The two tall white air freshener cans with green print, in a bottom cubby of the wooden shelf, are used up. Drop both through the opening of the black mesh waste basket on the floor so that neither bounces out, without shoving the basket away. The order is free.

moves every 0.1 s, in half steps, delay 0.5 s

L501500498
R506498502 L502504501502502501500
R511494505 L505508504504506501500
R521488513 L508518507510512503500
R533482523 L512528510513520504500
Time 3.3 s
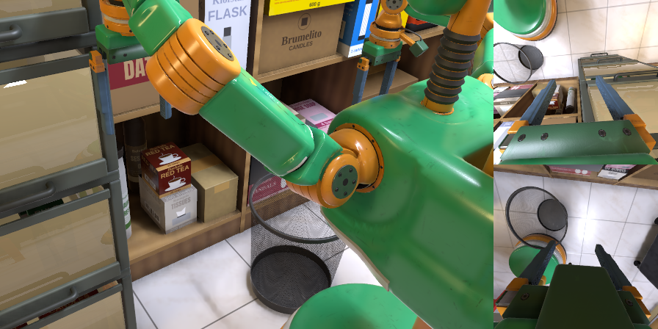C536 R581632493499600500582500558080e627579473 L469598404500600500418500442080e493554361

R545476530 L514536515517526505500
R554472535 L516540517520528504500
R554472535 L518544518520530504500
R547474531 L519544518522532504500
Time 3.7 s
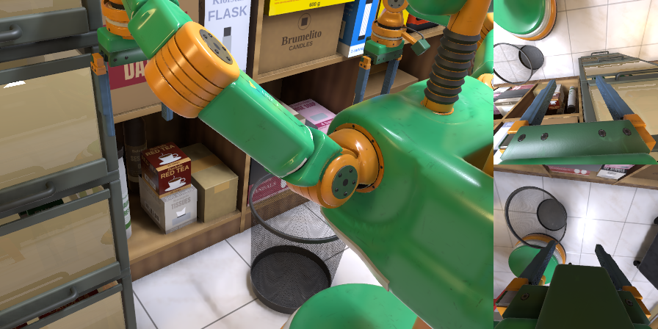C536 R582631494499600500581500558080e628579472 L469599404500600502417500445080e492555360

R537480524 L519544518522532504500
R526486516 L519544518522530504500
R515492511 L521544519522530504500
L522544517520532504500
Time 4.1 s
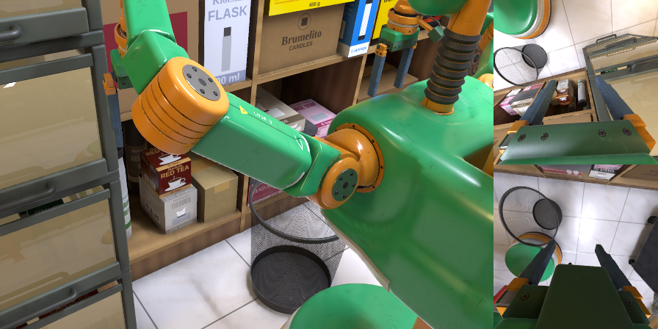C536 R592625500499600500581501558080e631580471 L472608407497599515408503462080e490561353

L522544517519532506500
L522542517521532506500
L522542517522532504500
L523542520522532504500
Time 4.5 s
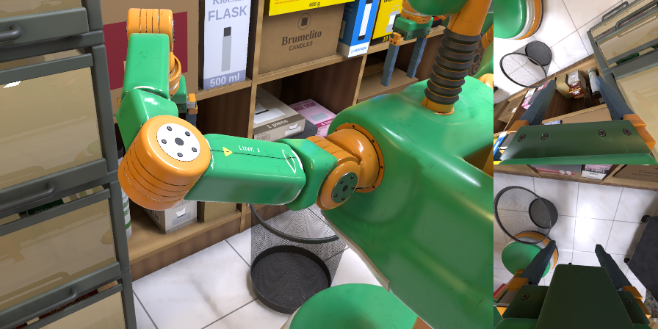C536 R599622505499600500581501558080e632579470 L476617412498595531401503484080e487573346

L524544518519530506500
L523542515519530506500
L521538515519530508500
L516532515516528509500
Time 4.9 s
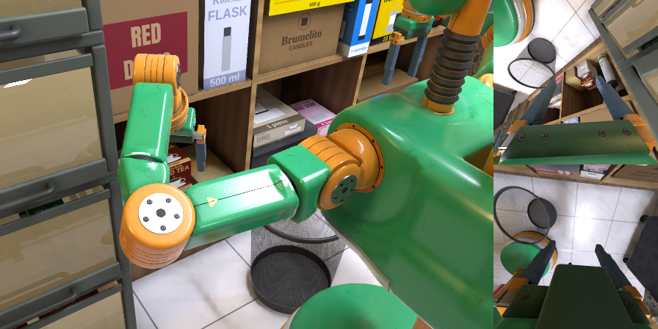C536 R599622506499600500581500558080e632579470 L481626416503589545400499508080e484591343

L510522516510526516500
L499510516502522521500
L493496517496518526500
L487488517495518530500
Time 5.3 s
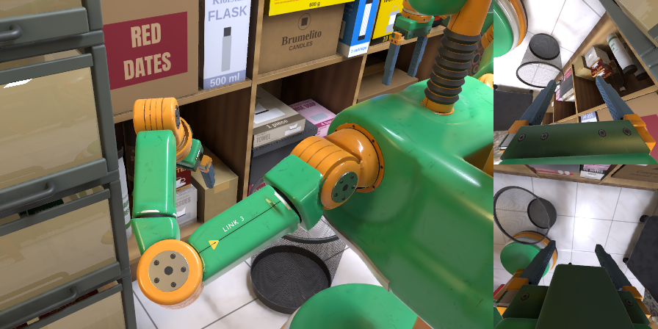C536 R599622506500600501581500558080e632579470 L485635420511582556405493530080e488611344

L485484516494516534500
L482482518492516533500
L482482518492516533500
L480482517494516534500
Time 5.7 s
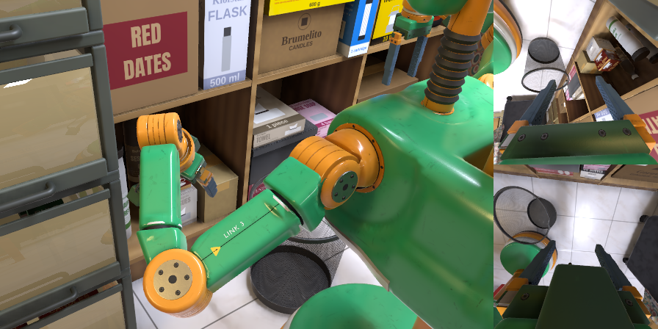C536 R599622506500600501581500558080e632579470 L486639424511580558414479546080e490615344

L482482518495516532500
L483482520492516533500
L483480520492516533500
L484480518494516534500
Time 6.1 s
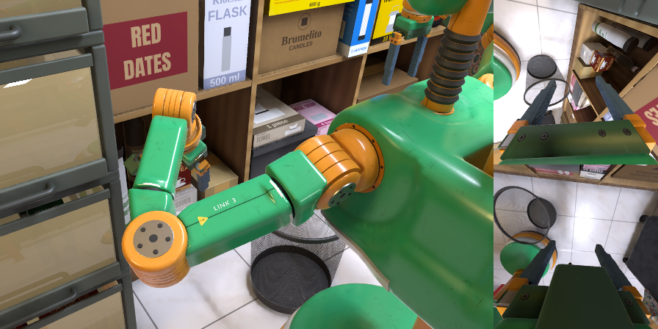C536 R599622506500600501582500558080e632579470 L483636427499585552427464558080e484605348

L482480518494516534500
L484480518494514534500e493486531
L483480520494516534500e494482527
L483480520492516533500
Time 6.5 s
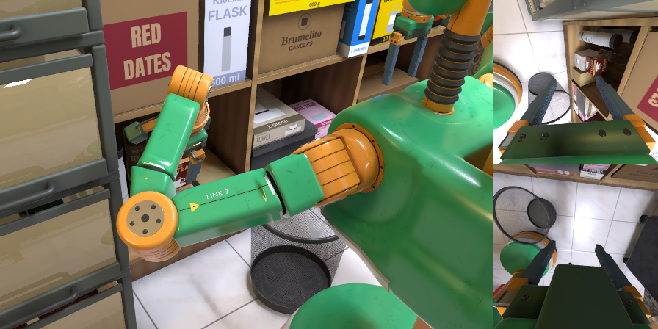C536 R599622506500600501581500558080e632579470 L479633431485586548446452569080e481606358

L483480520492516533500
L484480518494516534500e498486520
L484480518495516532500e497482511
L484480518495516532500
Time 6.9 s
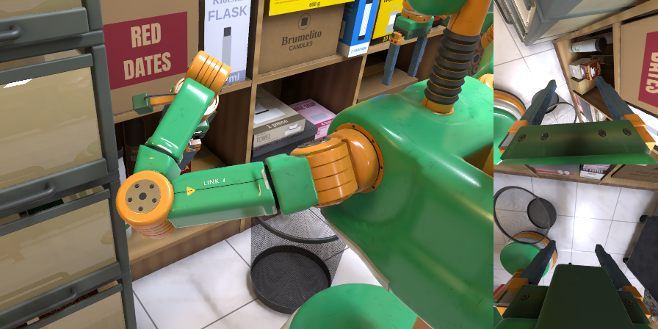C536 R599622506500600501582500558080e632579470 L476629435469583546467445577080e479605367

L483480520492516533500
L483478520492518533500
L485478521492518533500
L485478521494516534500
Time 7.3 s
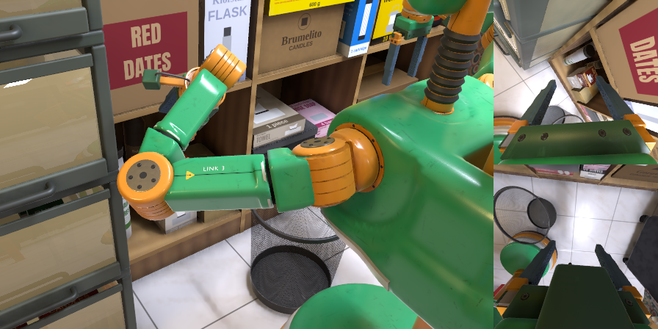C536 R599622506500600501581500558080e632579470 L472625440455577545490445583080e478602373

L485478521494516534500
L485478521494516534500
L485478521492516533500
L488478519492516533500
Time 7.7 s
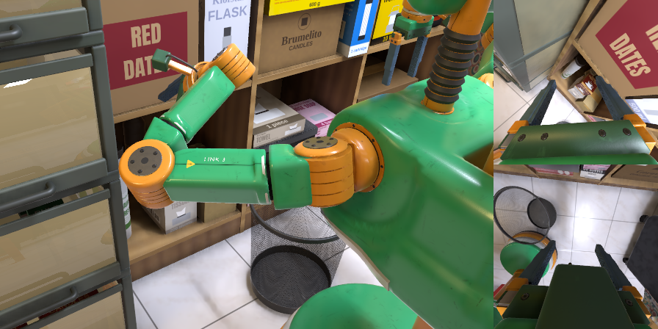C536 R599622506500600501581500558080e632579470 L468620444444568547513451586080e478600376

L488478519493518531500
L487476521494518534500
L487476521494516534500
L487478521494516534500
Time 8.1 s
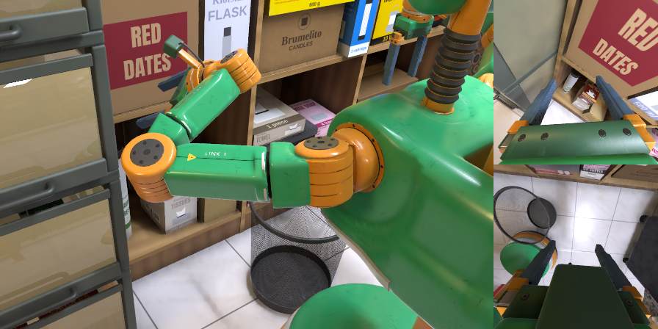C536 R599622506500600501581500558080e632579470 L465616449434556551535463586080e478599379

L488480519493516529500
L490480518494516527500
L493484515495512524500
L495488509497508516500
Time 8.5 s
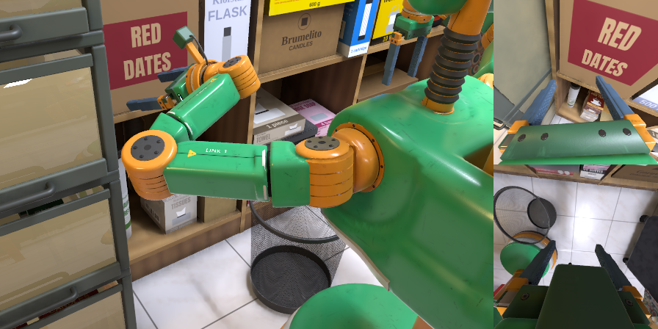C536 R599622506500600501581500558080e632579470 L462611454429542556552479583080e478598379

L497494503500504508500
hold
hold
hold
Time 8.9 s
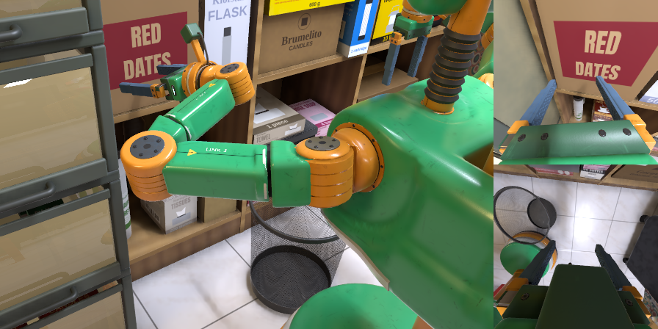C536 R599622506500600501581500558080e632579470 L460607458428530562564496577080e478598378

hold
hold
hold
L501498498
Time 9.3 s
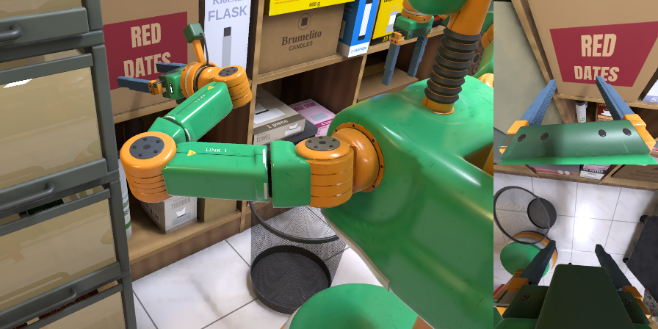C536 R599622506500600501581500558080e632579470 L459606459428527564566500575080e478598377

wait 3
R501502498 L501502498e500510500
R501508498 L501510498e500516500
R501518498e500514500 L501518498e500522500
R501526498e500522500 L501526498e500528500
R501534498e500532500 L501536498e500536500
R500544500e500542500 L500546500e501542498
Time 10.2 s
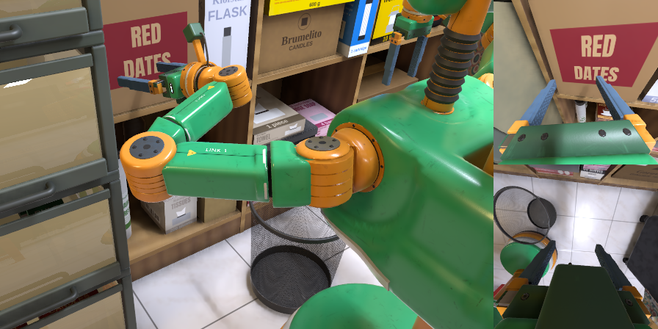C536 R599622506500600501581500558080e632579470 L459606459428527564566500575080e478598377

R498546499e500542500 L498546499e501542498
R499544498e500540500 L501544498e501540498
R501536498e500538500 L501538498e500538500
R501532498e498536499 L501534498e500536500
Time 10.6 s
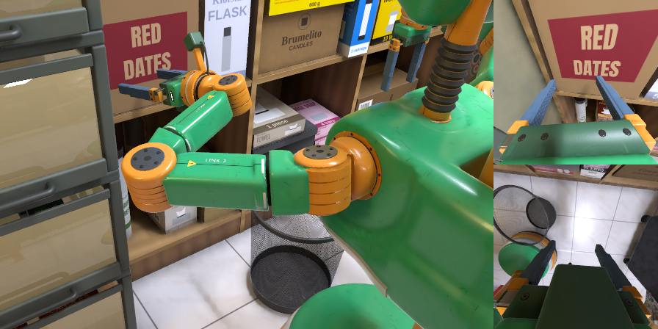C536 R599626506500600501581500558080e632582470 L459611459428527564566500575080e478602377

R501538498e498538499 L501540498e500540500
R500544500e498544499 L501544498e500544500
R500546500e498546501 L500544500e500546500
R501544498e499544502 L500542500e500544500
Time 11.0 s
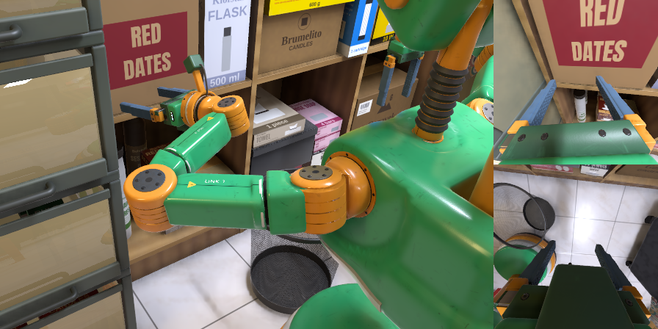C536 R599636506500600501582500558080e633591470 L459620459428527564566500575080e478611377

R501538498e500538500 L501538498e500540500
R501534498e498536499 L501536498e500538500
R499538498e498542501 L499540498e500542500
R498540499e498542501 L498540499e500542500
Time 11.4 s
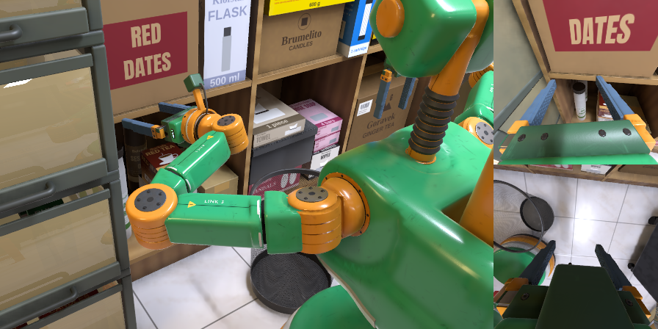C536 R599645506500600501581500558080e633599470 L459629459428527564566500575080e478619377

R500540500e498540501 L500540500e500540500
R501540498e500540500 L501542498e500540500
R501540498e500540500 L501540498e500540500
R500538500e498540499 L501538498e500540500
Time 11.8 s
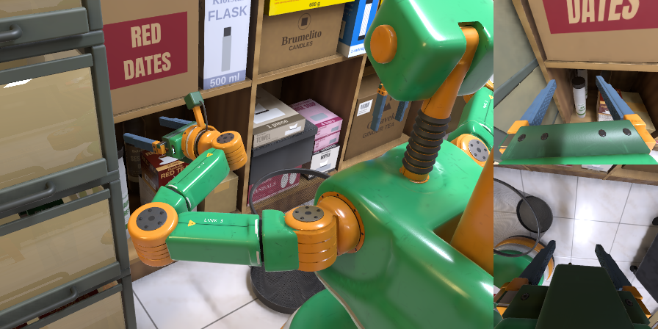C536 R599653506500600501581500558080e633608470 L459637459428527564566500575080e478628377

R500542500e498542499 L500542500e500544500
R501542498e500544500 L500544500e500546500
R501540498e500542500 L500542500e500542500
R501540498e500542500 L501540498e500540500
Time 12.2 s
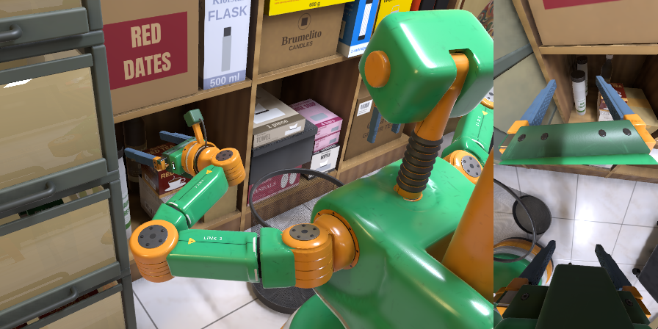C536 R599662506500600501582500558080e633617470 L459646459428527564566500575080e478637377

R500542500e499542502 L501540498e500542500
R500538500e498538501 L501536498e500538500
R500536500e498538499 L500538500e500538500
R501538498e498540499 L500540500e500542500
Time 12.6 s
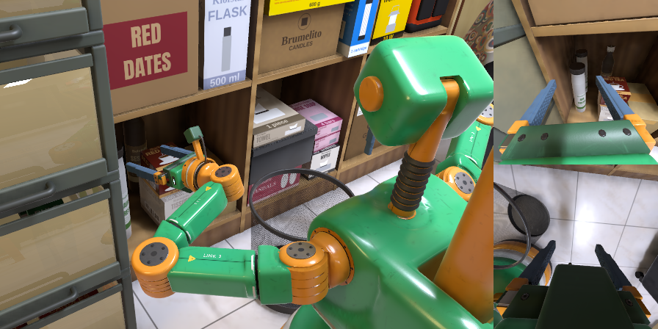C536 R599671506500600501581500558080e632626470 L459655459428527564566500575080e478646377

R501536498e498540501 L500536500e500542500
R498528499e496536501 L501528498e500536500
R498518499e496524501 L501520498e500524500
R500510500e498512499 Le500512500
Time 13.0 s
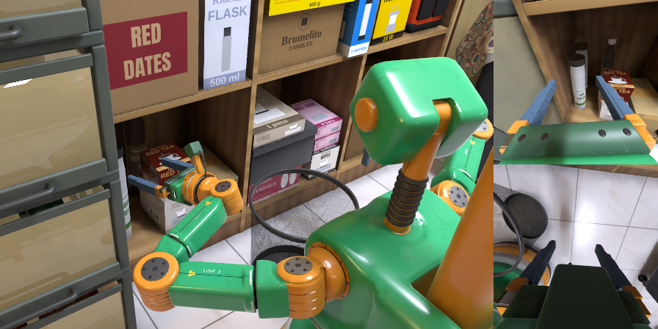C536 R599679506500600501581500558080e632634470 L459663459428527564566500575080e478654377

hold
hold
L492502506
L485504514500498500500
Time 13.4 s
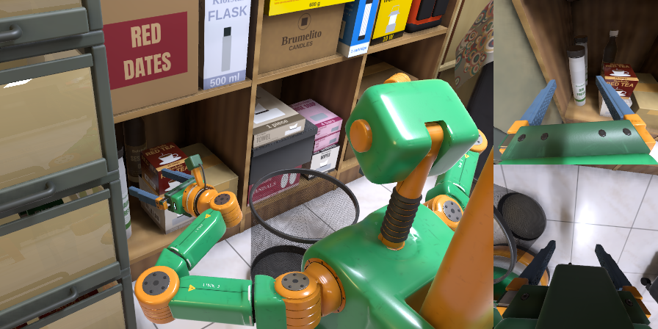C536 R599686506500600501581500558080e632642470 L459671459428527564566500575080e478663377

R501500498 L475504528500496500500
L466504538500492500500
L454506547500490500500
L451506552501492502497
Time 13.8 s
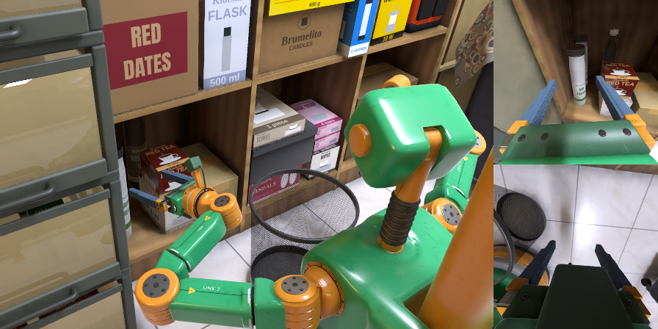C536 R599687506500600501581500558080e632644470 L459671459428527564566500575080e478664378

L451506552501492502500
L454506549502492501500
L459504540
L463504533502498501500
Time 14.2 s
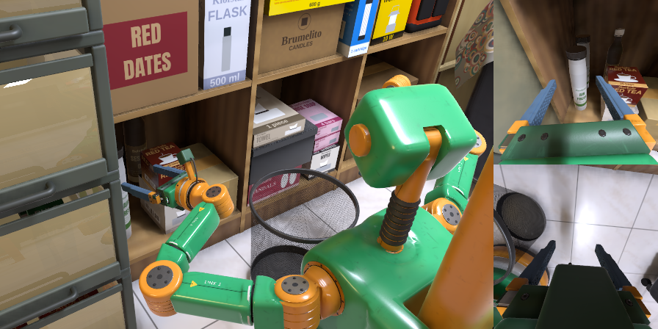C536 R599687506500600501581500558080e632644470 L453672466425527560563500578080e479664382

L469504526
L473504521
L476502518
L479502514
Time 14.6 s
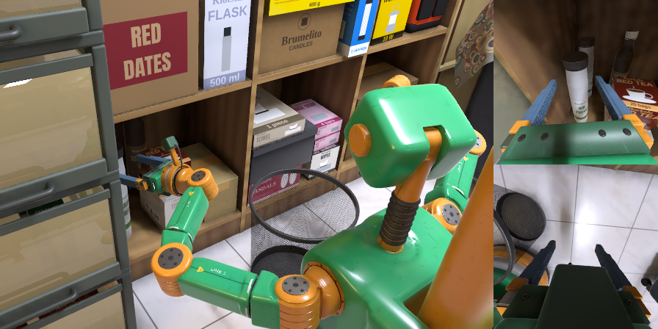C536 R599687506500600501581500558080e632644470 L442674477421527555557500582077e482664393

L484502510
L490500505
hold
hold
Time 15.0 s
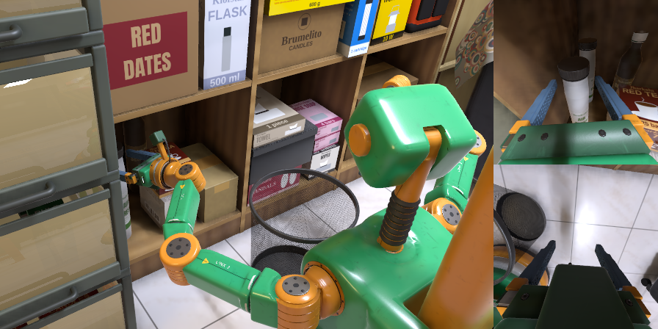C536 R599687506500600501581500558080e632644470 L435675482421527555557500582077e485664398

hold
L500500500500500500460
L500500500500500500460
L501500498500500500460
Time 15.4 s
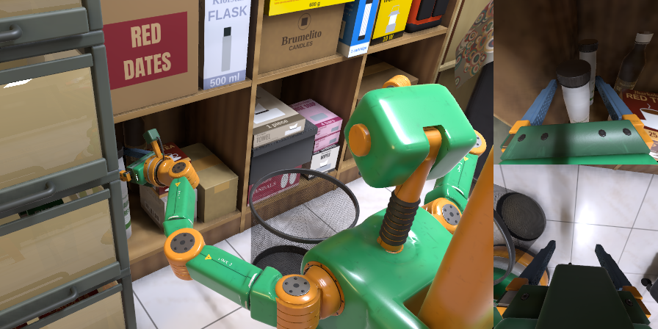C536 R599687506500600501581500558080e632644470 L432675484421527555557500582077e487663401

L501500498500500500490
L501498498500500500490
L504494495500500500490
L510490486
L520484477
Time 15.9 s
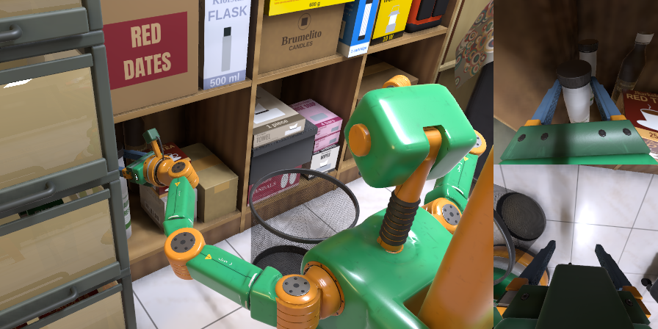C536 R599687506500600501581500558080e632644470 L432675484421527555557500582055e487663401

L531482468501502502500
L543484456
L554488447502504501500
L561492443
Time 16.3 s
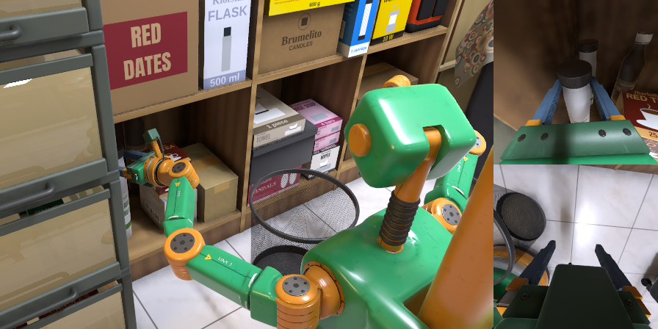C536 R599687506500600500581500558080e632644470 L433675484421527555557500582055e486663401

L562494441500504500500
L564496442500504500500
L562504446500504500500
L561514452500504500500
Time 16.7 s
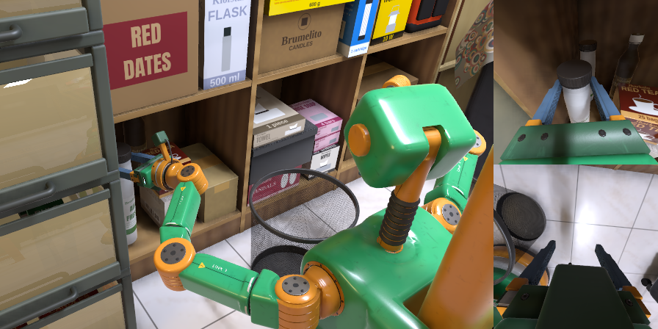C536 R599687506500600500581500558080e632644470 L439672477421526556558500581055e483664394

L555528456500506500500
L551538463502506501500
L542550473500506500500
L529556482500504500500
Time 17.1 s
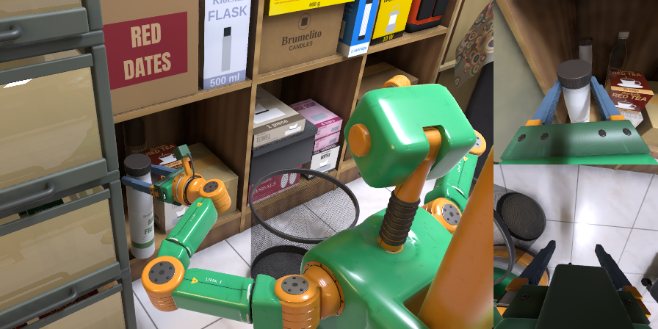C536 R599687506500600500581500558080e632644470 L453671465424526559561500579055e479665384

L517556491
L509552497498502499500
L502542499
L501528498
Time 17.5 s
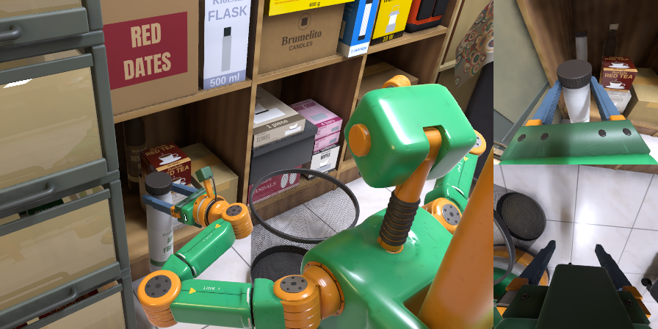C536 R599687506500600500581500558080e632644470 L465677456426526562565500576055e479668379

L501514498
L501504498
hold
L501498498502502501500
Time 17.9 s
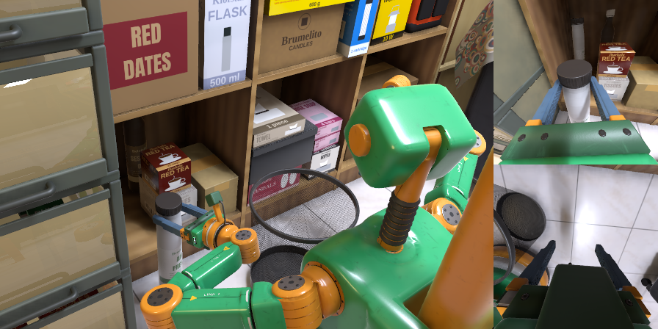C536 R599687506500600501581500558080e632644470 L470688454428526564566500575055e480674377

hold
hold
L500498500
L500502500
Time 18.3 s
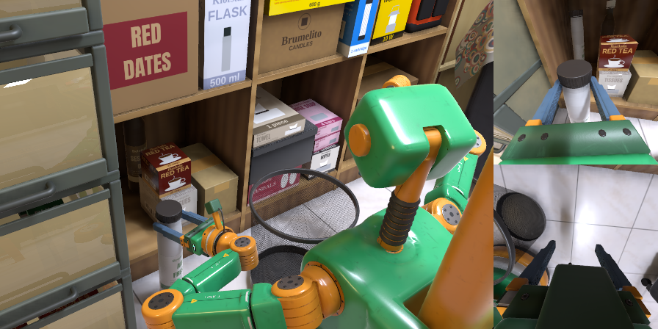C536 R599687506500600501581500558080e632644470 L470692453428527564567501575055e480675376

L500510500
L500514500
L501514498
L501508498500498500525
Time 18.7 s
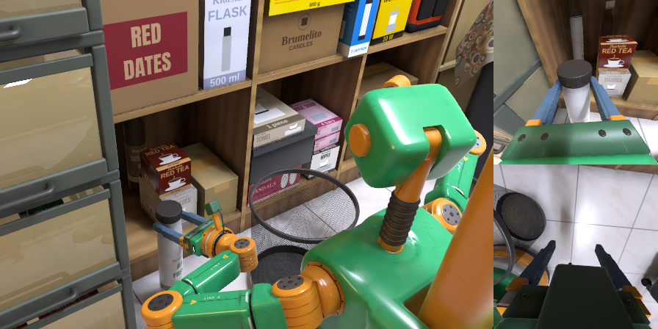C536 R599687506500600501581500558080e632644470 L470693453429526565567500574055e480675375

hold
hold
hold
L500502500499500498500
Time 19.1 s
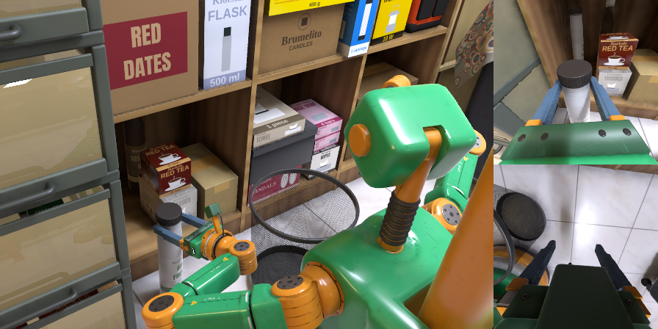C536 R599687506500600501581500558080e632644470 L470695453428526565567500574055e481676375

L500502500495500494500
L498504501489500488500
L498506501484500483500e492476506
L498508499480500477500
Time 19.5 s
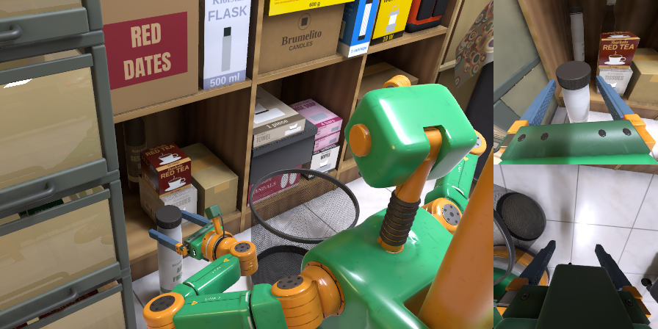C536 R599687506500600501581500558080e632644470 L470696453428526564567500575080e481677376

L498508499477500474500
L498508499475500472500
L498508499473500471500
L498508499473500471500
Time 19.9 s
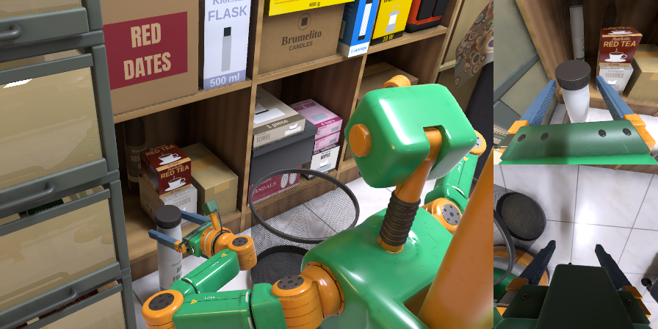C536 R599687506500600501581500558080e632644470 L469696454430534563567500575080e481676376

L501508498475500472500
L502510499475500472500
L503512497475500472500
L503514497475500472500
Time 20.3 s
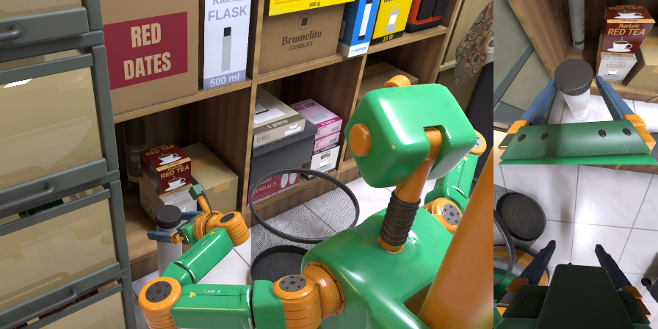C536 R599687506500600501581500558080e632644470 L469698454438557555566500575080e479670378

L504516495475500472500
L506516495475500473500
L506516495475500473500
L506516495475500472500
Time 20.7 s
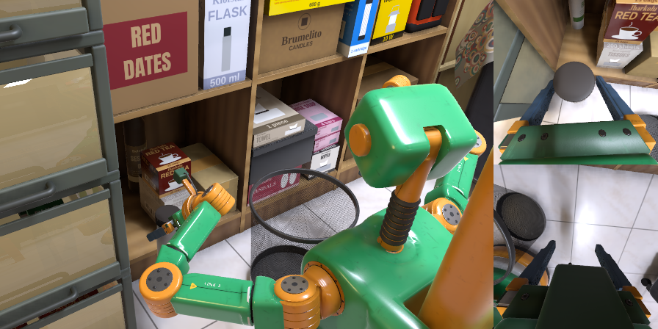C536 R599687506500600501581500558080e632644470 L469700454453578542566500575080e479665382

L504514495477500472500
L504514495477500474500
L504512495477500478500
L503510497482500482500
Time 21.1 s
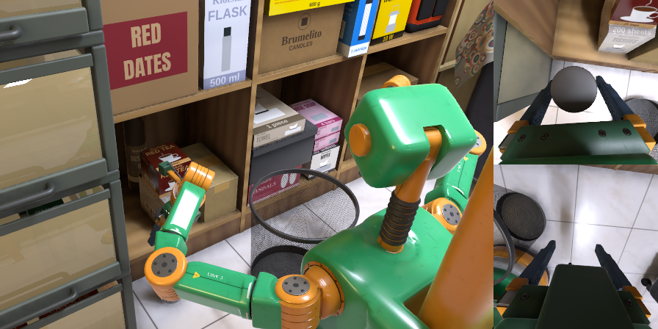C536 R599687506500600501581500558080e632644470 L470704453471592525566500575080e480663388

L501506496489500488500
L499502498495500494500
L499500498498500499500
hold
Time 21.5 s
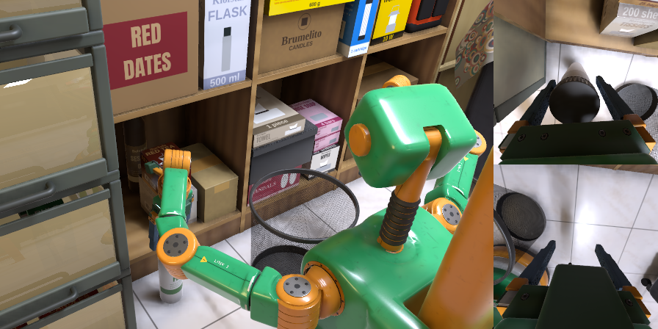C536 R599687506500600501581500558080e632644470 L471707452492599508567499575080e484660398

hold
L498502499500500500460
L500502500500500500460
L500500500500500500460
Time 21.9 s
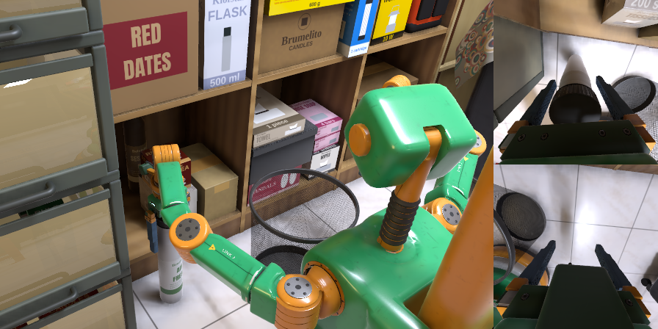C536 R599687506500600501581500558080e632644470 L471708452501600500567499574080e489657405

L501498498500500500490
L501494498502500501490
L501488498502500501490
L501476496501500502500
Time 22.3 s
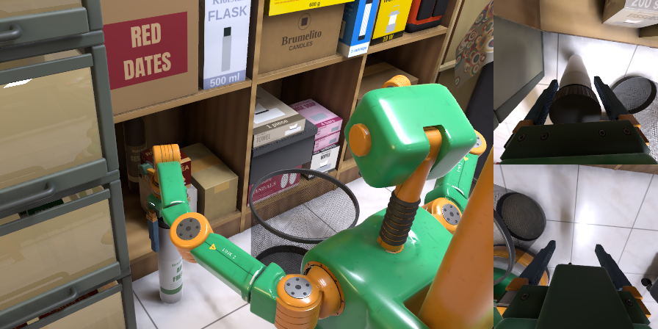C536 R599687506500600501581500558080e632644470 L471708452501600500567500574061e489657405

L502464494505502506500
L501454490510504509500
L501450484515508511500e468486446
L503452478521510515500
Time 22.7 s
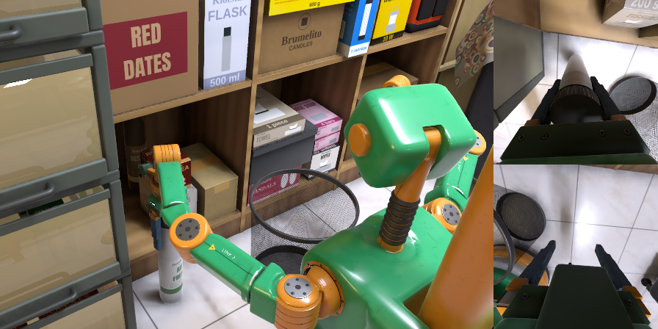C536 R599687506500600500581500558080e632644470 L471708452500600500567500574057e489657405

L504454472521512519500
L505454470523512522500
L506452473523514520500
L506454475523514520500
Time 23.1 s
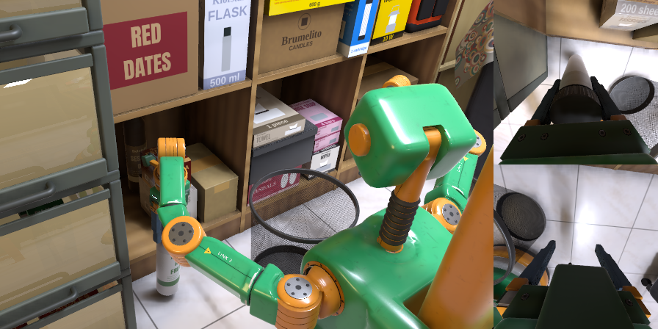C536 R599687506500600500581500558080e632644470 L471700450494600506568500573057e486656401

L503454476523512520500
L498464485523512520500
L494478500523512520500
L487500517524510518500
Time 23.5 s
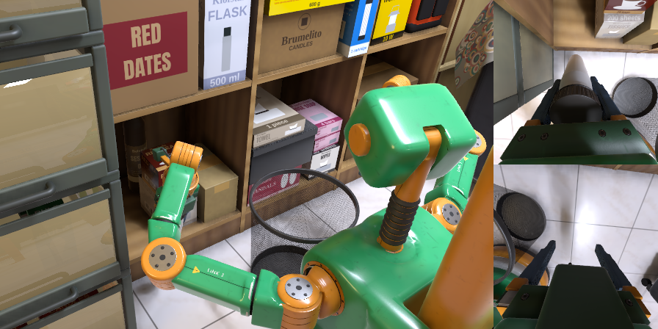C536 R599687506500600500581500558080e632644470 L472690445480595524575499567057e479654387

L479518533524508516500
L471532546524506516500
L467538553524506516500
L470538551524506516500
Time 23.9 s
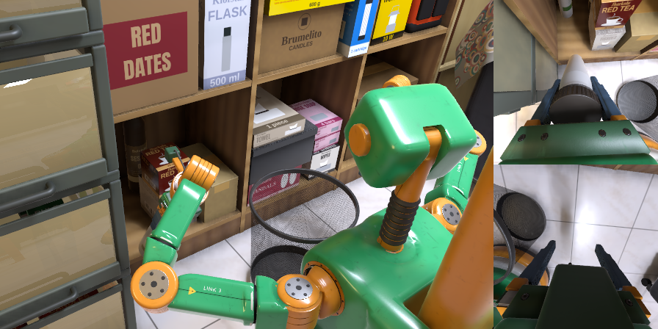C536 R599687505500600500581500558080e632644470 L472682441469585543581500559057e477654374

L475534547521504515500
L480528538517504512500
L486520525513502506500
L490510512507500504500
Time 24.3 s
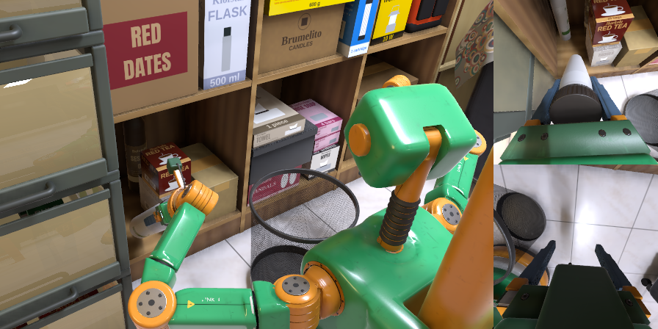C536 R599687506500600501581500558080e632644470 L467687449462571559584500554057e477659368

L496502505
hold
hold
hold
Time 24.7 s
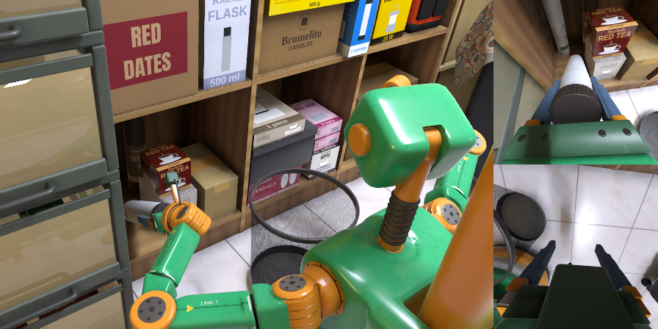C536 R599687506500600501581500558080e632644470 L462694459458558570586501551057e478666367

L500496500504500501500
L499498502
L496502507504500501500
L493508515507502504500
L487516528512502508500
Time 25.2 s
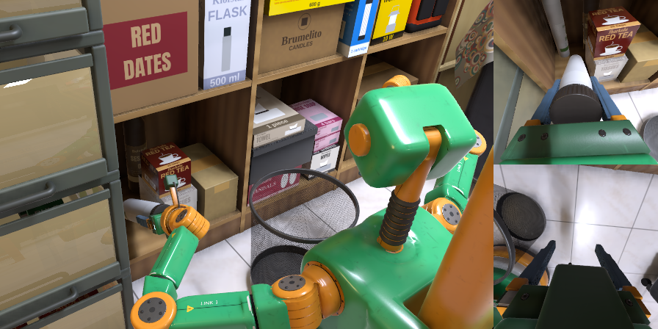C536 R599687506500600501581500558080e632644470 L461695460457557570586501552057e478667368

L480524538514500508500
L477528547517500507500
L476530551519500508500
L474530551516500509500
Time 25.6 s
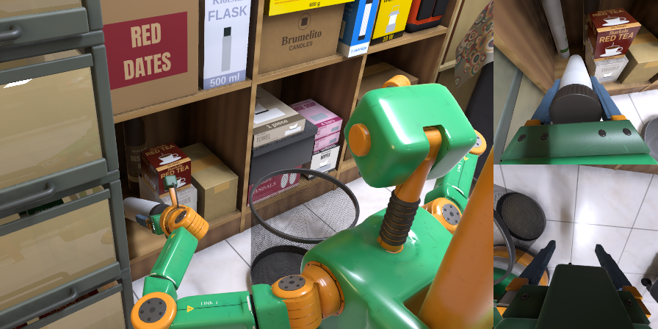C536 R599687506500600501581500558080e632644470 L460696461457555572586500551057e478667368

L475528549514500508500
L473522548512500508500
L473518548510500507500
L473516548511500505500
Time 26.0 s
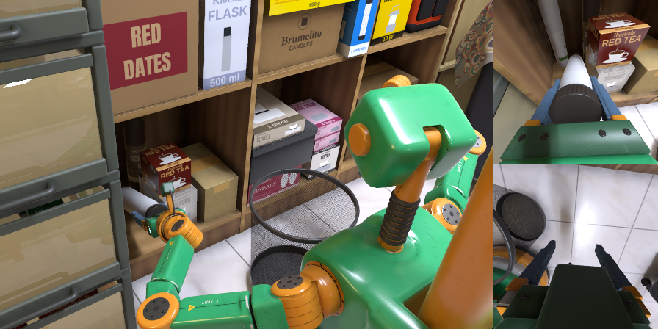C536 R599687506500600501581500558080e632644470 L456702470455544577586500551057e479673372

L471516546511498505500
L473514542511498505500
L479512535509500505500
L484508524507500504500
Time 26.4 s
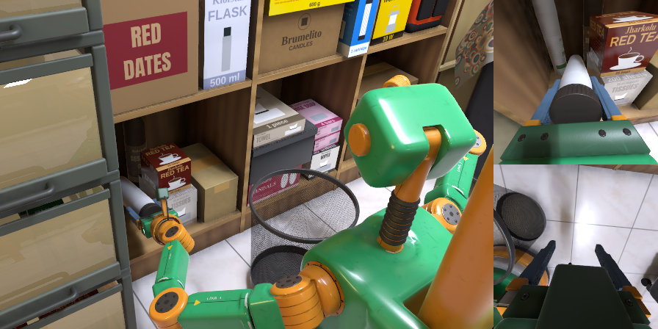C536 R599687506500600501581500558080e632644470 L450708481452534581586500551057e483680381

L491506516
L498506506
L498500499502498501500
L497496497502496501500
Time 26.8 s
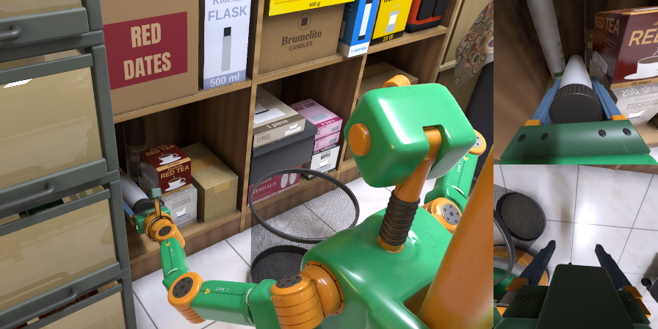C536 R599687506500600501581500558080e632644470 L443712491451526583586500550057e490684393

L494494494
L494494492502496501500
L492494491502494501500
L490494491502494501500
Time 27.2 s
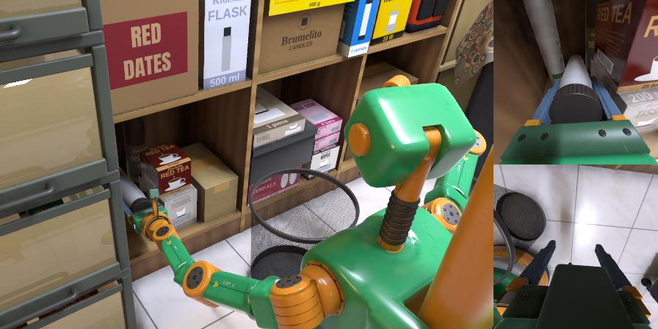C536 R599687506500600501581500558080e632644470 L442714493451524584586500551057e496684402

L490494491502494501500
L492494491501494502500
L494494492501494502500
L496494493
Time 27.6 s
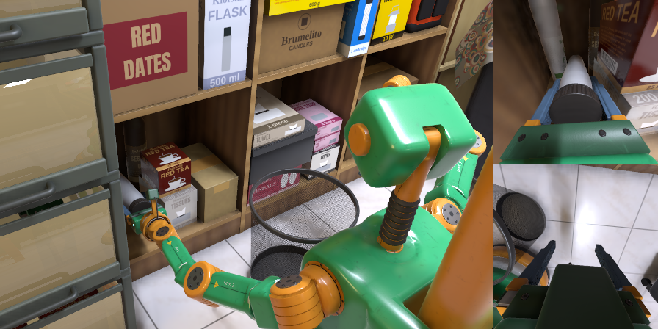C536 R599687506500600501581500558080e632644470 L440714493448524582585499553057e496684402

L497494495
hold
L499494498502498501500
hold
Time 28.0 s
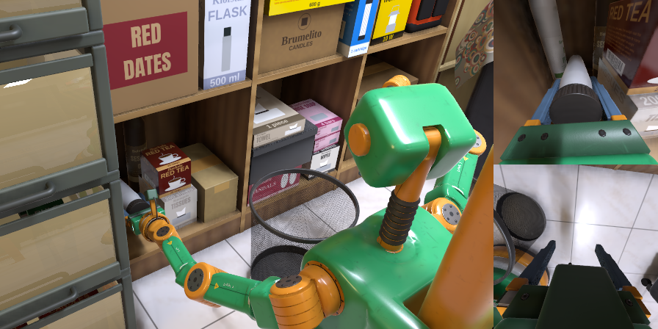C536 R599687506500600501581500558080e632644470 L438714491445524580582500557057e496685402

hold
hold
hold
L501492496
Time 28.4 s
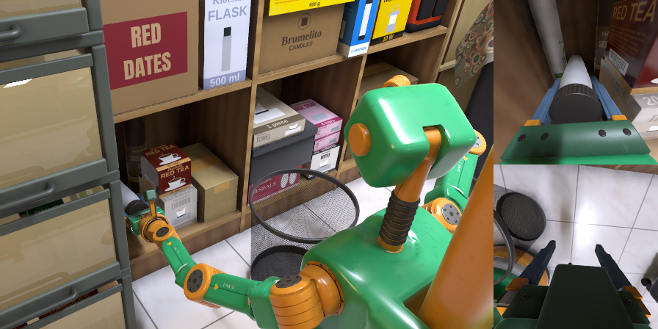C536 R599687506500600501581500558080e632644470 L438714491444524579582500558057e496685401

hold
hold
L502494499
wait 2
L499494498
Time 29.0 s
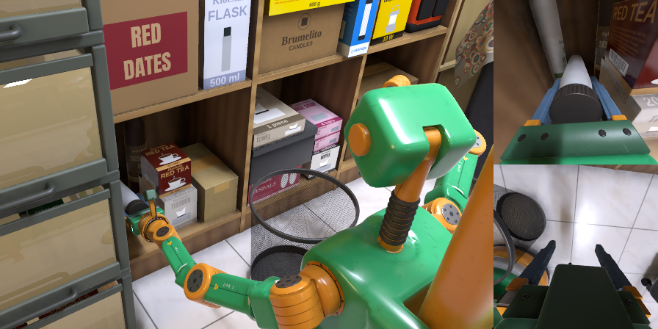C536 R599687506500600501581500558080e632644470 L438714491444524579582500558057e496685401

hold
L497494495
hold
hold
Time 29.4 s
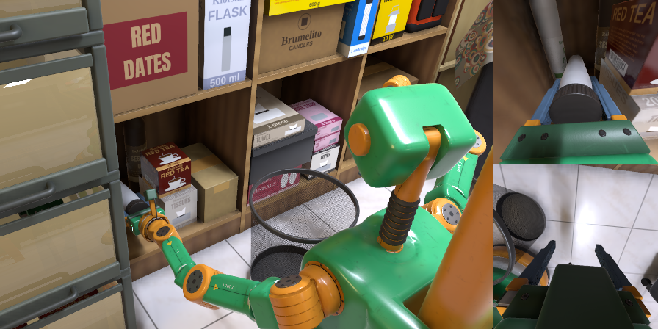C536 R599687506500600501581500558080e632644470 L438714490444524579581500558057e496685401

L499496496
L500496494
L503496490
L507494483
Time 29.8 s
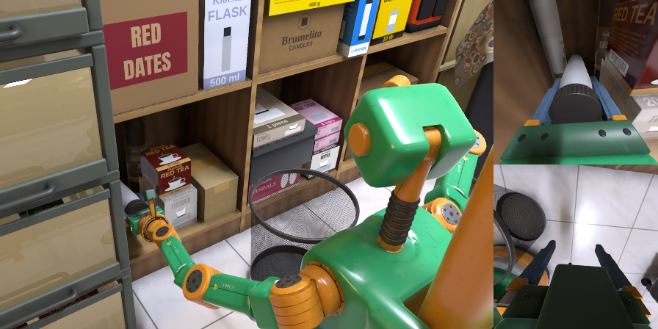C536 R599687506500600501581500558080e632644470 L437714490444524579582500558057e496685401

L513494477
L516496474
L516496469
L516496469
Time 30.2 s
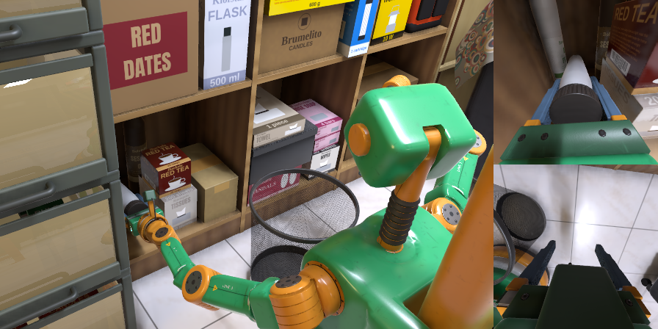C536 R599687506500600501581500558080e632644470 L437714490444524579582500558057e495685400

L518496470
L518498470
L516496469
L516496469
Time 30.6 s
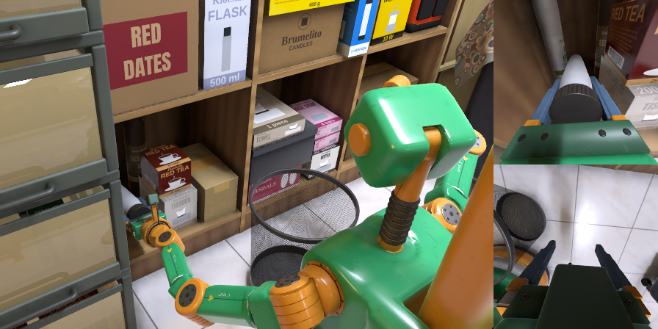C536 R599687506500600500581500558080e632644470 L440714486444524579581500558057e493688393

L516496469
L516498469
L516498469
L517498472
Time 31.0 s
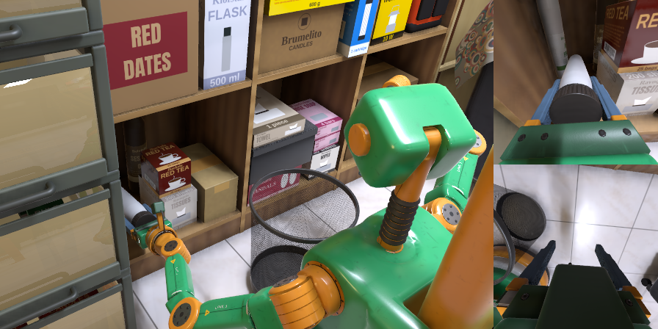C536 R599687506500600500581500558080e632644470 L444714479444524579582500558057e491691384

L517496472
L514496473
L509496476
L507496483
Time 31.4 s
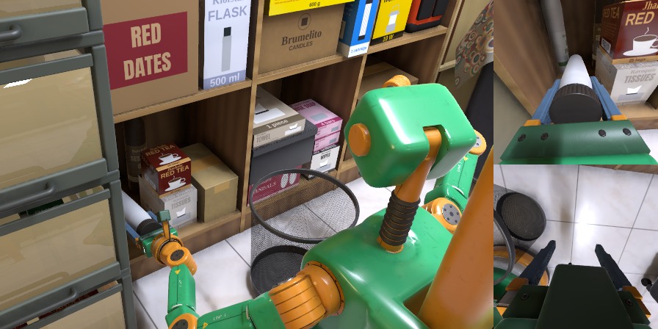C536 R599687506500600501581500558080e632644470 L448713473444524579581500558057e491692376

L503496489
hold
hold
L500498500
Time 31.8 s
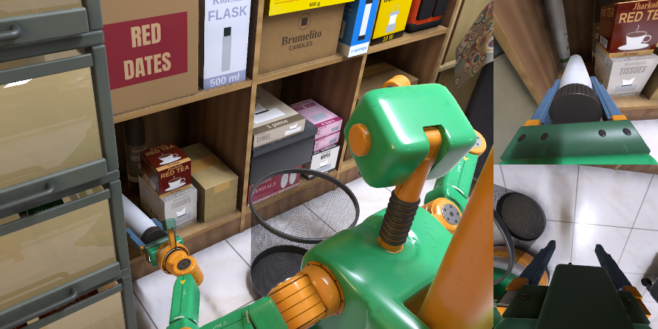C536 R599687506500600501581500558080e632644470 L452713467444524579581500558057e491693370

hold
hold
L501496502
L503496505
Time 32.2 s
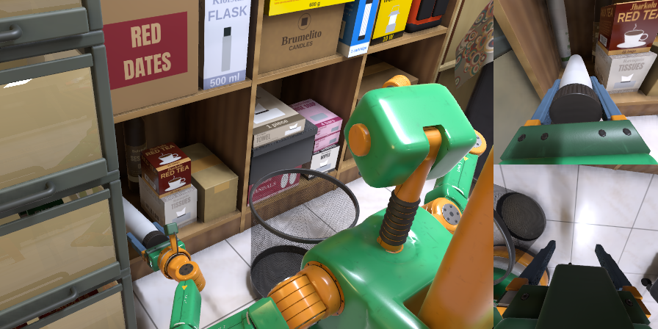C536 R599687506500600501582500558080e632644470 L453713464444524579581500558057e491693367

L505496510
L505496516502500501500
L504496522
L498498527
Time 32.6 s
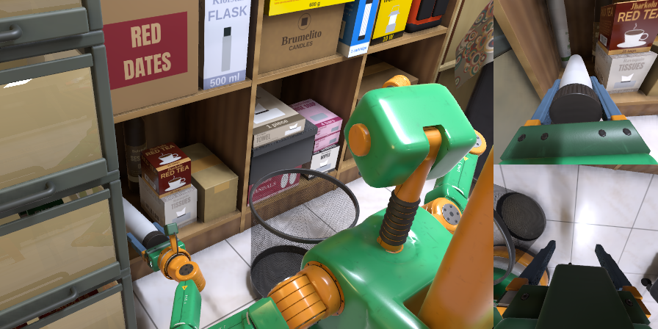C536 R599687506500600501581500558080e632644470 L453714464444524579581500558057e491693367

L491496535502500501500
L483496541
L474496544
L467496546
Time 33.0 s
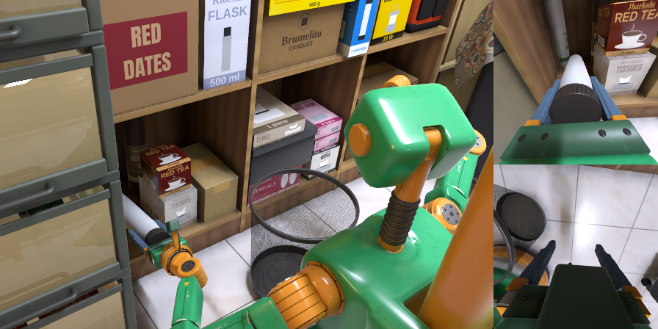C536 R599687506500600501581500558080e632644470 L453714467443524579581500558057e491693369

L466494548
L466494548
L468494545
L474494536
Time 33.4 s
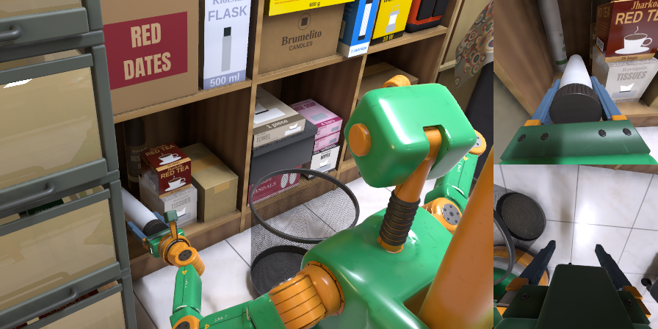C536 R599687506500600501581500558080e632644470 L451714475443524579581499558057e492693377

L482494526
L489496515
hold
L496496499
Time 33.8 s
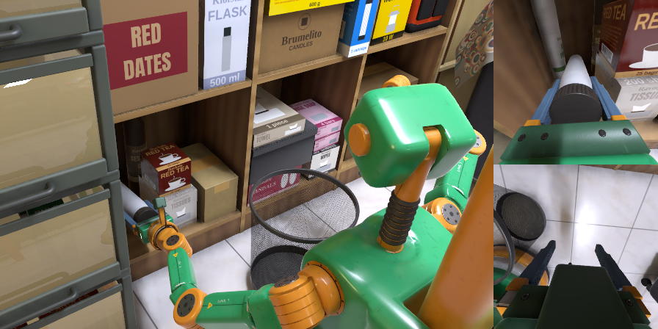C536 R599687506500600501581500558080e632644470 L443714486444524579581499558057e493690390

L495496496
L495494494
L494494492
L492494491
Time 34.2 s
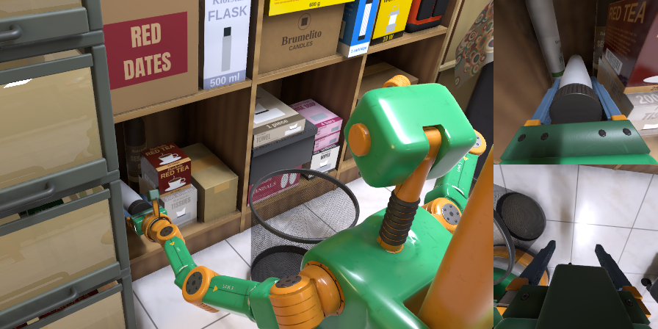C536 R599687506500600501581500558080e632644470 L439714491444525579581499558057e496686400

L490496491
L494494494
L494494494
hold
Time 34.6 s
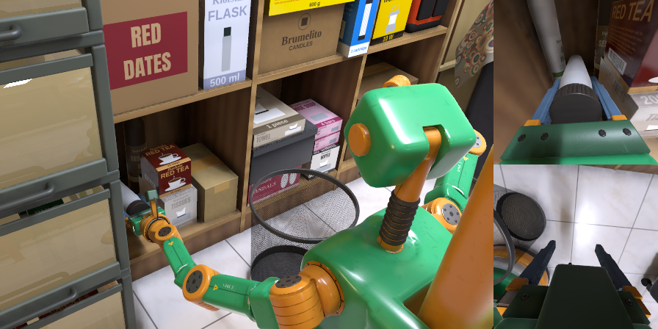C536 R599687506500600501581500558080e632644470 L438714490444525579581499558057e496685400

hold
hold
L497494495501492502500
L497494495501490502500
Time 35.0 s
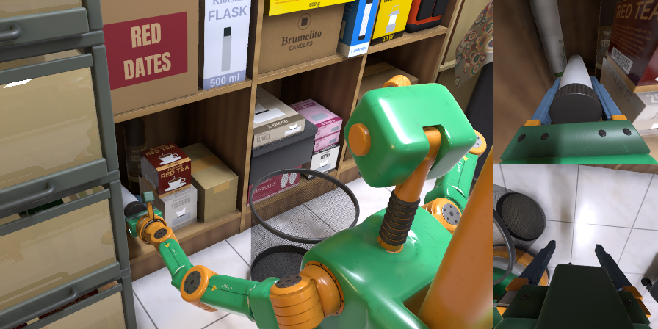C536 R599687506500600501582500558080e632644470 L437714489445525580582499557057e495685400

L497494495501490502500
L495494494499490502500
L495494494499488502500
L494494492501488502500
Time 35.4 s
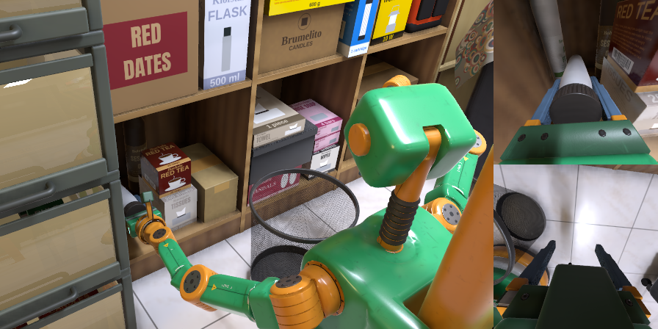C536 R599687506500600501582500558080e632644470 L437714489445525580582499557057e495685400

L495496490
L496494486
L499494481
L503496478
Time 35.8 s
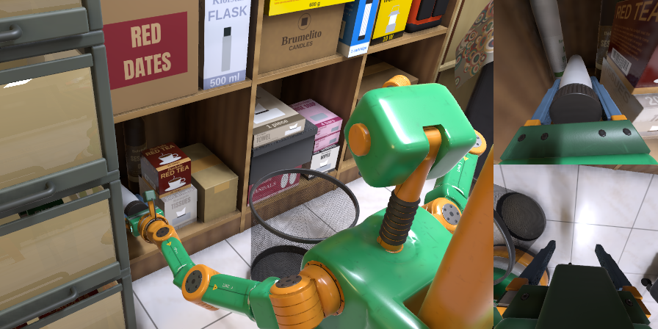C536 R599687506500600501581500558080e632644470 L437714490443525578581499559057e496685400

L505496476
L508496473
L509496471499490502500
L508496473
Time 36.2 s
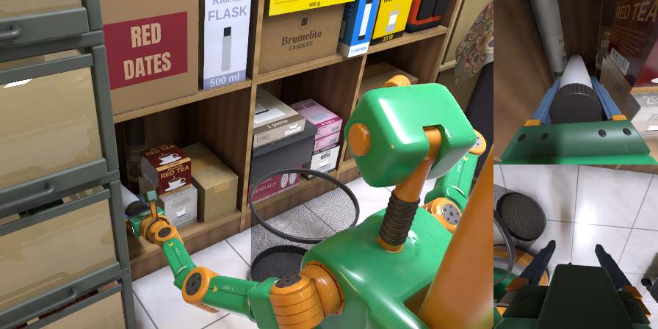C536 R599687506500600501581500558080e632644470 L438714489442525578580498560057e496686400

L506498475499490502500
L508498473
L506498475
L504496478
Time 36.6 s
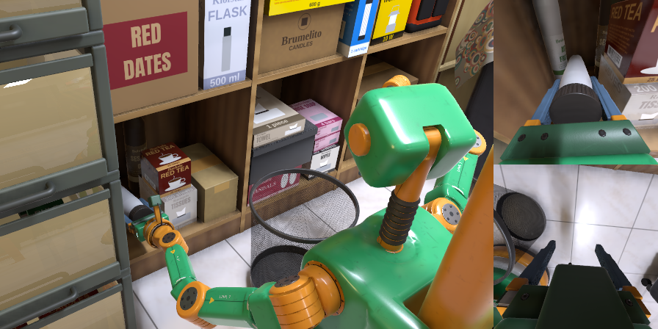C536 R599687506500600500581500558080e632644470 L441714485442524578580499560057e494689393

L501498484
L498498487
hold
hold
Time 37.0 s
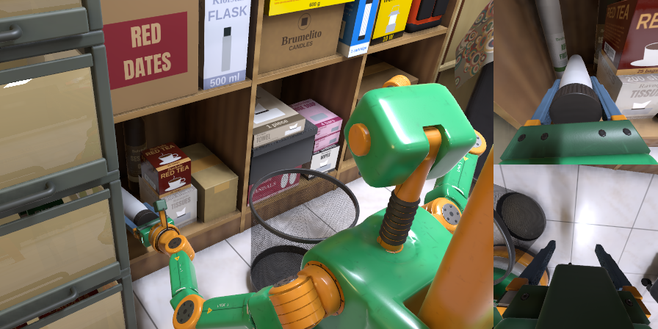C536 R599687506500600500581500558080e632644470 L444714481441525577579498561057e493691387

hold
L495496494
L497496497
L498498499
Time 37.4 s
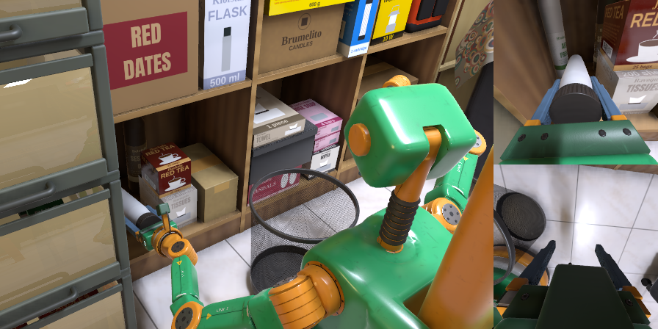C536 R599687506500600501581500558080e632644470 L446714479442525577579498561057e492692384

L501498502501494502500
L503496503
L505496506499498502500
L500496508
L494496513
L487496523
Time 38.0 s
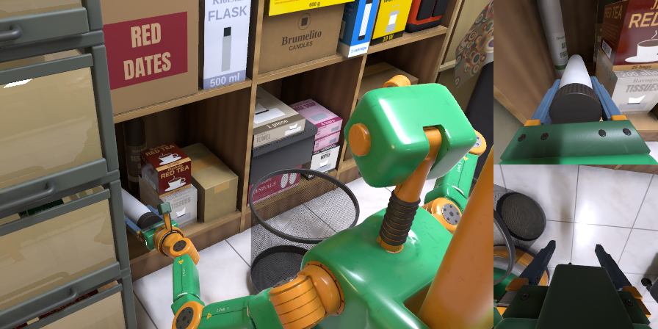C536 R599687506500600501581500558080e632644470 L446714479441525577579499562057e493693384

L480494532
L475494534501498502500
L477494533
L487496521502498501500
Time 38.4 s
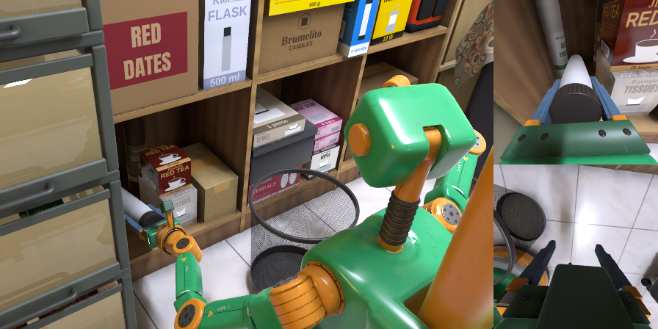C536 R599687506500600501581500558080e632644470 L447714481439525575578500563057e494693386

L496496507502498501500
L498494499502496501500
L496494499502496501500
L494496500504496501500
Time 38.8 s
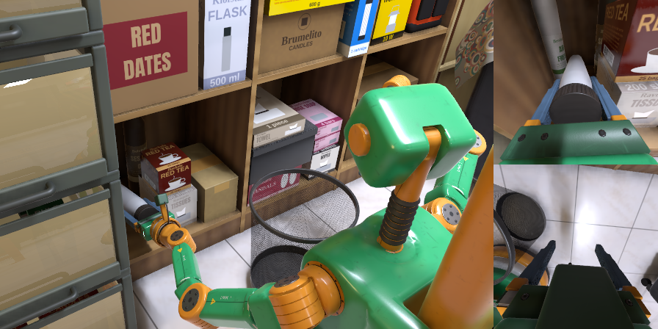C536 R599687506500600501582500558080e632644470 L442714487439525575578500563057e495689395

L492496500503494503500
L492496500501492502500
L490494497500490500500
hold
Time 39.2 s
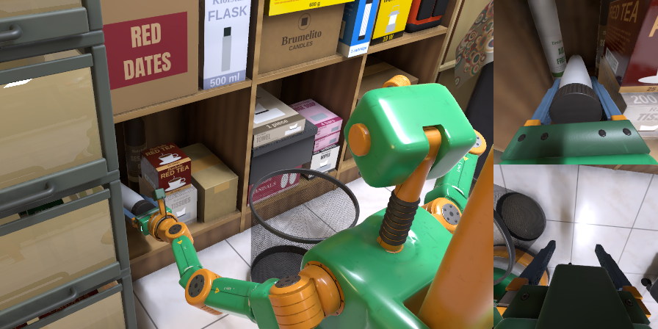C536 R599687506500600501581500558080e632644470 L440714490437525574576500565057e497687400

L492494491
L493496488501490504500
L496496484
L501494477
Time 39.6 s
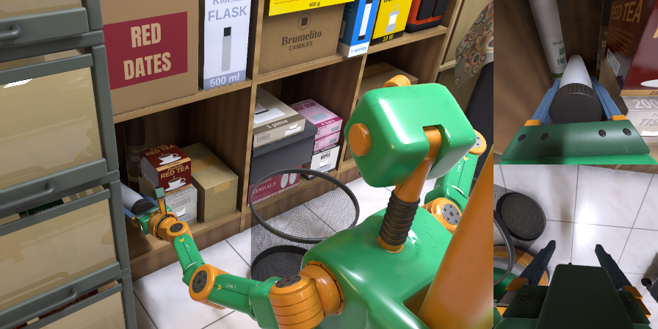C536 R599687506500600501582500558080e632644470 L439714491436524573575499566057e499686403

L506494473499488502500
L511496470499486502500
L514498467
L514498467499488502500
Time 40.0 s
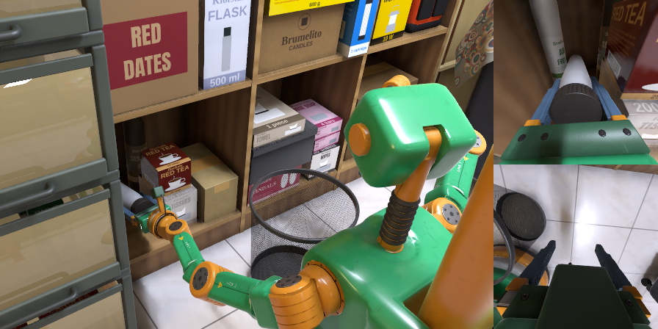C536 R599687506500600500581500558080e632644470 L439714491436524573575499566057e499686403

L514498469499486502500
L514498469
L514498469499486502500
L513498471499486502500
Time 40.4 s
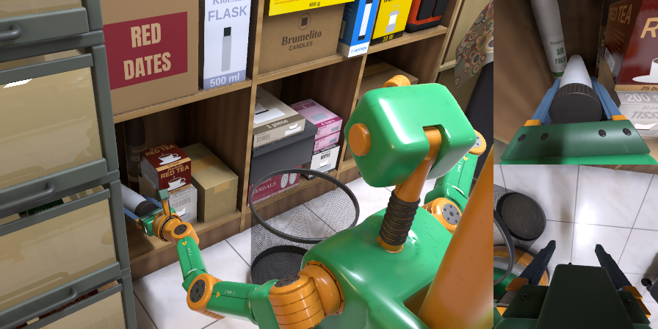C536 R599687506500600500581500558080e632644470 L442714488435525572574498568057e498690398

L513500471499486504500
L514500469499486504500
L514498469499486502500
L513498471498484501500e518518495
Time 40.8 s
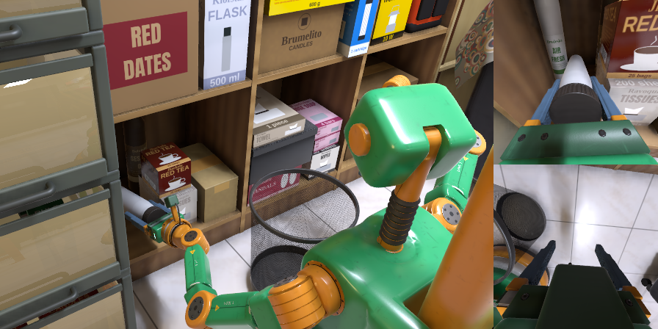C536 R599687506500600500581500558080e632644470 L447714483433524570572498569057e498694391

L513500471e520518496
L514500469499484502500
L514500469
L513500472498484501500
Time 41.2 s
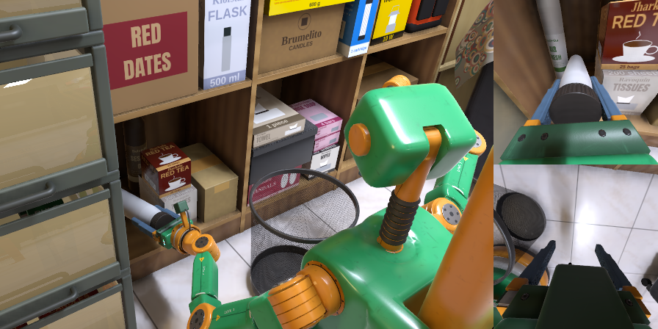C536 R599687506500600500581500558080e632644470 L453714478431524569570498571057e499697387

L509500476
L504500480
L498502485498486501500
L495502488
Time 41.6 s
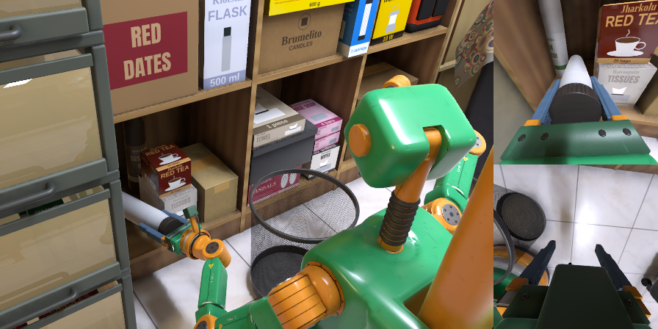C536 R599687506500600501581500558080e632644470 L458714473430524567568498573057e501701383

hold
hold
hold
L492500491497488503500
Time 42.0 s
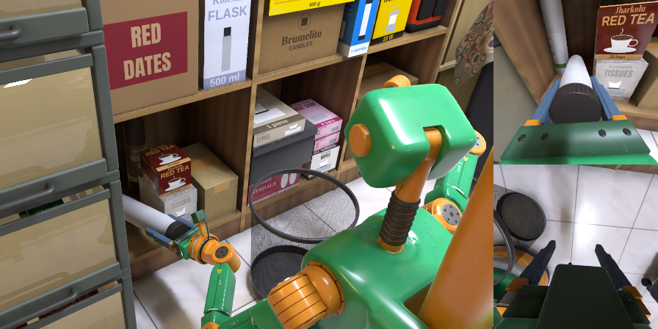C536 R599687506500600500581500558080e632644470 L462713470428524566567498574057e503702380

hold
L494500494498492501500
L493500496498494501500
L497500497498496501500
L498498499499498502500
L500498500499502502500
L499498502
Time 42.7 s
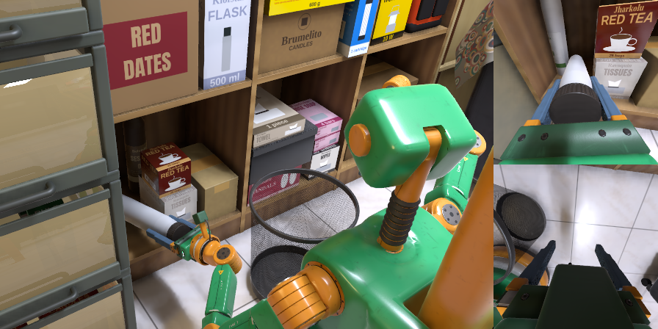C536 R599687506500600501581500558080e632644470 L462714470428524565567498574057e503702380

L496496507501502502500
L490496514502504501500
L477496522502504501500
R498500499 L463494531500504500500
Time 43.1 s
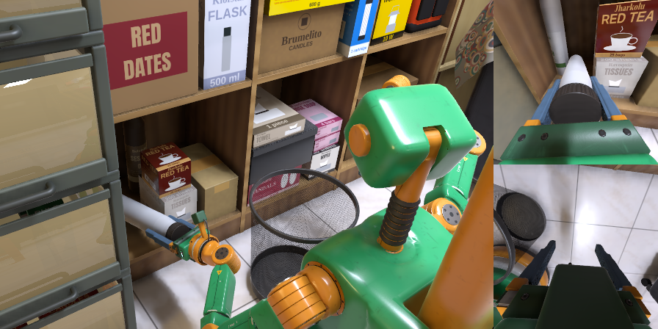C536 R599687506500600501581500558080e632644470 L462714470429524566568499573057e502702380

L455492539500506500500
L451492544499508502500
R501498498 L451492544501508502500
L451492544500506500500
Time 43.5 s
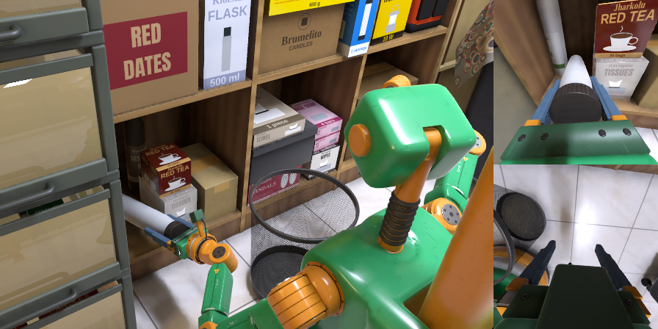C536 R599687506500600501582500558080e632644470 L461714471430525567569500572057e501701381

L454492540500504500500
L462490535502504501500
L478492518
L490494505
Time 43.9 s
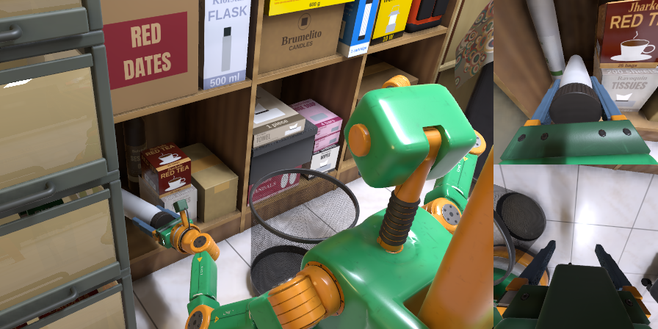C536 R599687506500600501582500558080e632644470 L451714480434526570573500568057e498696387

L496496499
L494496498
L492496498499498502500
L490496497
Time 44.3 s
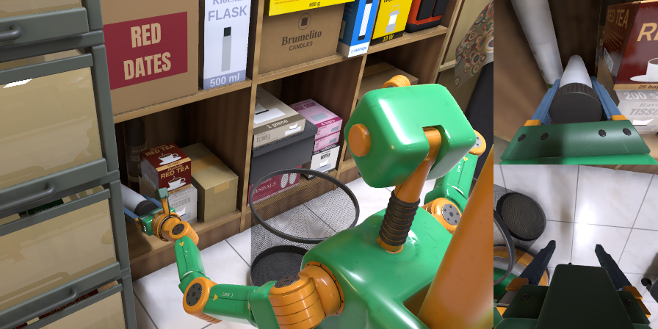C536 R599687506500600501581500558080e632644470 L441713489437527573576499565057e496689398

L492494498502498501500
L490494497
L489494497501496502500
L491494495501494502500
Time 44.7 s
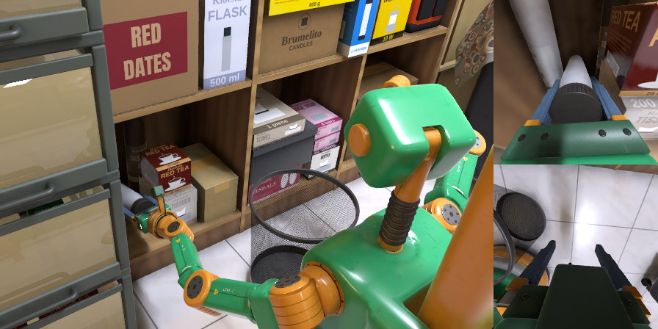C536 R599687505500600501581500558080e632644470 L440713489438527573576499565057e496687399

L495494490
L497494482501494502500
L503494476
L507496469
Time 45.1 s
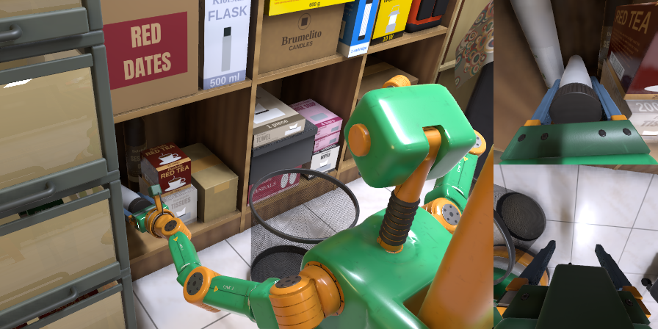C536 R599687506500600501582500558080e632644470 L438713490438528573576499565057e496686400

L511494464
L512494462501492502500
L512494460
L514494460
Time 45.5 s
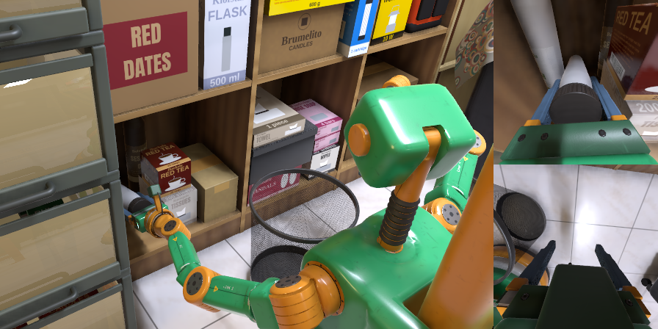C536 R599687506500600500581500558080e632644470 L439713489438528573576499565057e496686400

L514494462
L512496462
L512496462501490504500
L512496460
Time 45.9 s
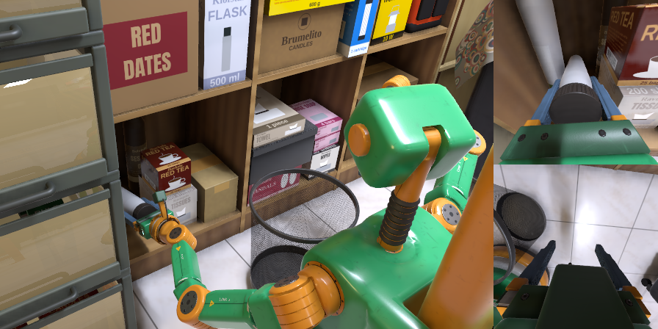C536 R599687506500600500581500558080e632644470 L443712484438528573576499565057e494691391

L512494462
L512494462
L512496462
L512496462e513514479
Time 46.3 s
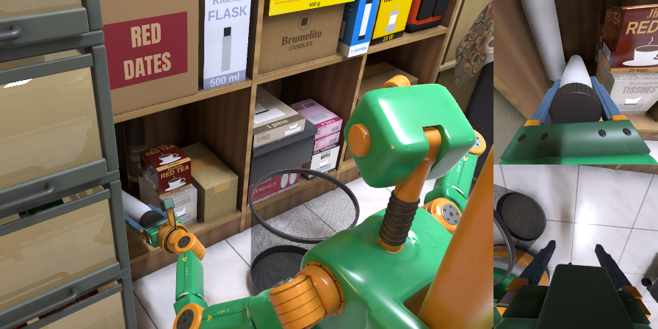C536 R599687506500600500581500558080e632644470 L448712477438527574576498565057e493694383

L512494462e514514481
L512494462499488504500
L512496462
L512496460501488504500
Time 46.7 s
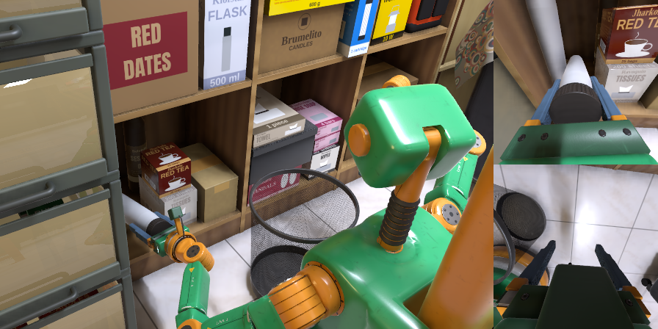C536 R599687506500600500581500558080e632644470 L453712470438528573576498565057e493695376

L512496462
L512496462
L512496462
L512496462
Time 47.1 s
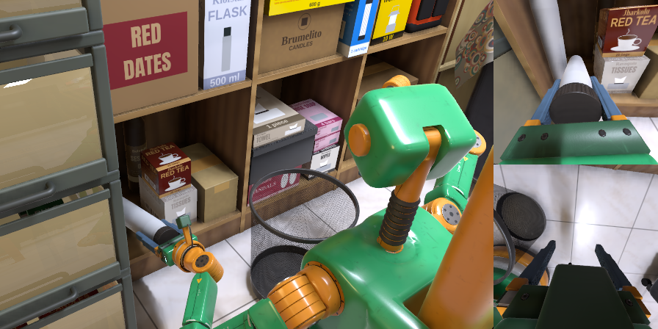C536 R599687505500600500581500558080e632644470 L459711463438528573576498565057e494697369

L509496465
L507496469
L501496475
L497496482
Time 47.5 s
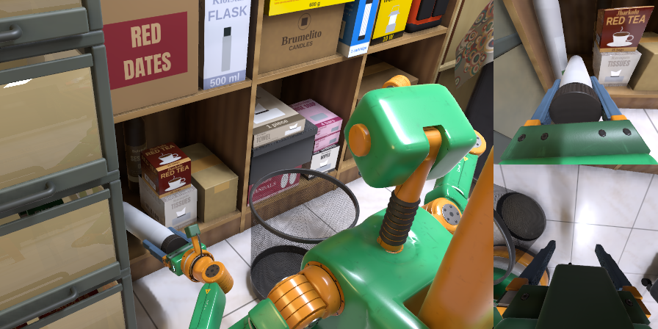C536 R599687505500600500581500558080e632644470 L464711457438528573576498565057e495697363

L493498488
L492498491501486504500
hold
hold
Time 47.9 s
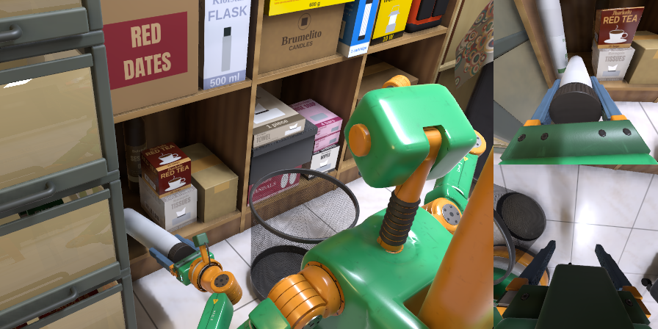C536 R599687505500600500581500558080e632644470 L468711451438528573576498565057e496696357

L491496489
L494496486
L498496480
L499498477
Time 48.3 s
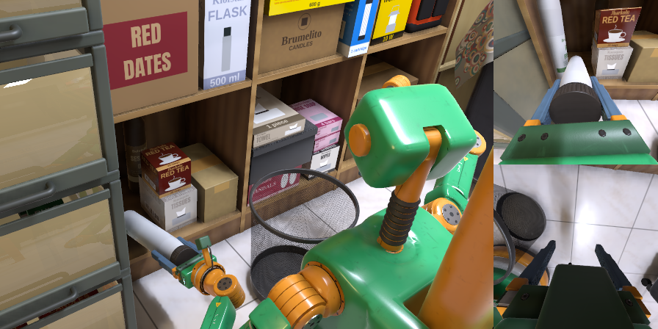C536 R599687505500600501581500558080e632644470 L470711449438527573576498565057e496696356

L501496475
L504496472
L505496470
L505498470
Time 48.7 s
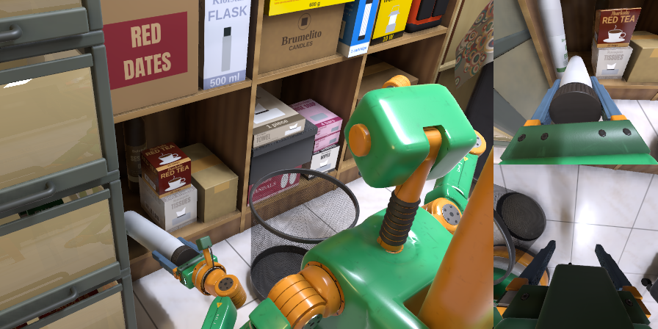C536 R599687505500600501581500558080e632644470 L470711449438528573576497565057e497696356

L504498474498486506500
L501498475
L498498479
L495498484
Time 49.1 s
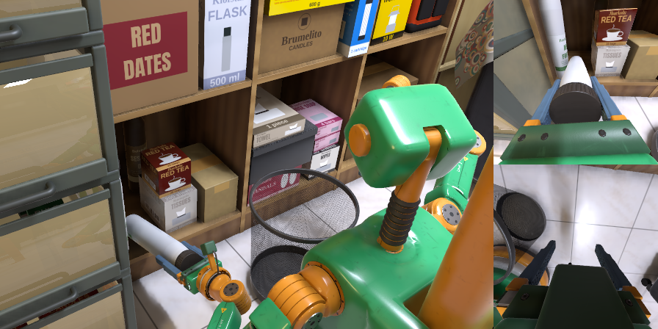C536 R599687505500600501581500558080e632644470 L473711445438528573576497565057e497695352

L491498489499488504500
L492498493
L493498496499490504500
L494498498499494504500
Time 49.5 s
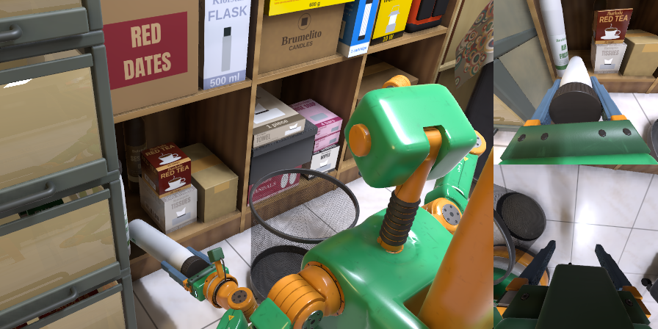C536 R599687505500600501581500558080e632644470 L476710441437527573576498565057e498694349

L498496501499498504500
L501494504499500504500
L501490509498502501500
L502488513498504499500
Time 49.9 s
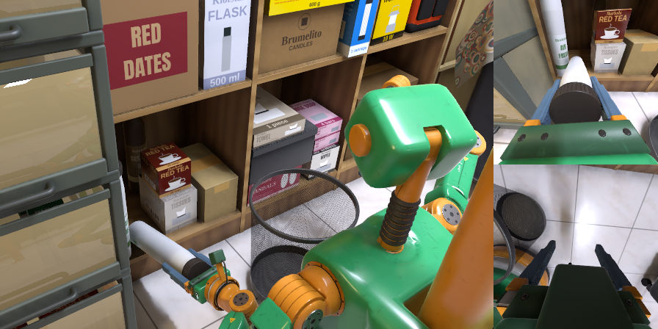C536 R599687505500600501581500558080e632644470 L477710440438527573576498565057e498694348

L502486513499506498500
L502486513
L501488511500502500500
L500492506500502500500
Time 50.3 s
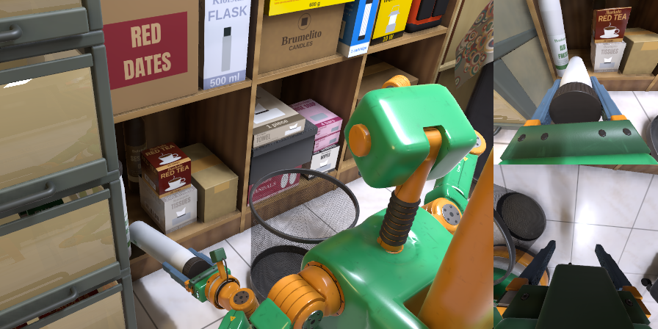C536 R599687505500600501581500558080e632644470 L477710440437528573576500565057e498694349

hold
L500496500
hold
hold
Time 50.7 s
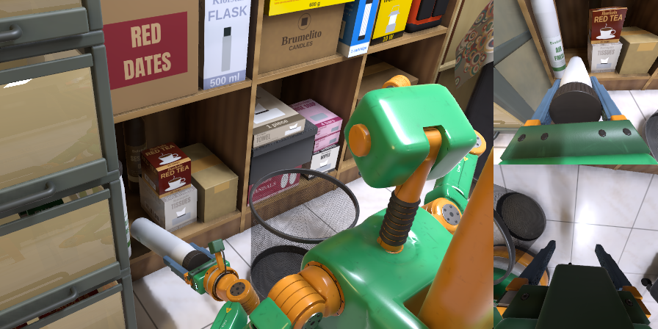C536 R599687505500600501582500558080e632644470 L477708443440531574578500563057e496694352

hold
hold
L500498500
L499500502
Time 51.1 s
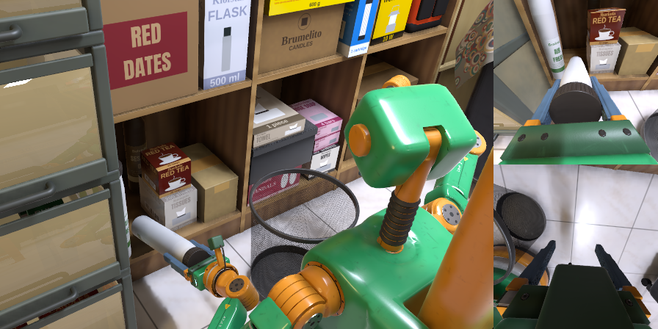C536 R599687505500600501582500558080e632644470 L477707444441532574578500562057e496694353

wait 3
L494490505499500498500
L491480510493502496500
L484466518488502492500
L477454527483500488500
L474444532479502485500
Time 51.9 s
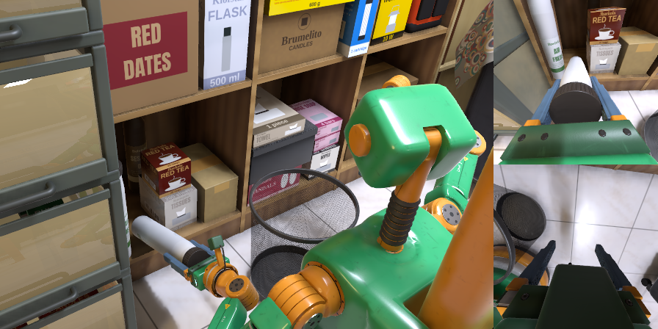C536 R599687505500600501581500558080e632644470 L477708445441532574578500562057e496694353

L476432530480502483500
L488424517480500483500
L506422500479500485500
L522424482483498487500e477424554
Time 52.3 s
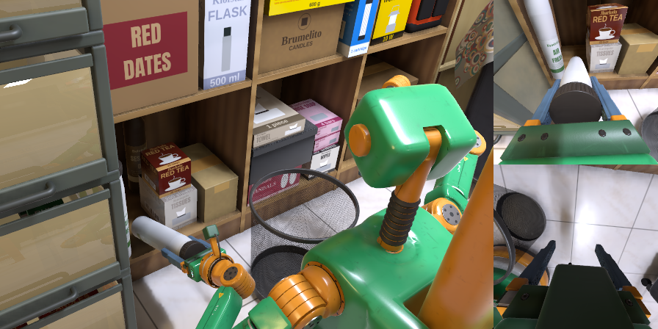C536 R599687505500600501581500558080e632644470 L475705447444541572579500562057e492692357

L533422468486496485500e477410535
L540420466491500487500e480402511
L549418471498506487500e487398496
Re500498500 L556420481508510488500e493416483
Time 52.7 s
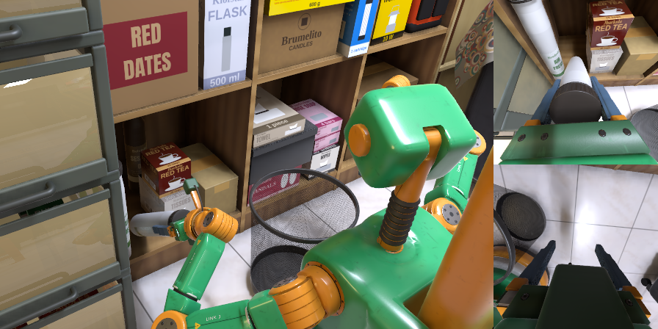C536 R599687505500600501581500558080e632644470 L471692452453563561579500561057e484683377

L561420491517516486500e498428479
L564422496521520487500e501440475
R500498500 L567418499521522487500e504442474
L567418499521524486500e506448473
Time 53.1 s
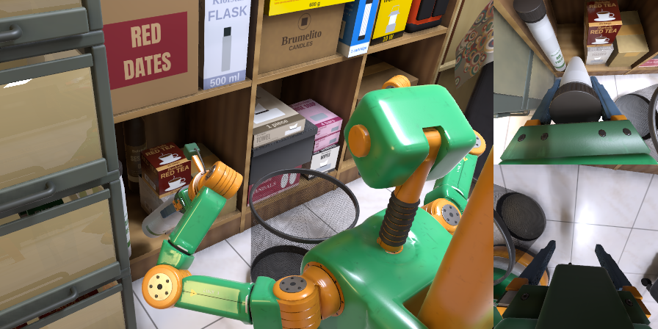C536 R599687505500600501581500558080e632644470 L478676447462576552579498561057e480665386

L567418499523522486500e509452476
L571422499519518485500e513456491
L576430498513514483500e518458510
L583446496504508480500e525456527
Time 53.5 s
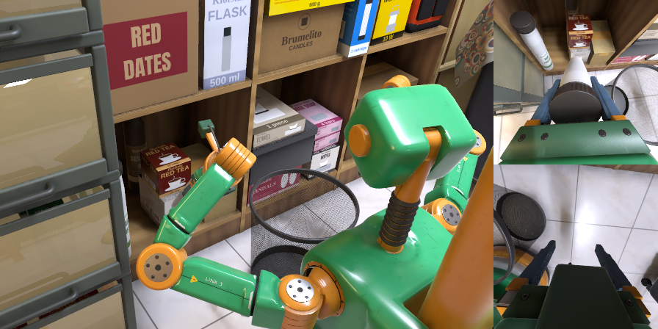C536 R599687505500600500581500558080e632644470 L491659444476575561585485551057e479648382

L589460496496500480500e534446525
L587472495489494480500e541444523
L580484497487492481500e542454525
L559490499490494484500e531472522
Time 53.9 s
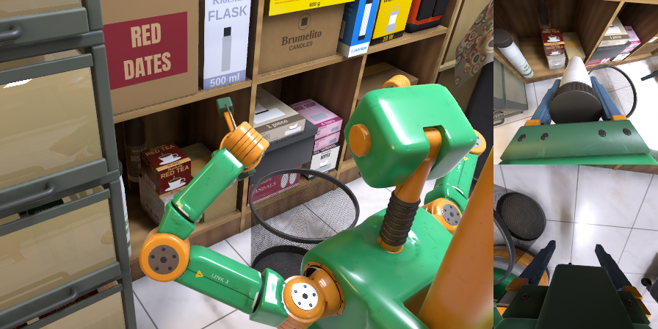C536 R599687506500600501581500558080e632644470 L506642444495568573590471534057e481637378

L540492500495496488500e521484515
L518496501e508494507
Le502500501
L500498500
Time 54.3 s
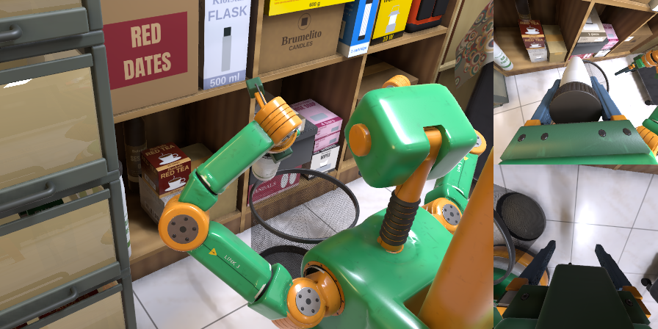C536 R599687506500600501581500558080e632644470 L524633442505572570586461534057e489625384

hold
L501498498
L506508502498498499500
L511518505494494500500
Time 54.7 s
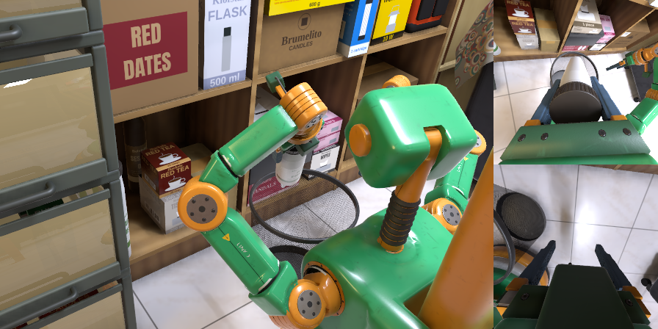C536 R599687506500600501581500558080e632644470 L533632442509575565581457539057e494621387

L519532512489492501500
L528544517485490502500
L538556520480488502500
L544566522479486502500
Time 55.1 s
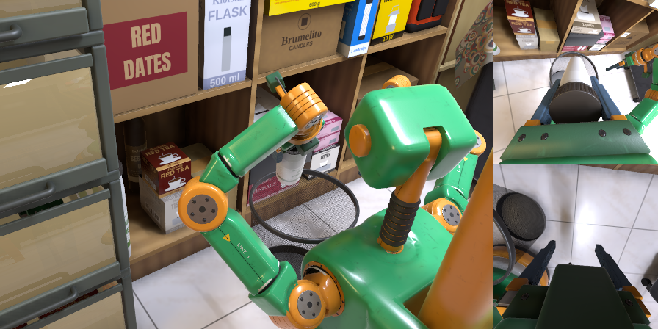C536 R599687506500600501581500558080e632644470 L533632442509575565581456539057e494621387

L544568522479484502500
L543568524477484501500
L543566524477486501500
L542566521479486502500e553512545
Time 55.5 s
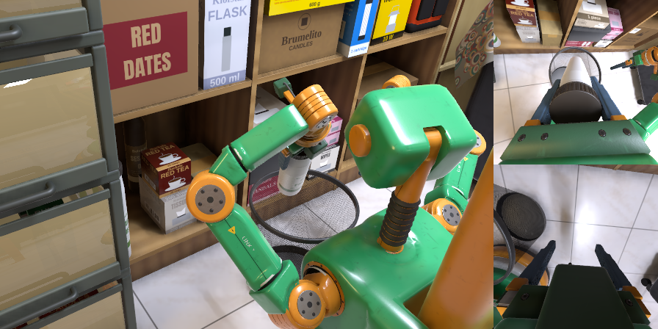C536 R599687506500600501581500558080e632644470 L537639445505581559579461547057e498620392

L534566519480484502500e547516539
L524566516482486499500e536524534
L509566511484488497500e517532528
L498566506485488495500e501534523
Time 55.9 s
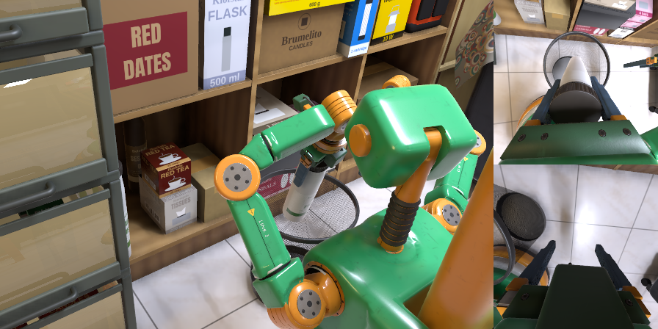C536 R599687506500600501582500558080e632644470 L547654450497590543574473562057e507620403

L491566503487486496500e494534521
L489566503487486496500e490534518
L487566502487488496500e491536516
L487564500487488494500e491538516
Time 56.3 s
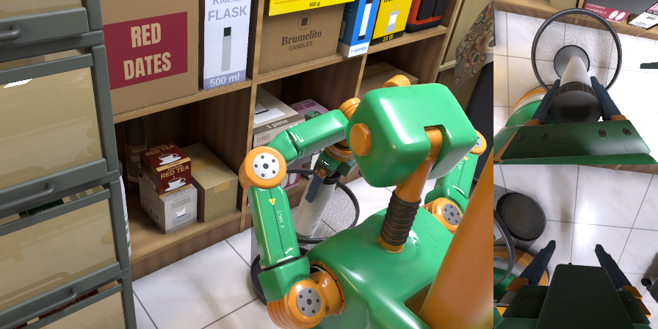C536 R599687506500600501582500558080e632644470 L554669455492596526567485573057e517624412

L487558500489488495500e492532512
L489548501490490497500
L491534501492494498500
L496522501494496498523
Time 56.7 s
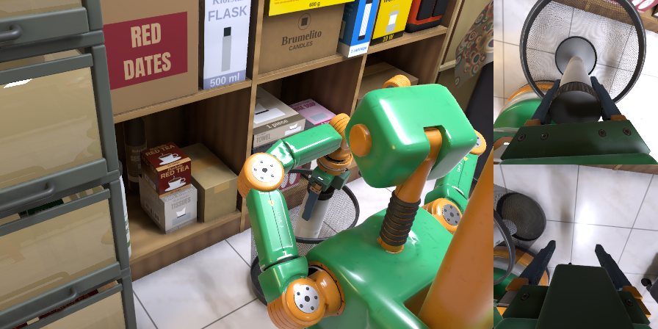C536 R599687506500600501581500558080e632644470 L553684456494599514559492580057e516632417

L498510499
hold
L498500499500500500500
hold
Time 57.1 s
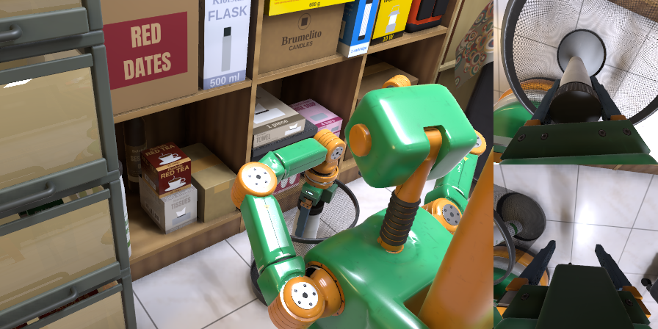C536 R599687506500600501581500558080e632644470 L550697456497600505552498585057e515639419

L501500498
hold
hold
hold
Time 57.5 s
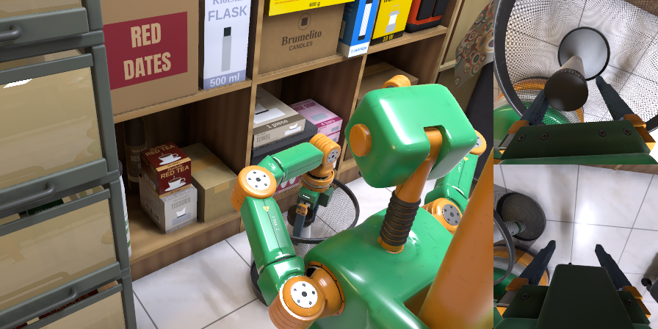C536 R599687506500600501581500558080e632644470 L550700456497600502551500586080e515641420

hold
L496486501
L493472502502500501500
L496450501
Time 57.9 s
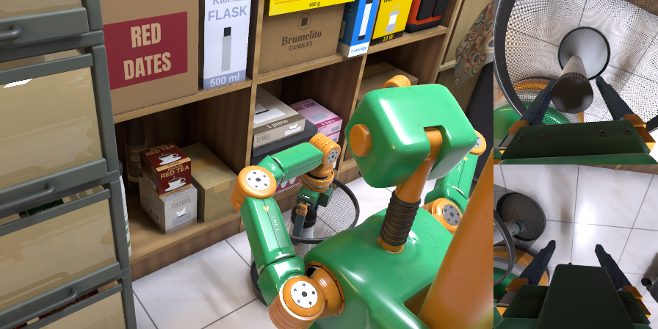C536 R599687506500600501581500558080e632644470 L550700456498600501551500586080e515641420

L498430499501500502500
L492416498501500504500
L482414497502500507500e518454482
L462428495507498512500e508450475
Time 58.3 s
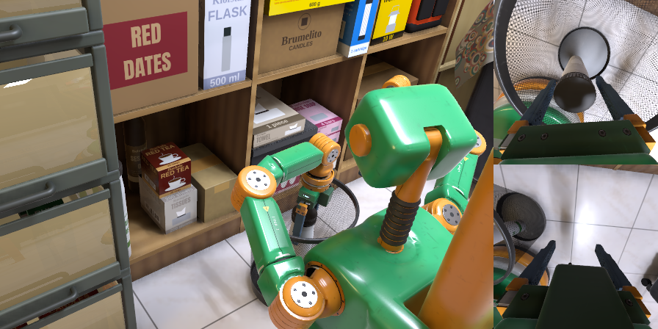C536 R599687506500600501581500558080e632644470 L549699457498600501551500586080e515641420

L441446495511496520500e494456471
L422460495513496527500e480466471
L410470494513496531500e473468467
L400476493515496534500e470468460
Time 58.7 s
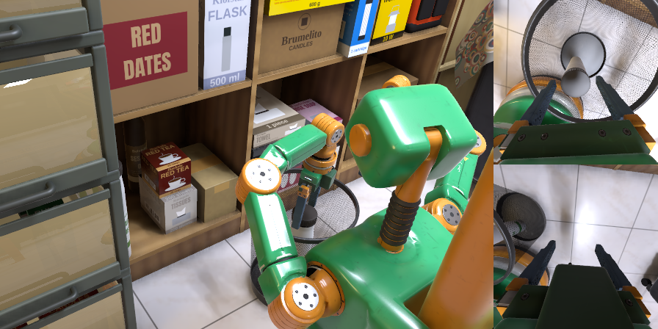C536 R599687506500600500581500558080e632644470 L548685457496600503551500586080e517634418

L400476493515496534500e470474460
L400474493517494534500e471484464
L402476493517494534500e471488466
L404480494514496536500
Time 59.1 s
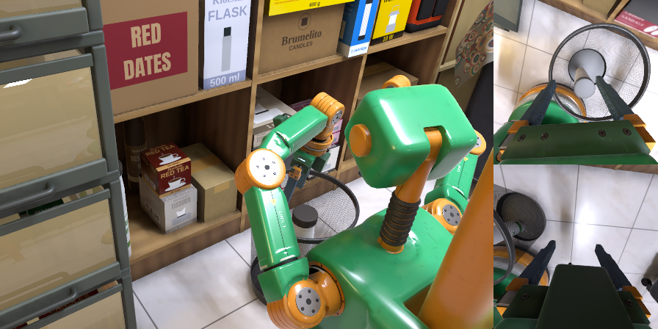C536 R599687506500600500581500558080e632644470 L537673456483598509549500587080e515625412

L407482495514496536500
L415490499517494534500
L420498503517494534500
L425508504516496536500
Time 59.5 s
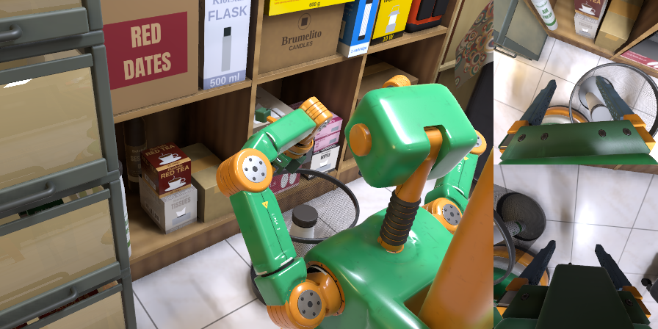C536 R599687506500600500581500558080e632644470 L516668455460590519546501589080e508620404

L429512506516496536500
L431514506517496534500
L433514507517496534500
L433514507517496534500
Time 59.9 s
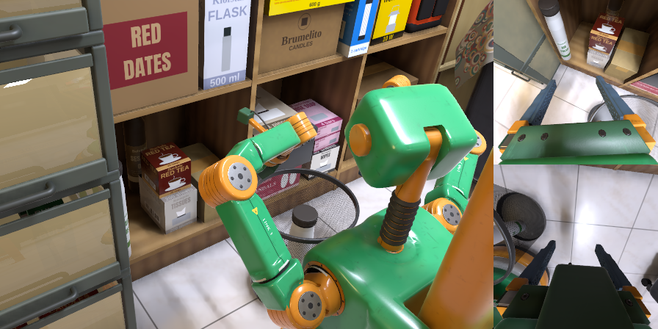C536 R599687506500600501581500558080e632644470 L497665454439575527543502590080e502619397

L435514507515496532500
L442514505514496529500
L451512504513496527500
L465508504511498520500
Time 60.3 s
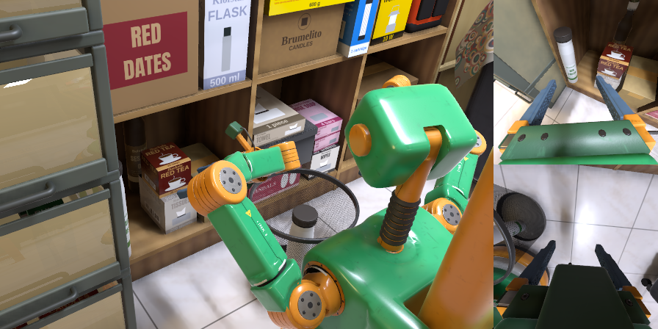C536 R599687506500600501581500558080e632644470 L481667455422554532539502592080e498622396

L478504504507500512500
L489502501504500507500
L496502499501500502500
hold
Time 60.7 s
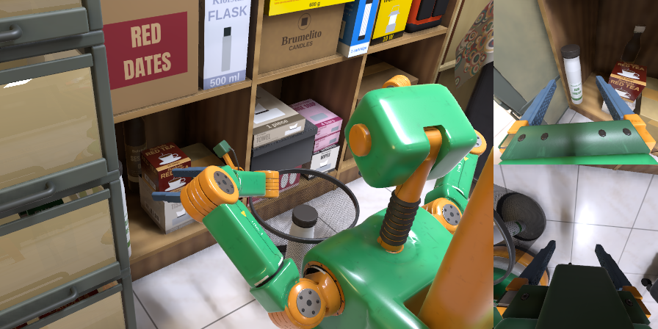C536 R599687506500600501581500558080e632644470 L468670456411531534536501593080e496627399

hold
hold
hold
hold
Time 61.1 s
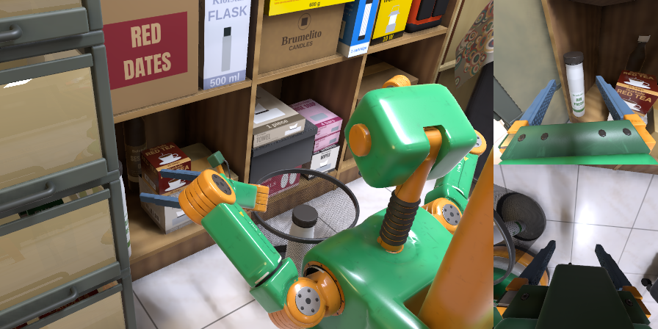C536 R599687506500600501581500558080e632644470 L462671457408519534535500594080e495630401

L499502498
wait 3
L495500503500496500500
L488500507500492500495
L479502514500484500500
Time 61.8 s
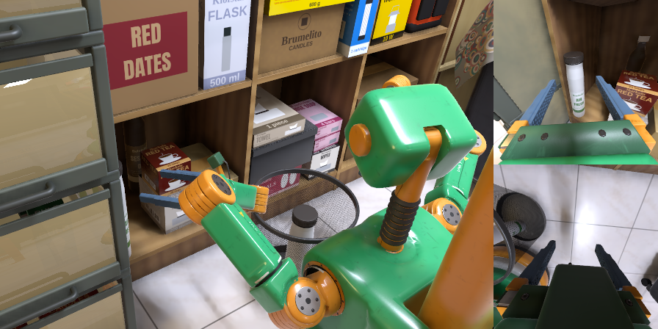C536 R599687506500600501581500558080e632644470 L462672457408519534535500594080e495630401

L471504520500478500495
L463506524500472500500
L458506527502470501497
L458506527502472499500
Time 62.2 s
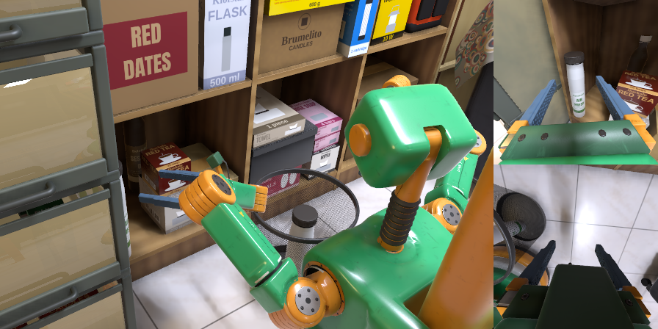C536 R599687506500600501581500558080e632644470 L461672457407519532533500594078e495630401

L460506521502478499500e524556537
L464506514500486500500e516552524
L464506508499494502500e505542512
L465504504499498502500
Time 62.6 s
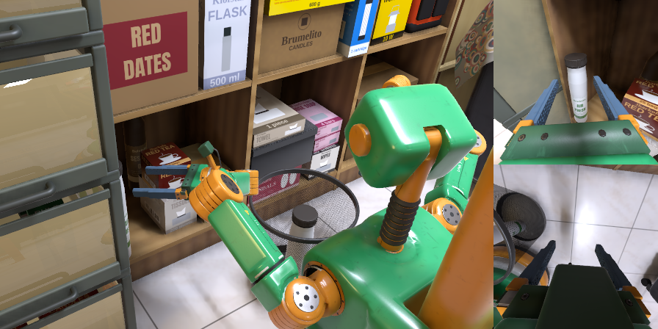C536 R599687506500600501581500558080e632644470 L454673462403520515515501599067e498635408

L466504502
L470502501502502501500
L475502499
L482502499
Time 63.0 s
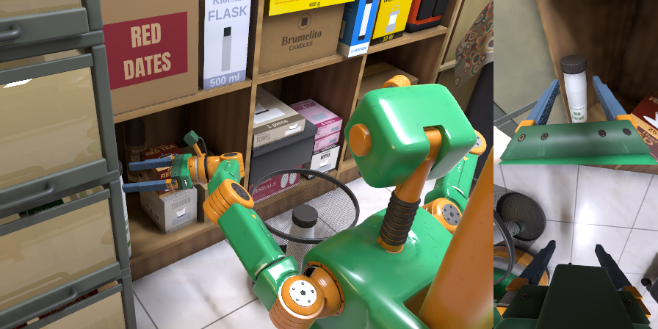C536 R599687506500600501581500558080e632644470 L445674466402520499499500600067e504647417

L487502500
hold
hold
hold
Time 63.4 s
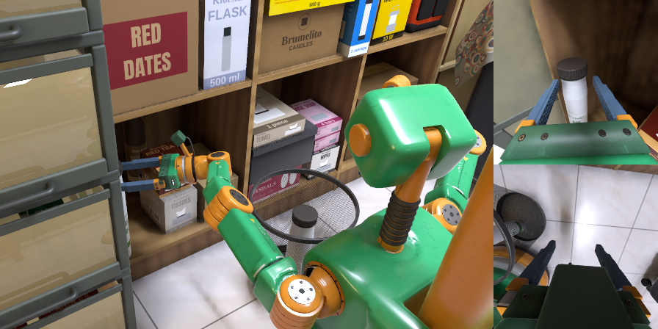C536 R599687506500600501581500558080e632644470 L439675466402520499499500600067e504651417

hold
L494498498500500500496
L492498500
L494500498
hold
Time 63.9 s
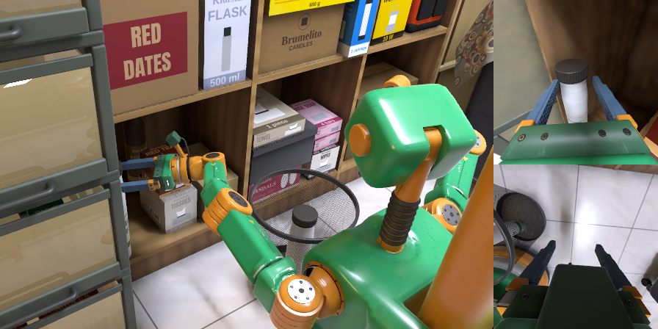C536 R599687506500600501581500558080e632644470 L436676466402520499499500600067e504652417

hold
hold
L499500498500500500460
L499500498500500500460
L500500500500500500460
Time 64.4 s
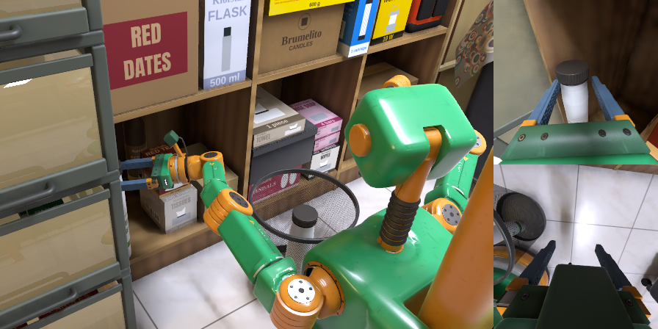C536 R599687506500600501581500558080e632644470 L435675466402520499499500600063e504653418

L500500500500500500490
L501498498500500500490
L502494494501500498490
L509488490500502500500
L517480484502504501500e468470474
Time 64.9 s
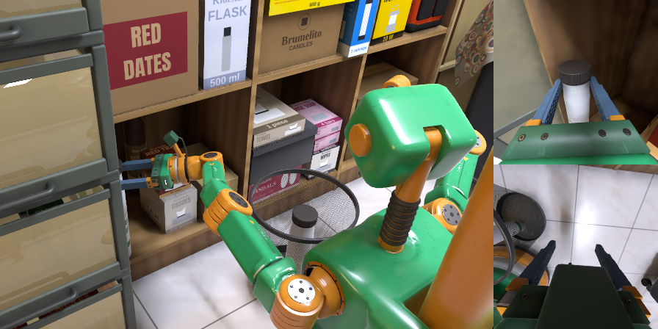C536 R599687506500600501581500558080e632644470 L435675466402520499499500600054e504653417

L528476475501508502500e459462462
L543474467499514502500
L553476462499518502500
L558474459500520500500
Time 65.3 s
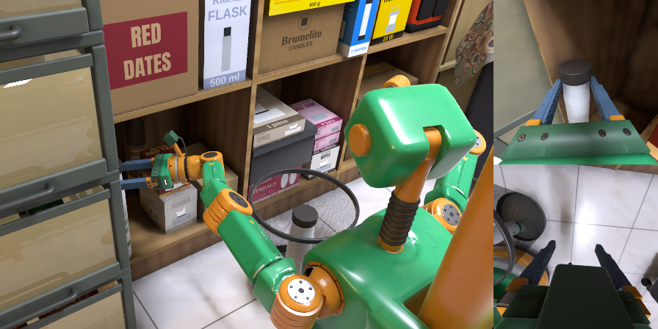C536 R599687506500600500581500558080e632644470 L435675466402520499499500600054e503652417

L556462467500522500500
L551444476499522502500
L545426489499522502500
L540408498501522502500
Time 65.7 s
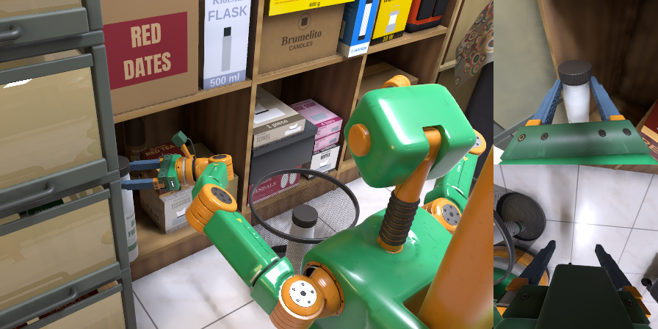C536 R599687506500600500582500558080e632644470 L442671462402520507507500600054e495644409

L537396503501522502500
L536390507501524504500
L538390507501524504500
L538390507501526504500
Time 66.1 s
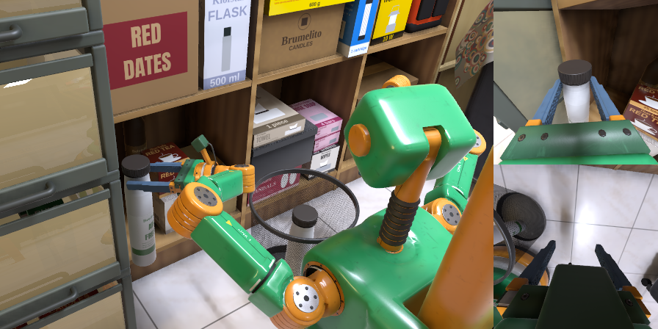C536 R599687506500600500581500558080e632644470 L454663456405521524524501597054e490634398

L541394508503526503500
L547404510503526503500e520470475
L560422514503528503500
L578446519503532503500
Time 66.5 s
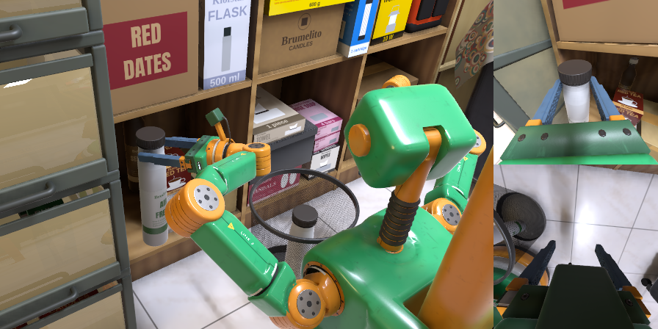C536 R599687506500600500581500558080e632644470 L463643456411522539540502591054e491625389

L593468524504534501500
L604486528502534499500
L612498530502536499500
L616500531502538499500
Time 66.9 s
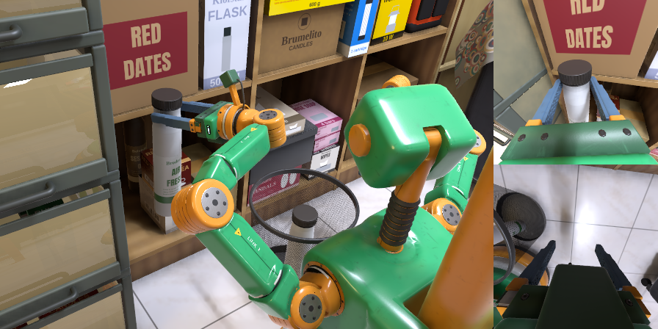C536 R599687506500600500581500558080e632644470 L472622458419522555557502582054e495618382

L616500531502538499500e523490515
L615500529502536499500e526490518
L617500529502536499500e524492524
L618500530503538497500e525496528
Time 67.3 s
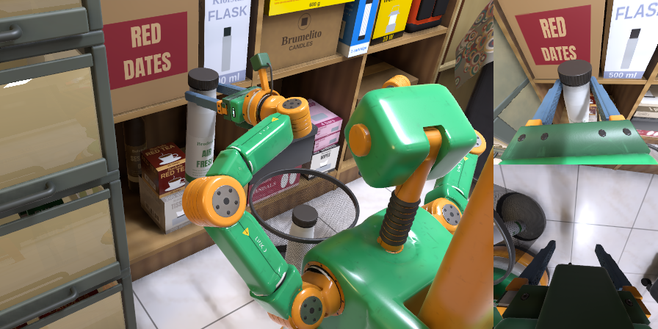C536 R599687506500600500581500558080e632644470 L490614463435522572574500567054e499615382

L611500526503536497500e523498528
L602500523502534499500e523500526
L583500517502526499500
L557500511502518499500
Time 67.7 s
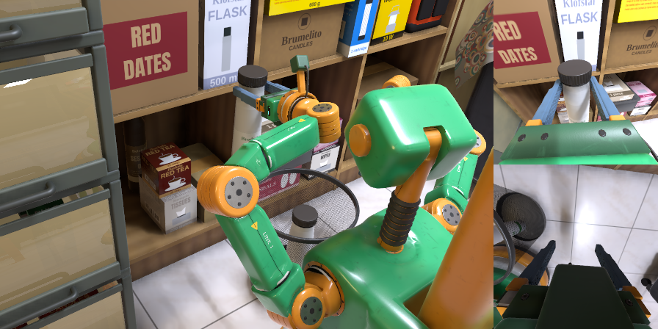C536 R599687506500600500582500558080e632644470 L515614470456521587589498546054e503612385

L534498506501512498500
L512498502500506500500
hold
hold
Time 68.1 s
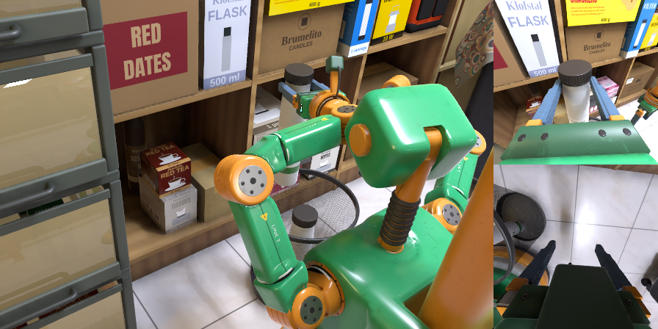C536 R599687506500600501581500558080e632644470 L538614476480521596597495522054e509611391

L501510498
L501524498502502501500
L502544501502504501500
L504562501499504502500
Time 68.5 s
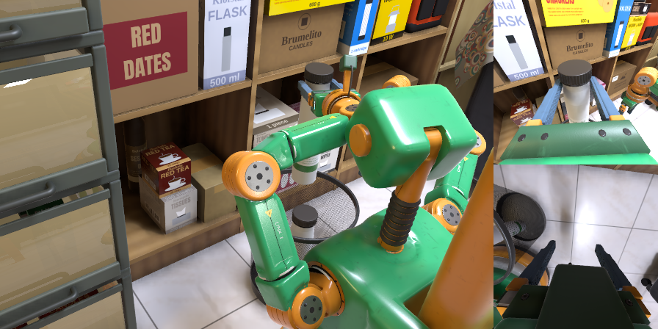C536 R599687506500600501581500558080e632644470 L547614478489521597599494513054e511612394

L506580502497506503500
L506590500497508503500
L506594500498508501500
L506594500498508501500
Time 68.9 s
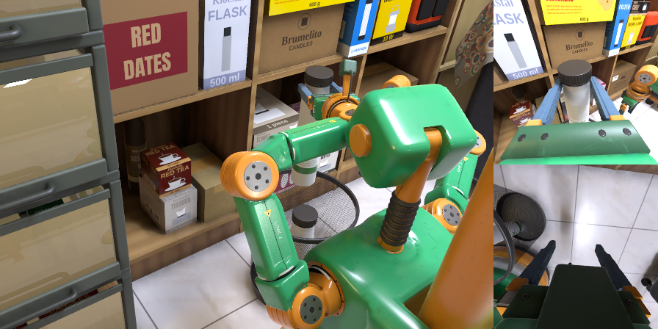C536 R599687506500600501581500558080e632644470 L547617478489520597599495512054e510612394

L506594502497508503500
L506594502497508503500
L508594500497506503500
L508590500499506504500
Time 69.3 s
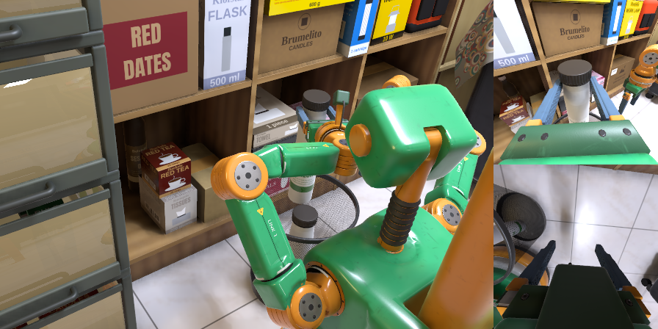C536 R599687506500600501581500558080e632644470 L548633479494519598600496507054e506617398

L506582500499508504500
L504572499
L502552499498504501500
L502534499498504501525
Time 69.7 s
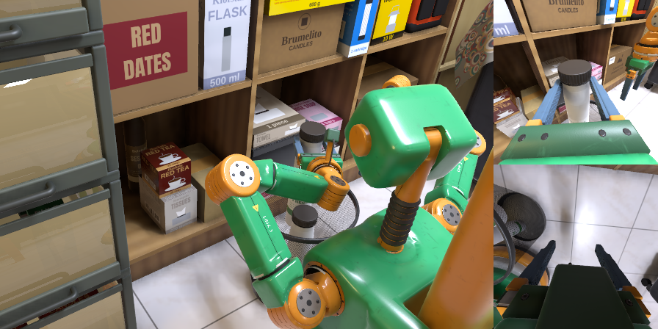C536 R599687506500600501581500558080e632644470 L549653479499519598600497501054e504625406

L501516498
hold
hold
hold
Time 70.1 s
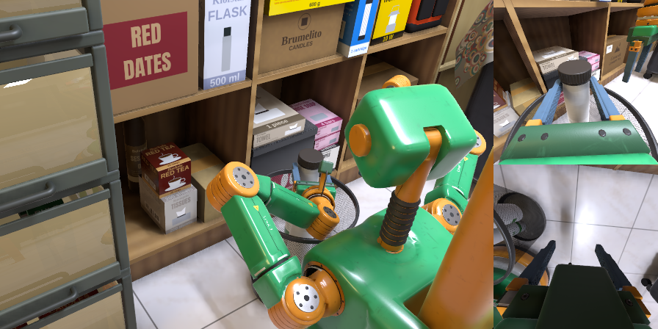C536 R599687506500600501581500558080e632644470 L551671480504519598600499497054e505635413

hold
hold
L500498500
L500488500
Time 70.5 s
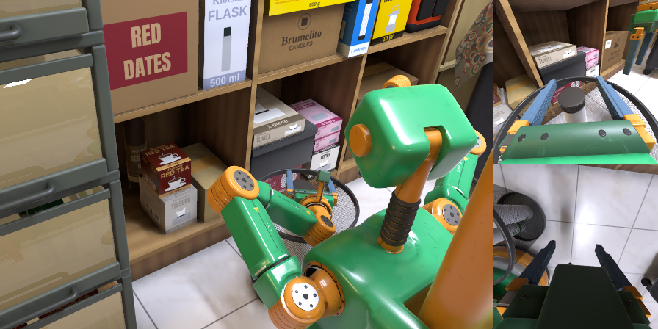C536 R599687506500600501581500558080e632644470 L551676480505520598600500495079e505638415

L501474498
L501454498498500501500
L498436499494498500500
L498418499489498501500e498434451
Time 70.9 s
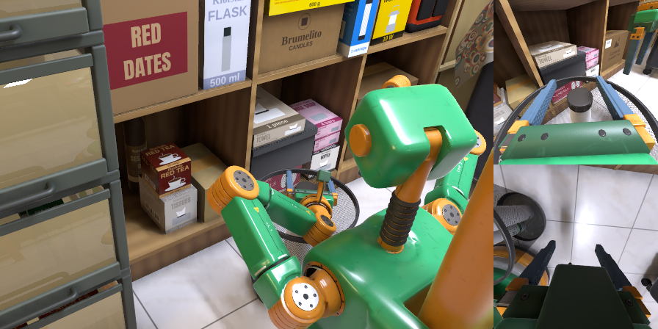C536 R599687506500600501581500558080e632644470 L551676480505520598600500495079e505637414

L499410498485500502500e501430442
L501416496480500502500
L501428496479500500500
L501448496485500500500
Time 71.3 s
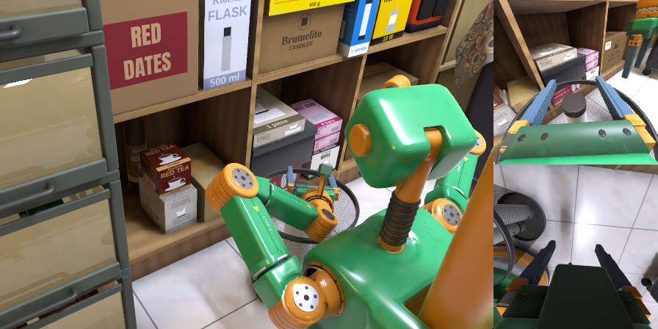C536 R599687506500600500581500558080e632644470 L551671480505521598600500495079e505634412

L501468496492500500500
L501484498496500501500
hold
hold
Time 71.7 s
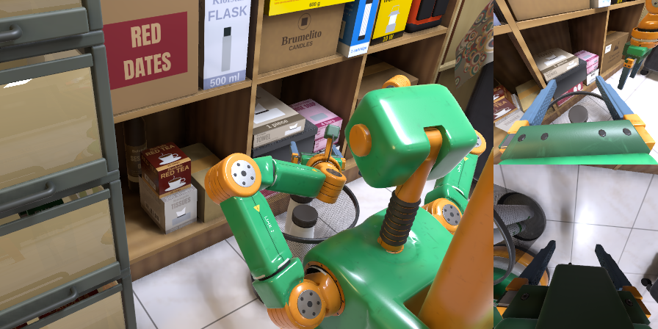C536 R599687506500600500581500558080e632644470 L551653480504532595600501495079e505620401

hold
hold
hold
hold
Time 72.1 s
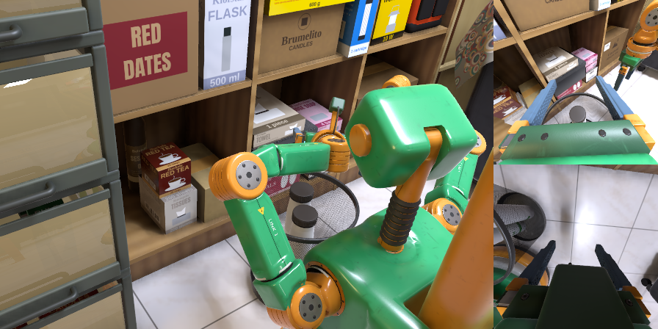C536 R599687506500600501581500558080e632644470 L552645479504540592600500495079e506616397

hold
hold
hold
hold
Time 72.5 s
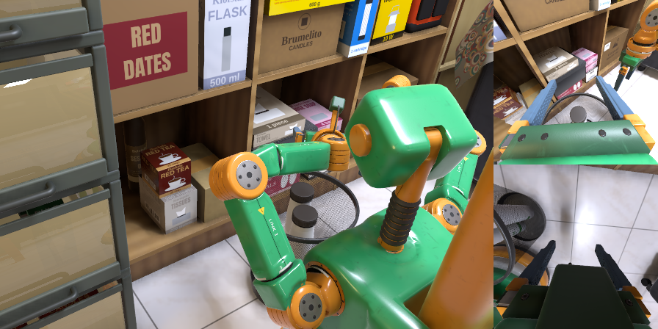C536 R599687506500600501581500558080e632644470 L551645479504540592600501495079e506616397

hold
hold
hold
hold
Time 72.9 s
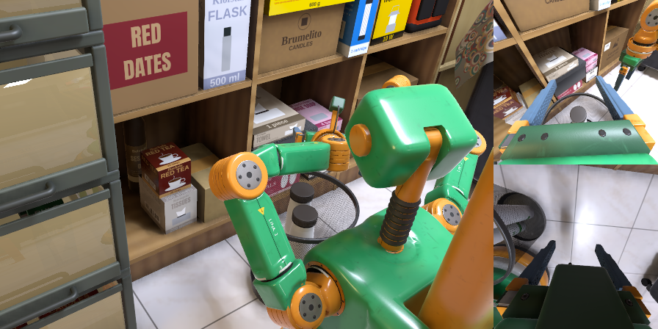C536 R599687506500600501581500558080e632644470 L551645479504540592600501495079e506616397

hold
hold
hold
hold
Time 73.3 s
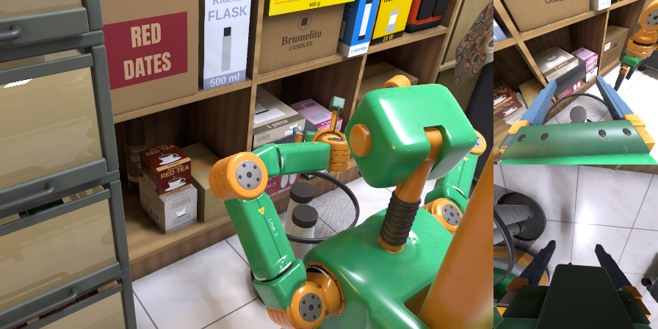C536 R599687506500600501581500558080e632644470 L551645479504540592600501495079e506616397

done
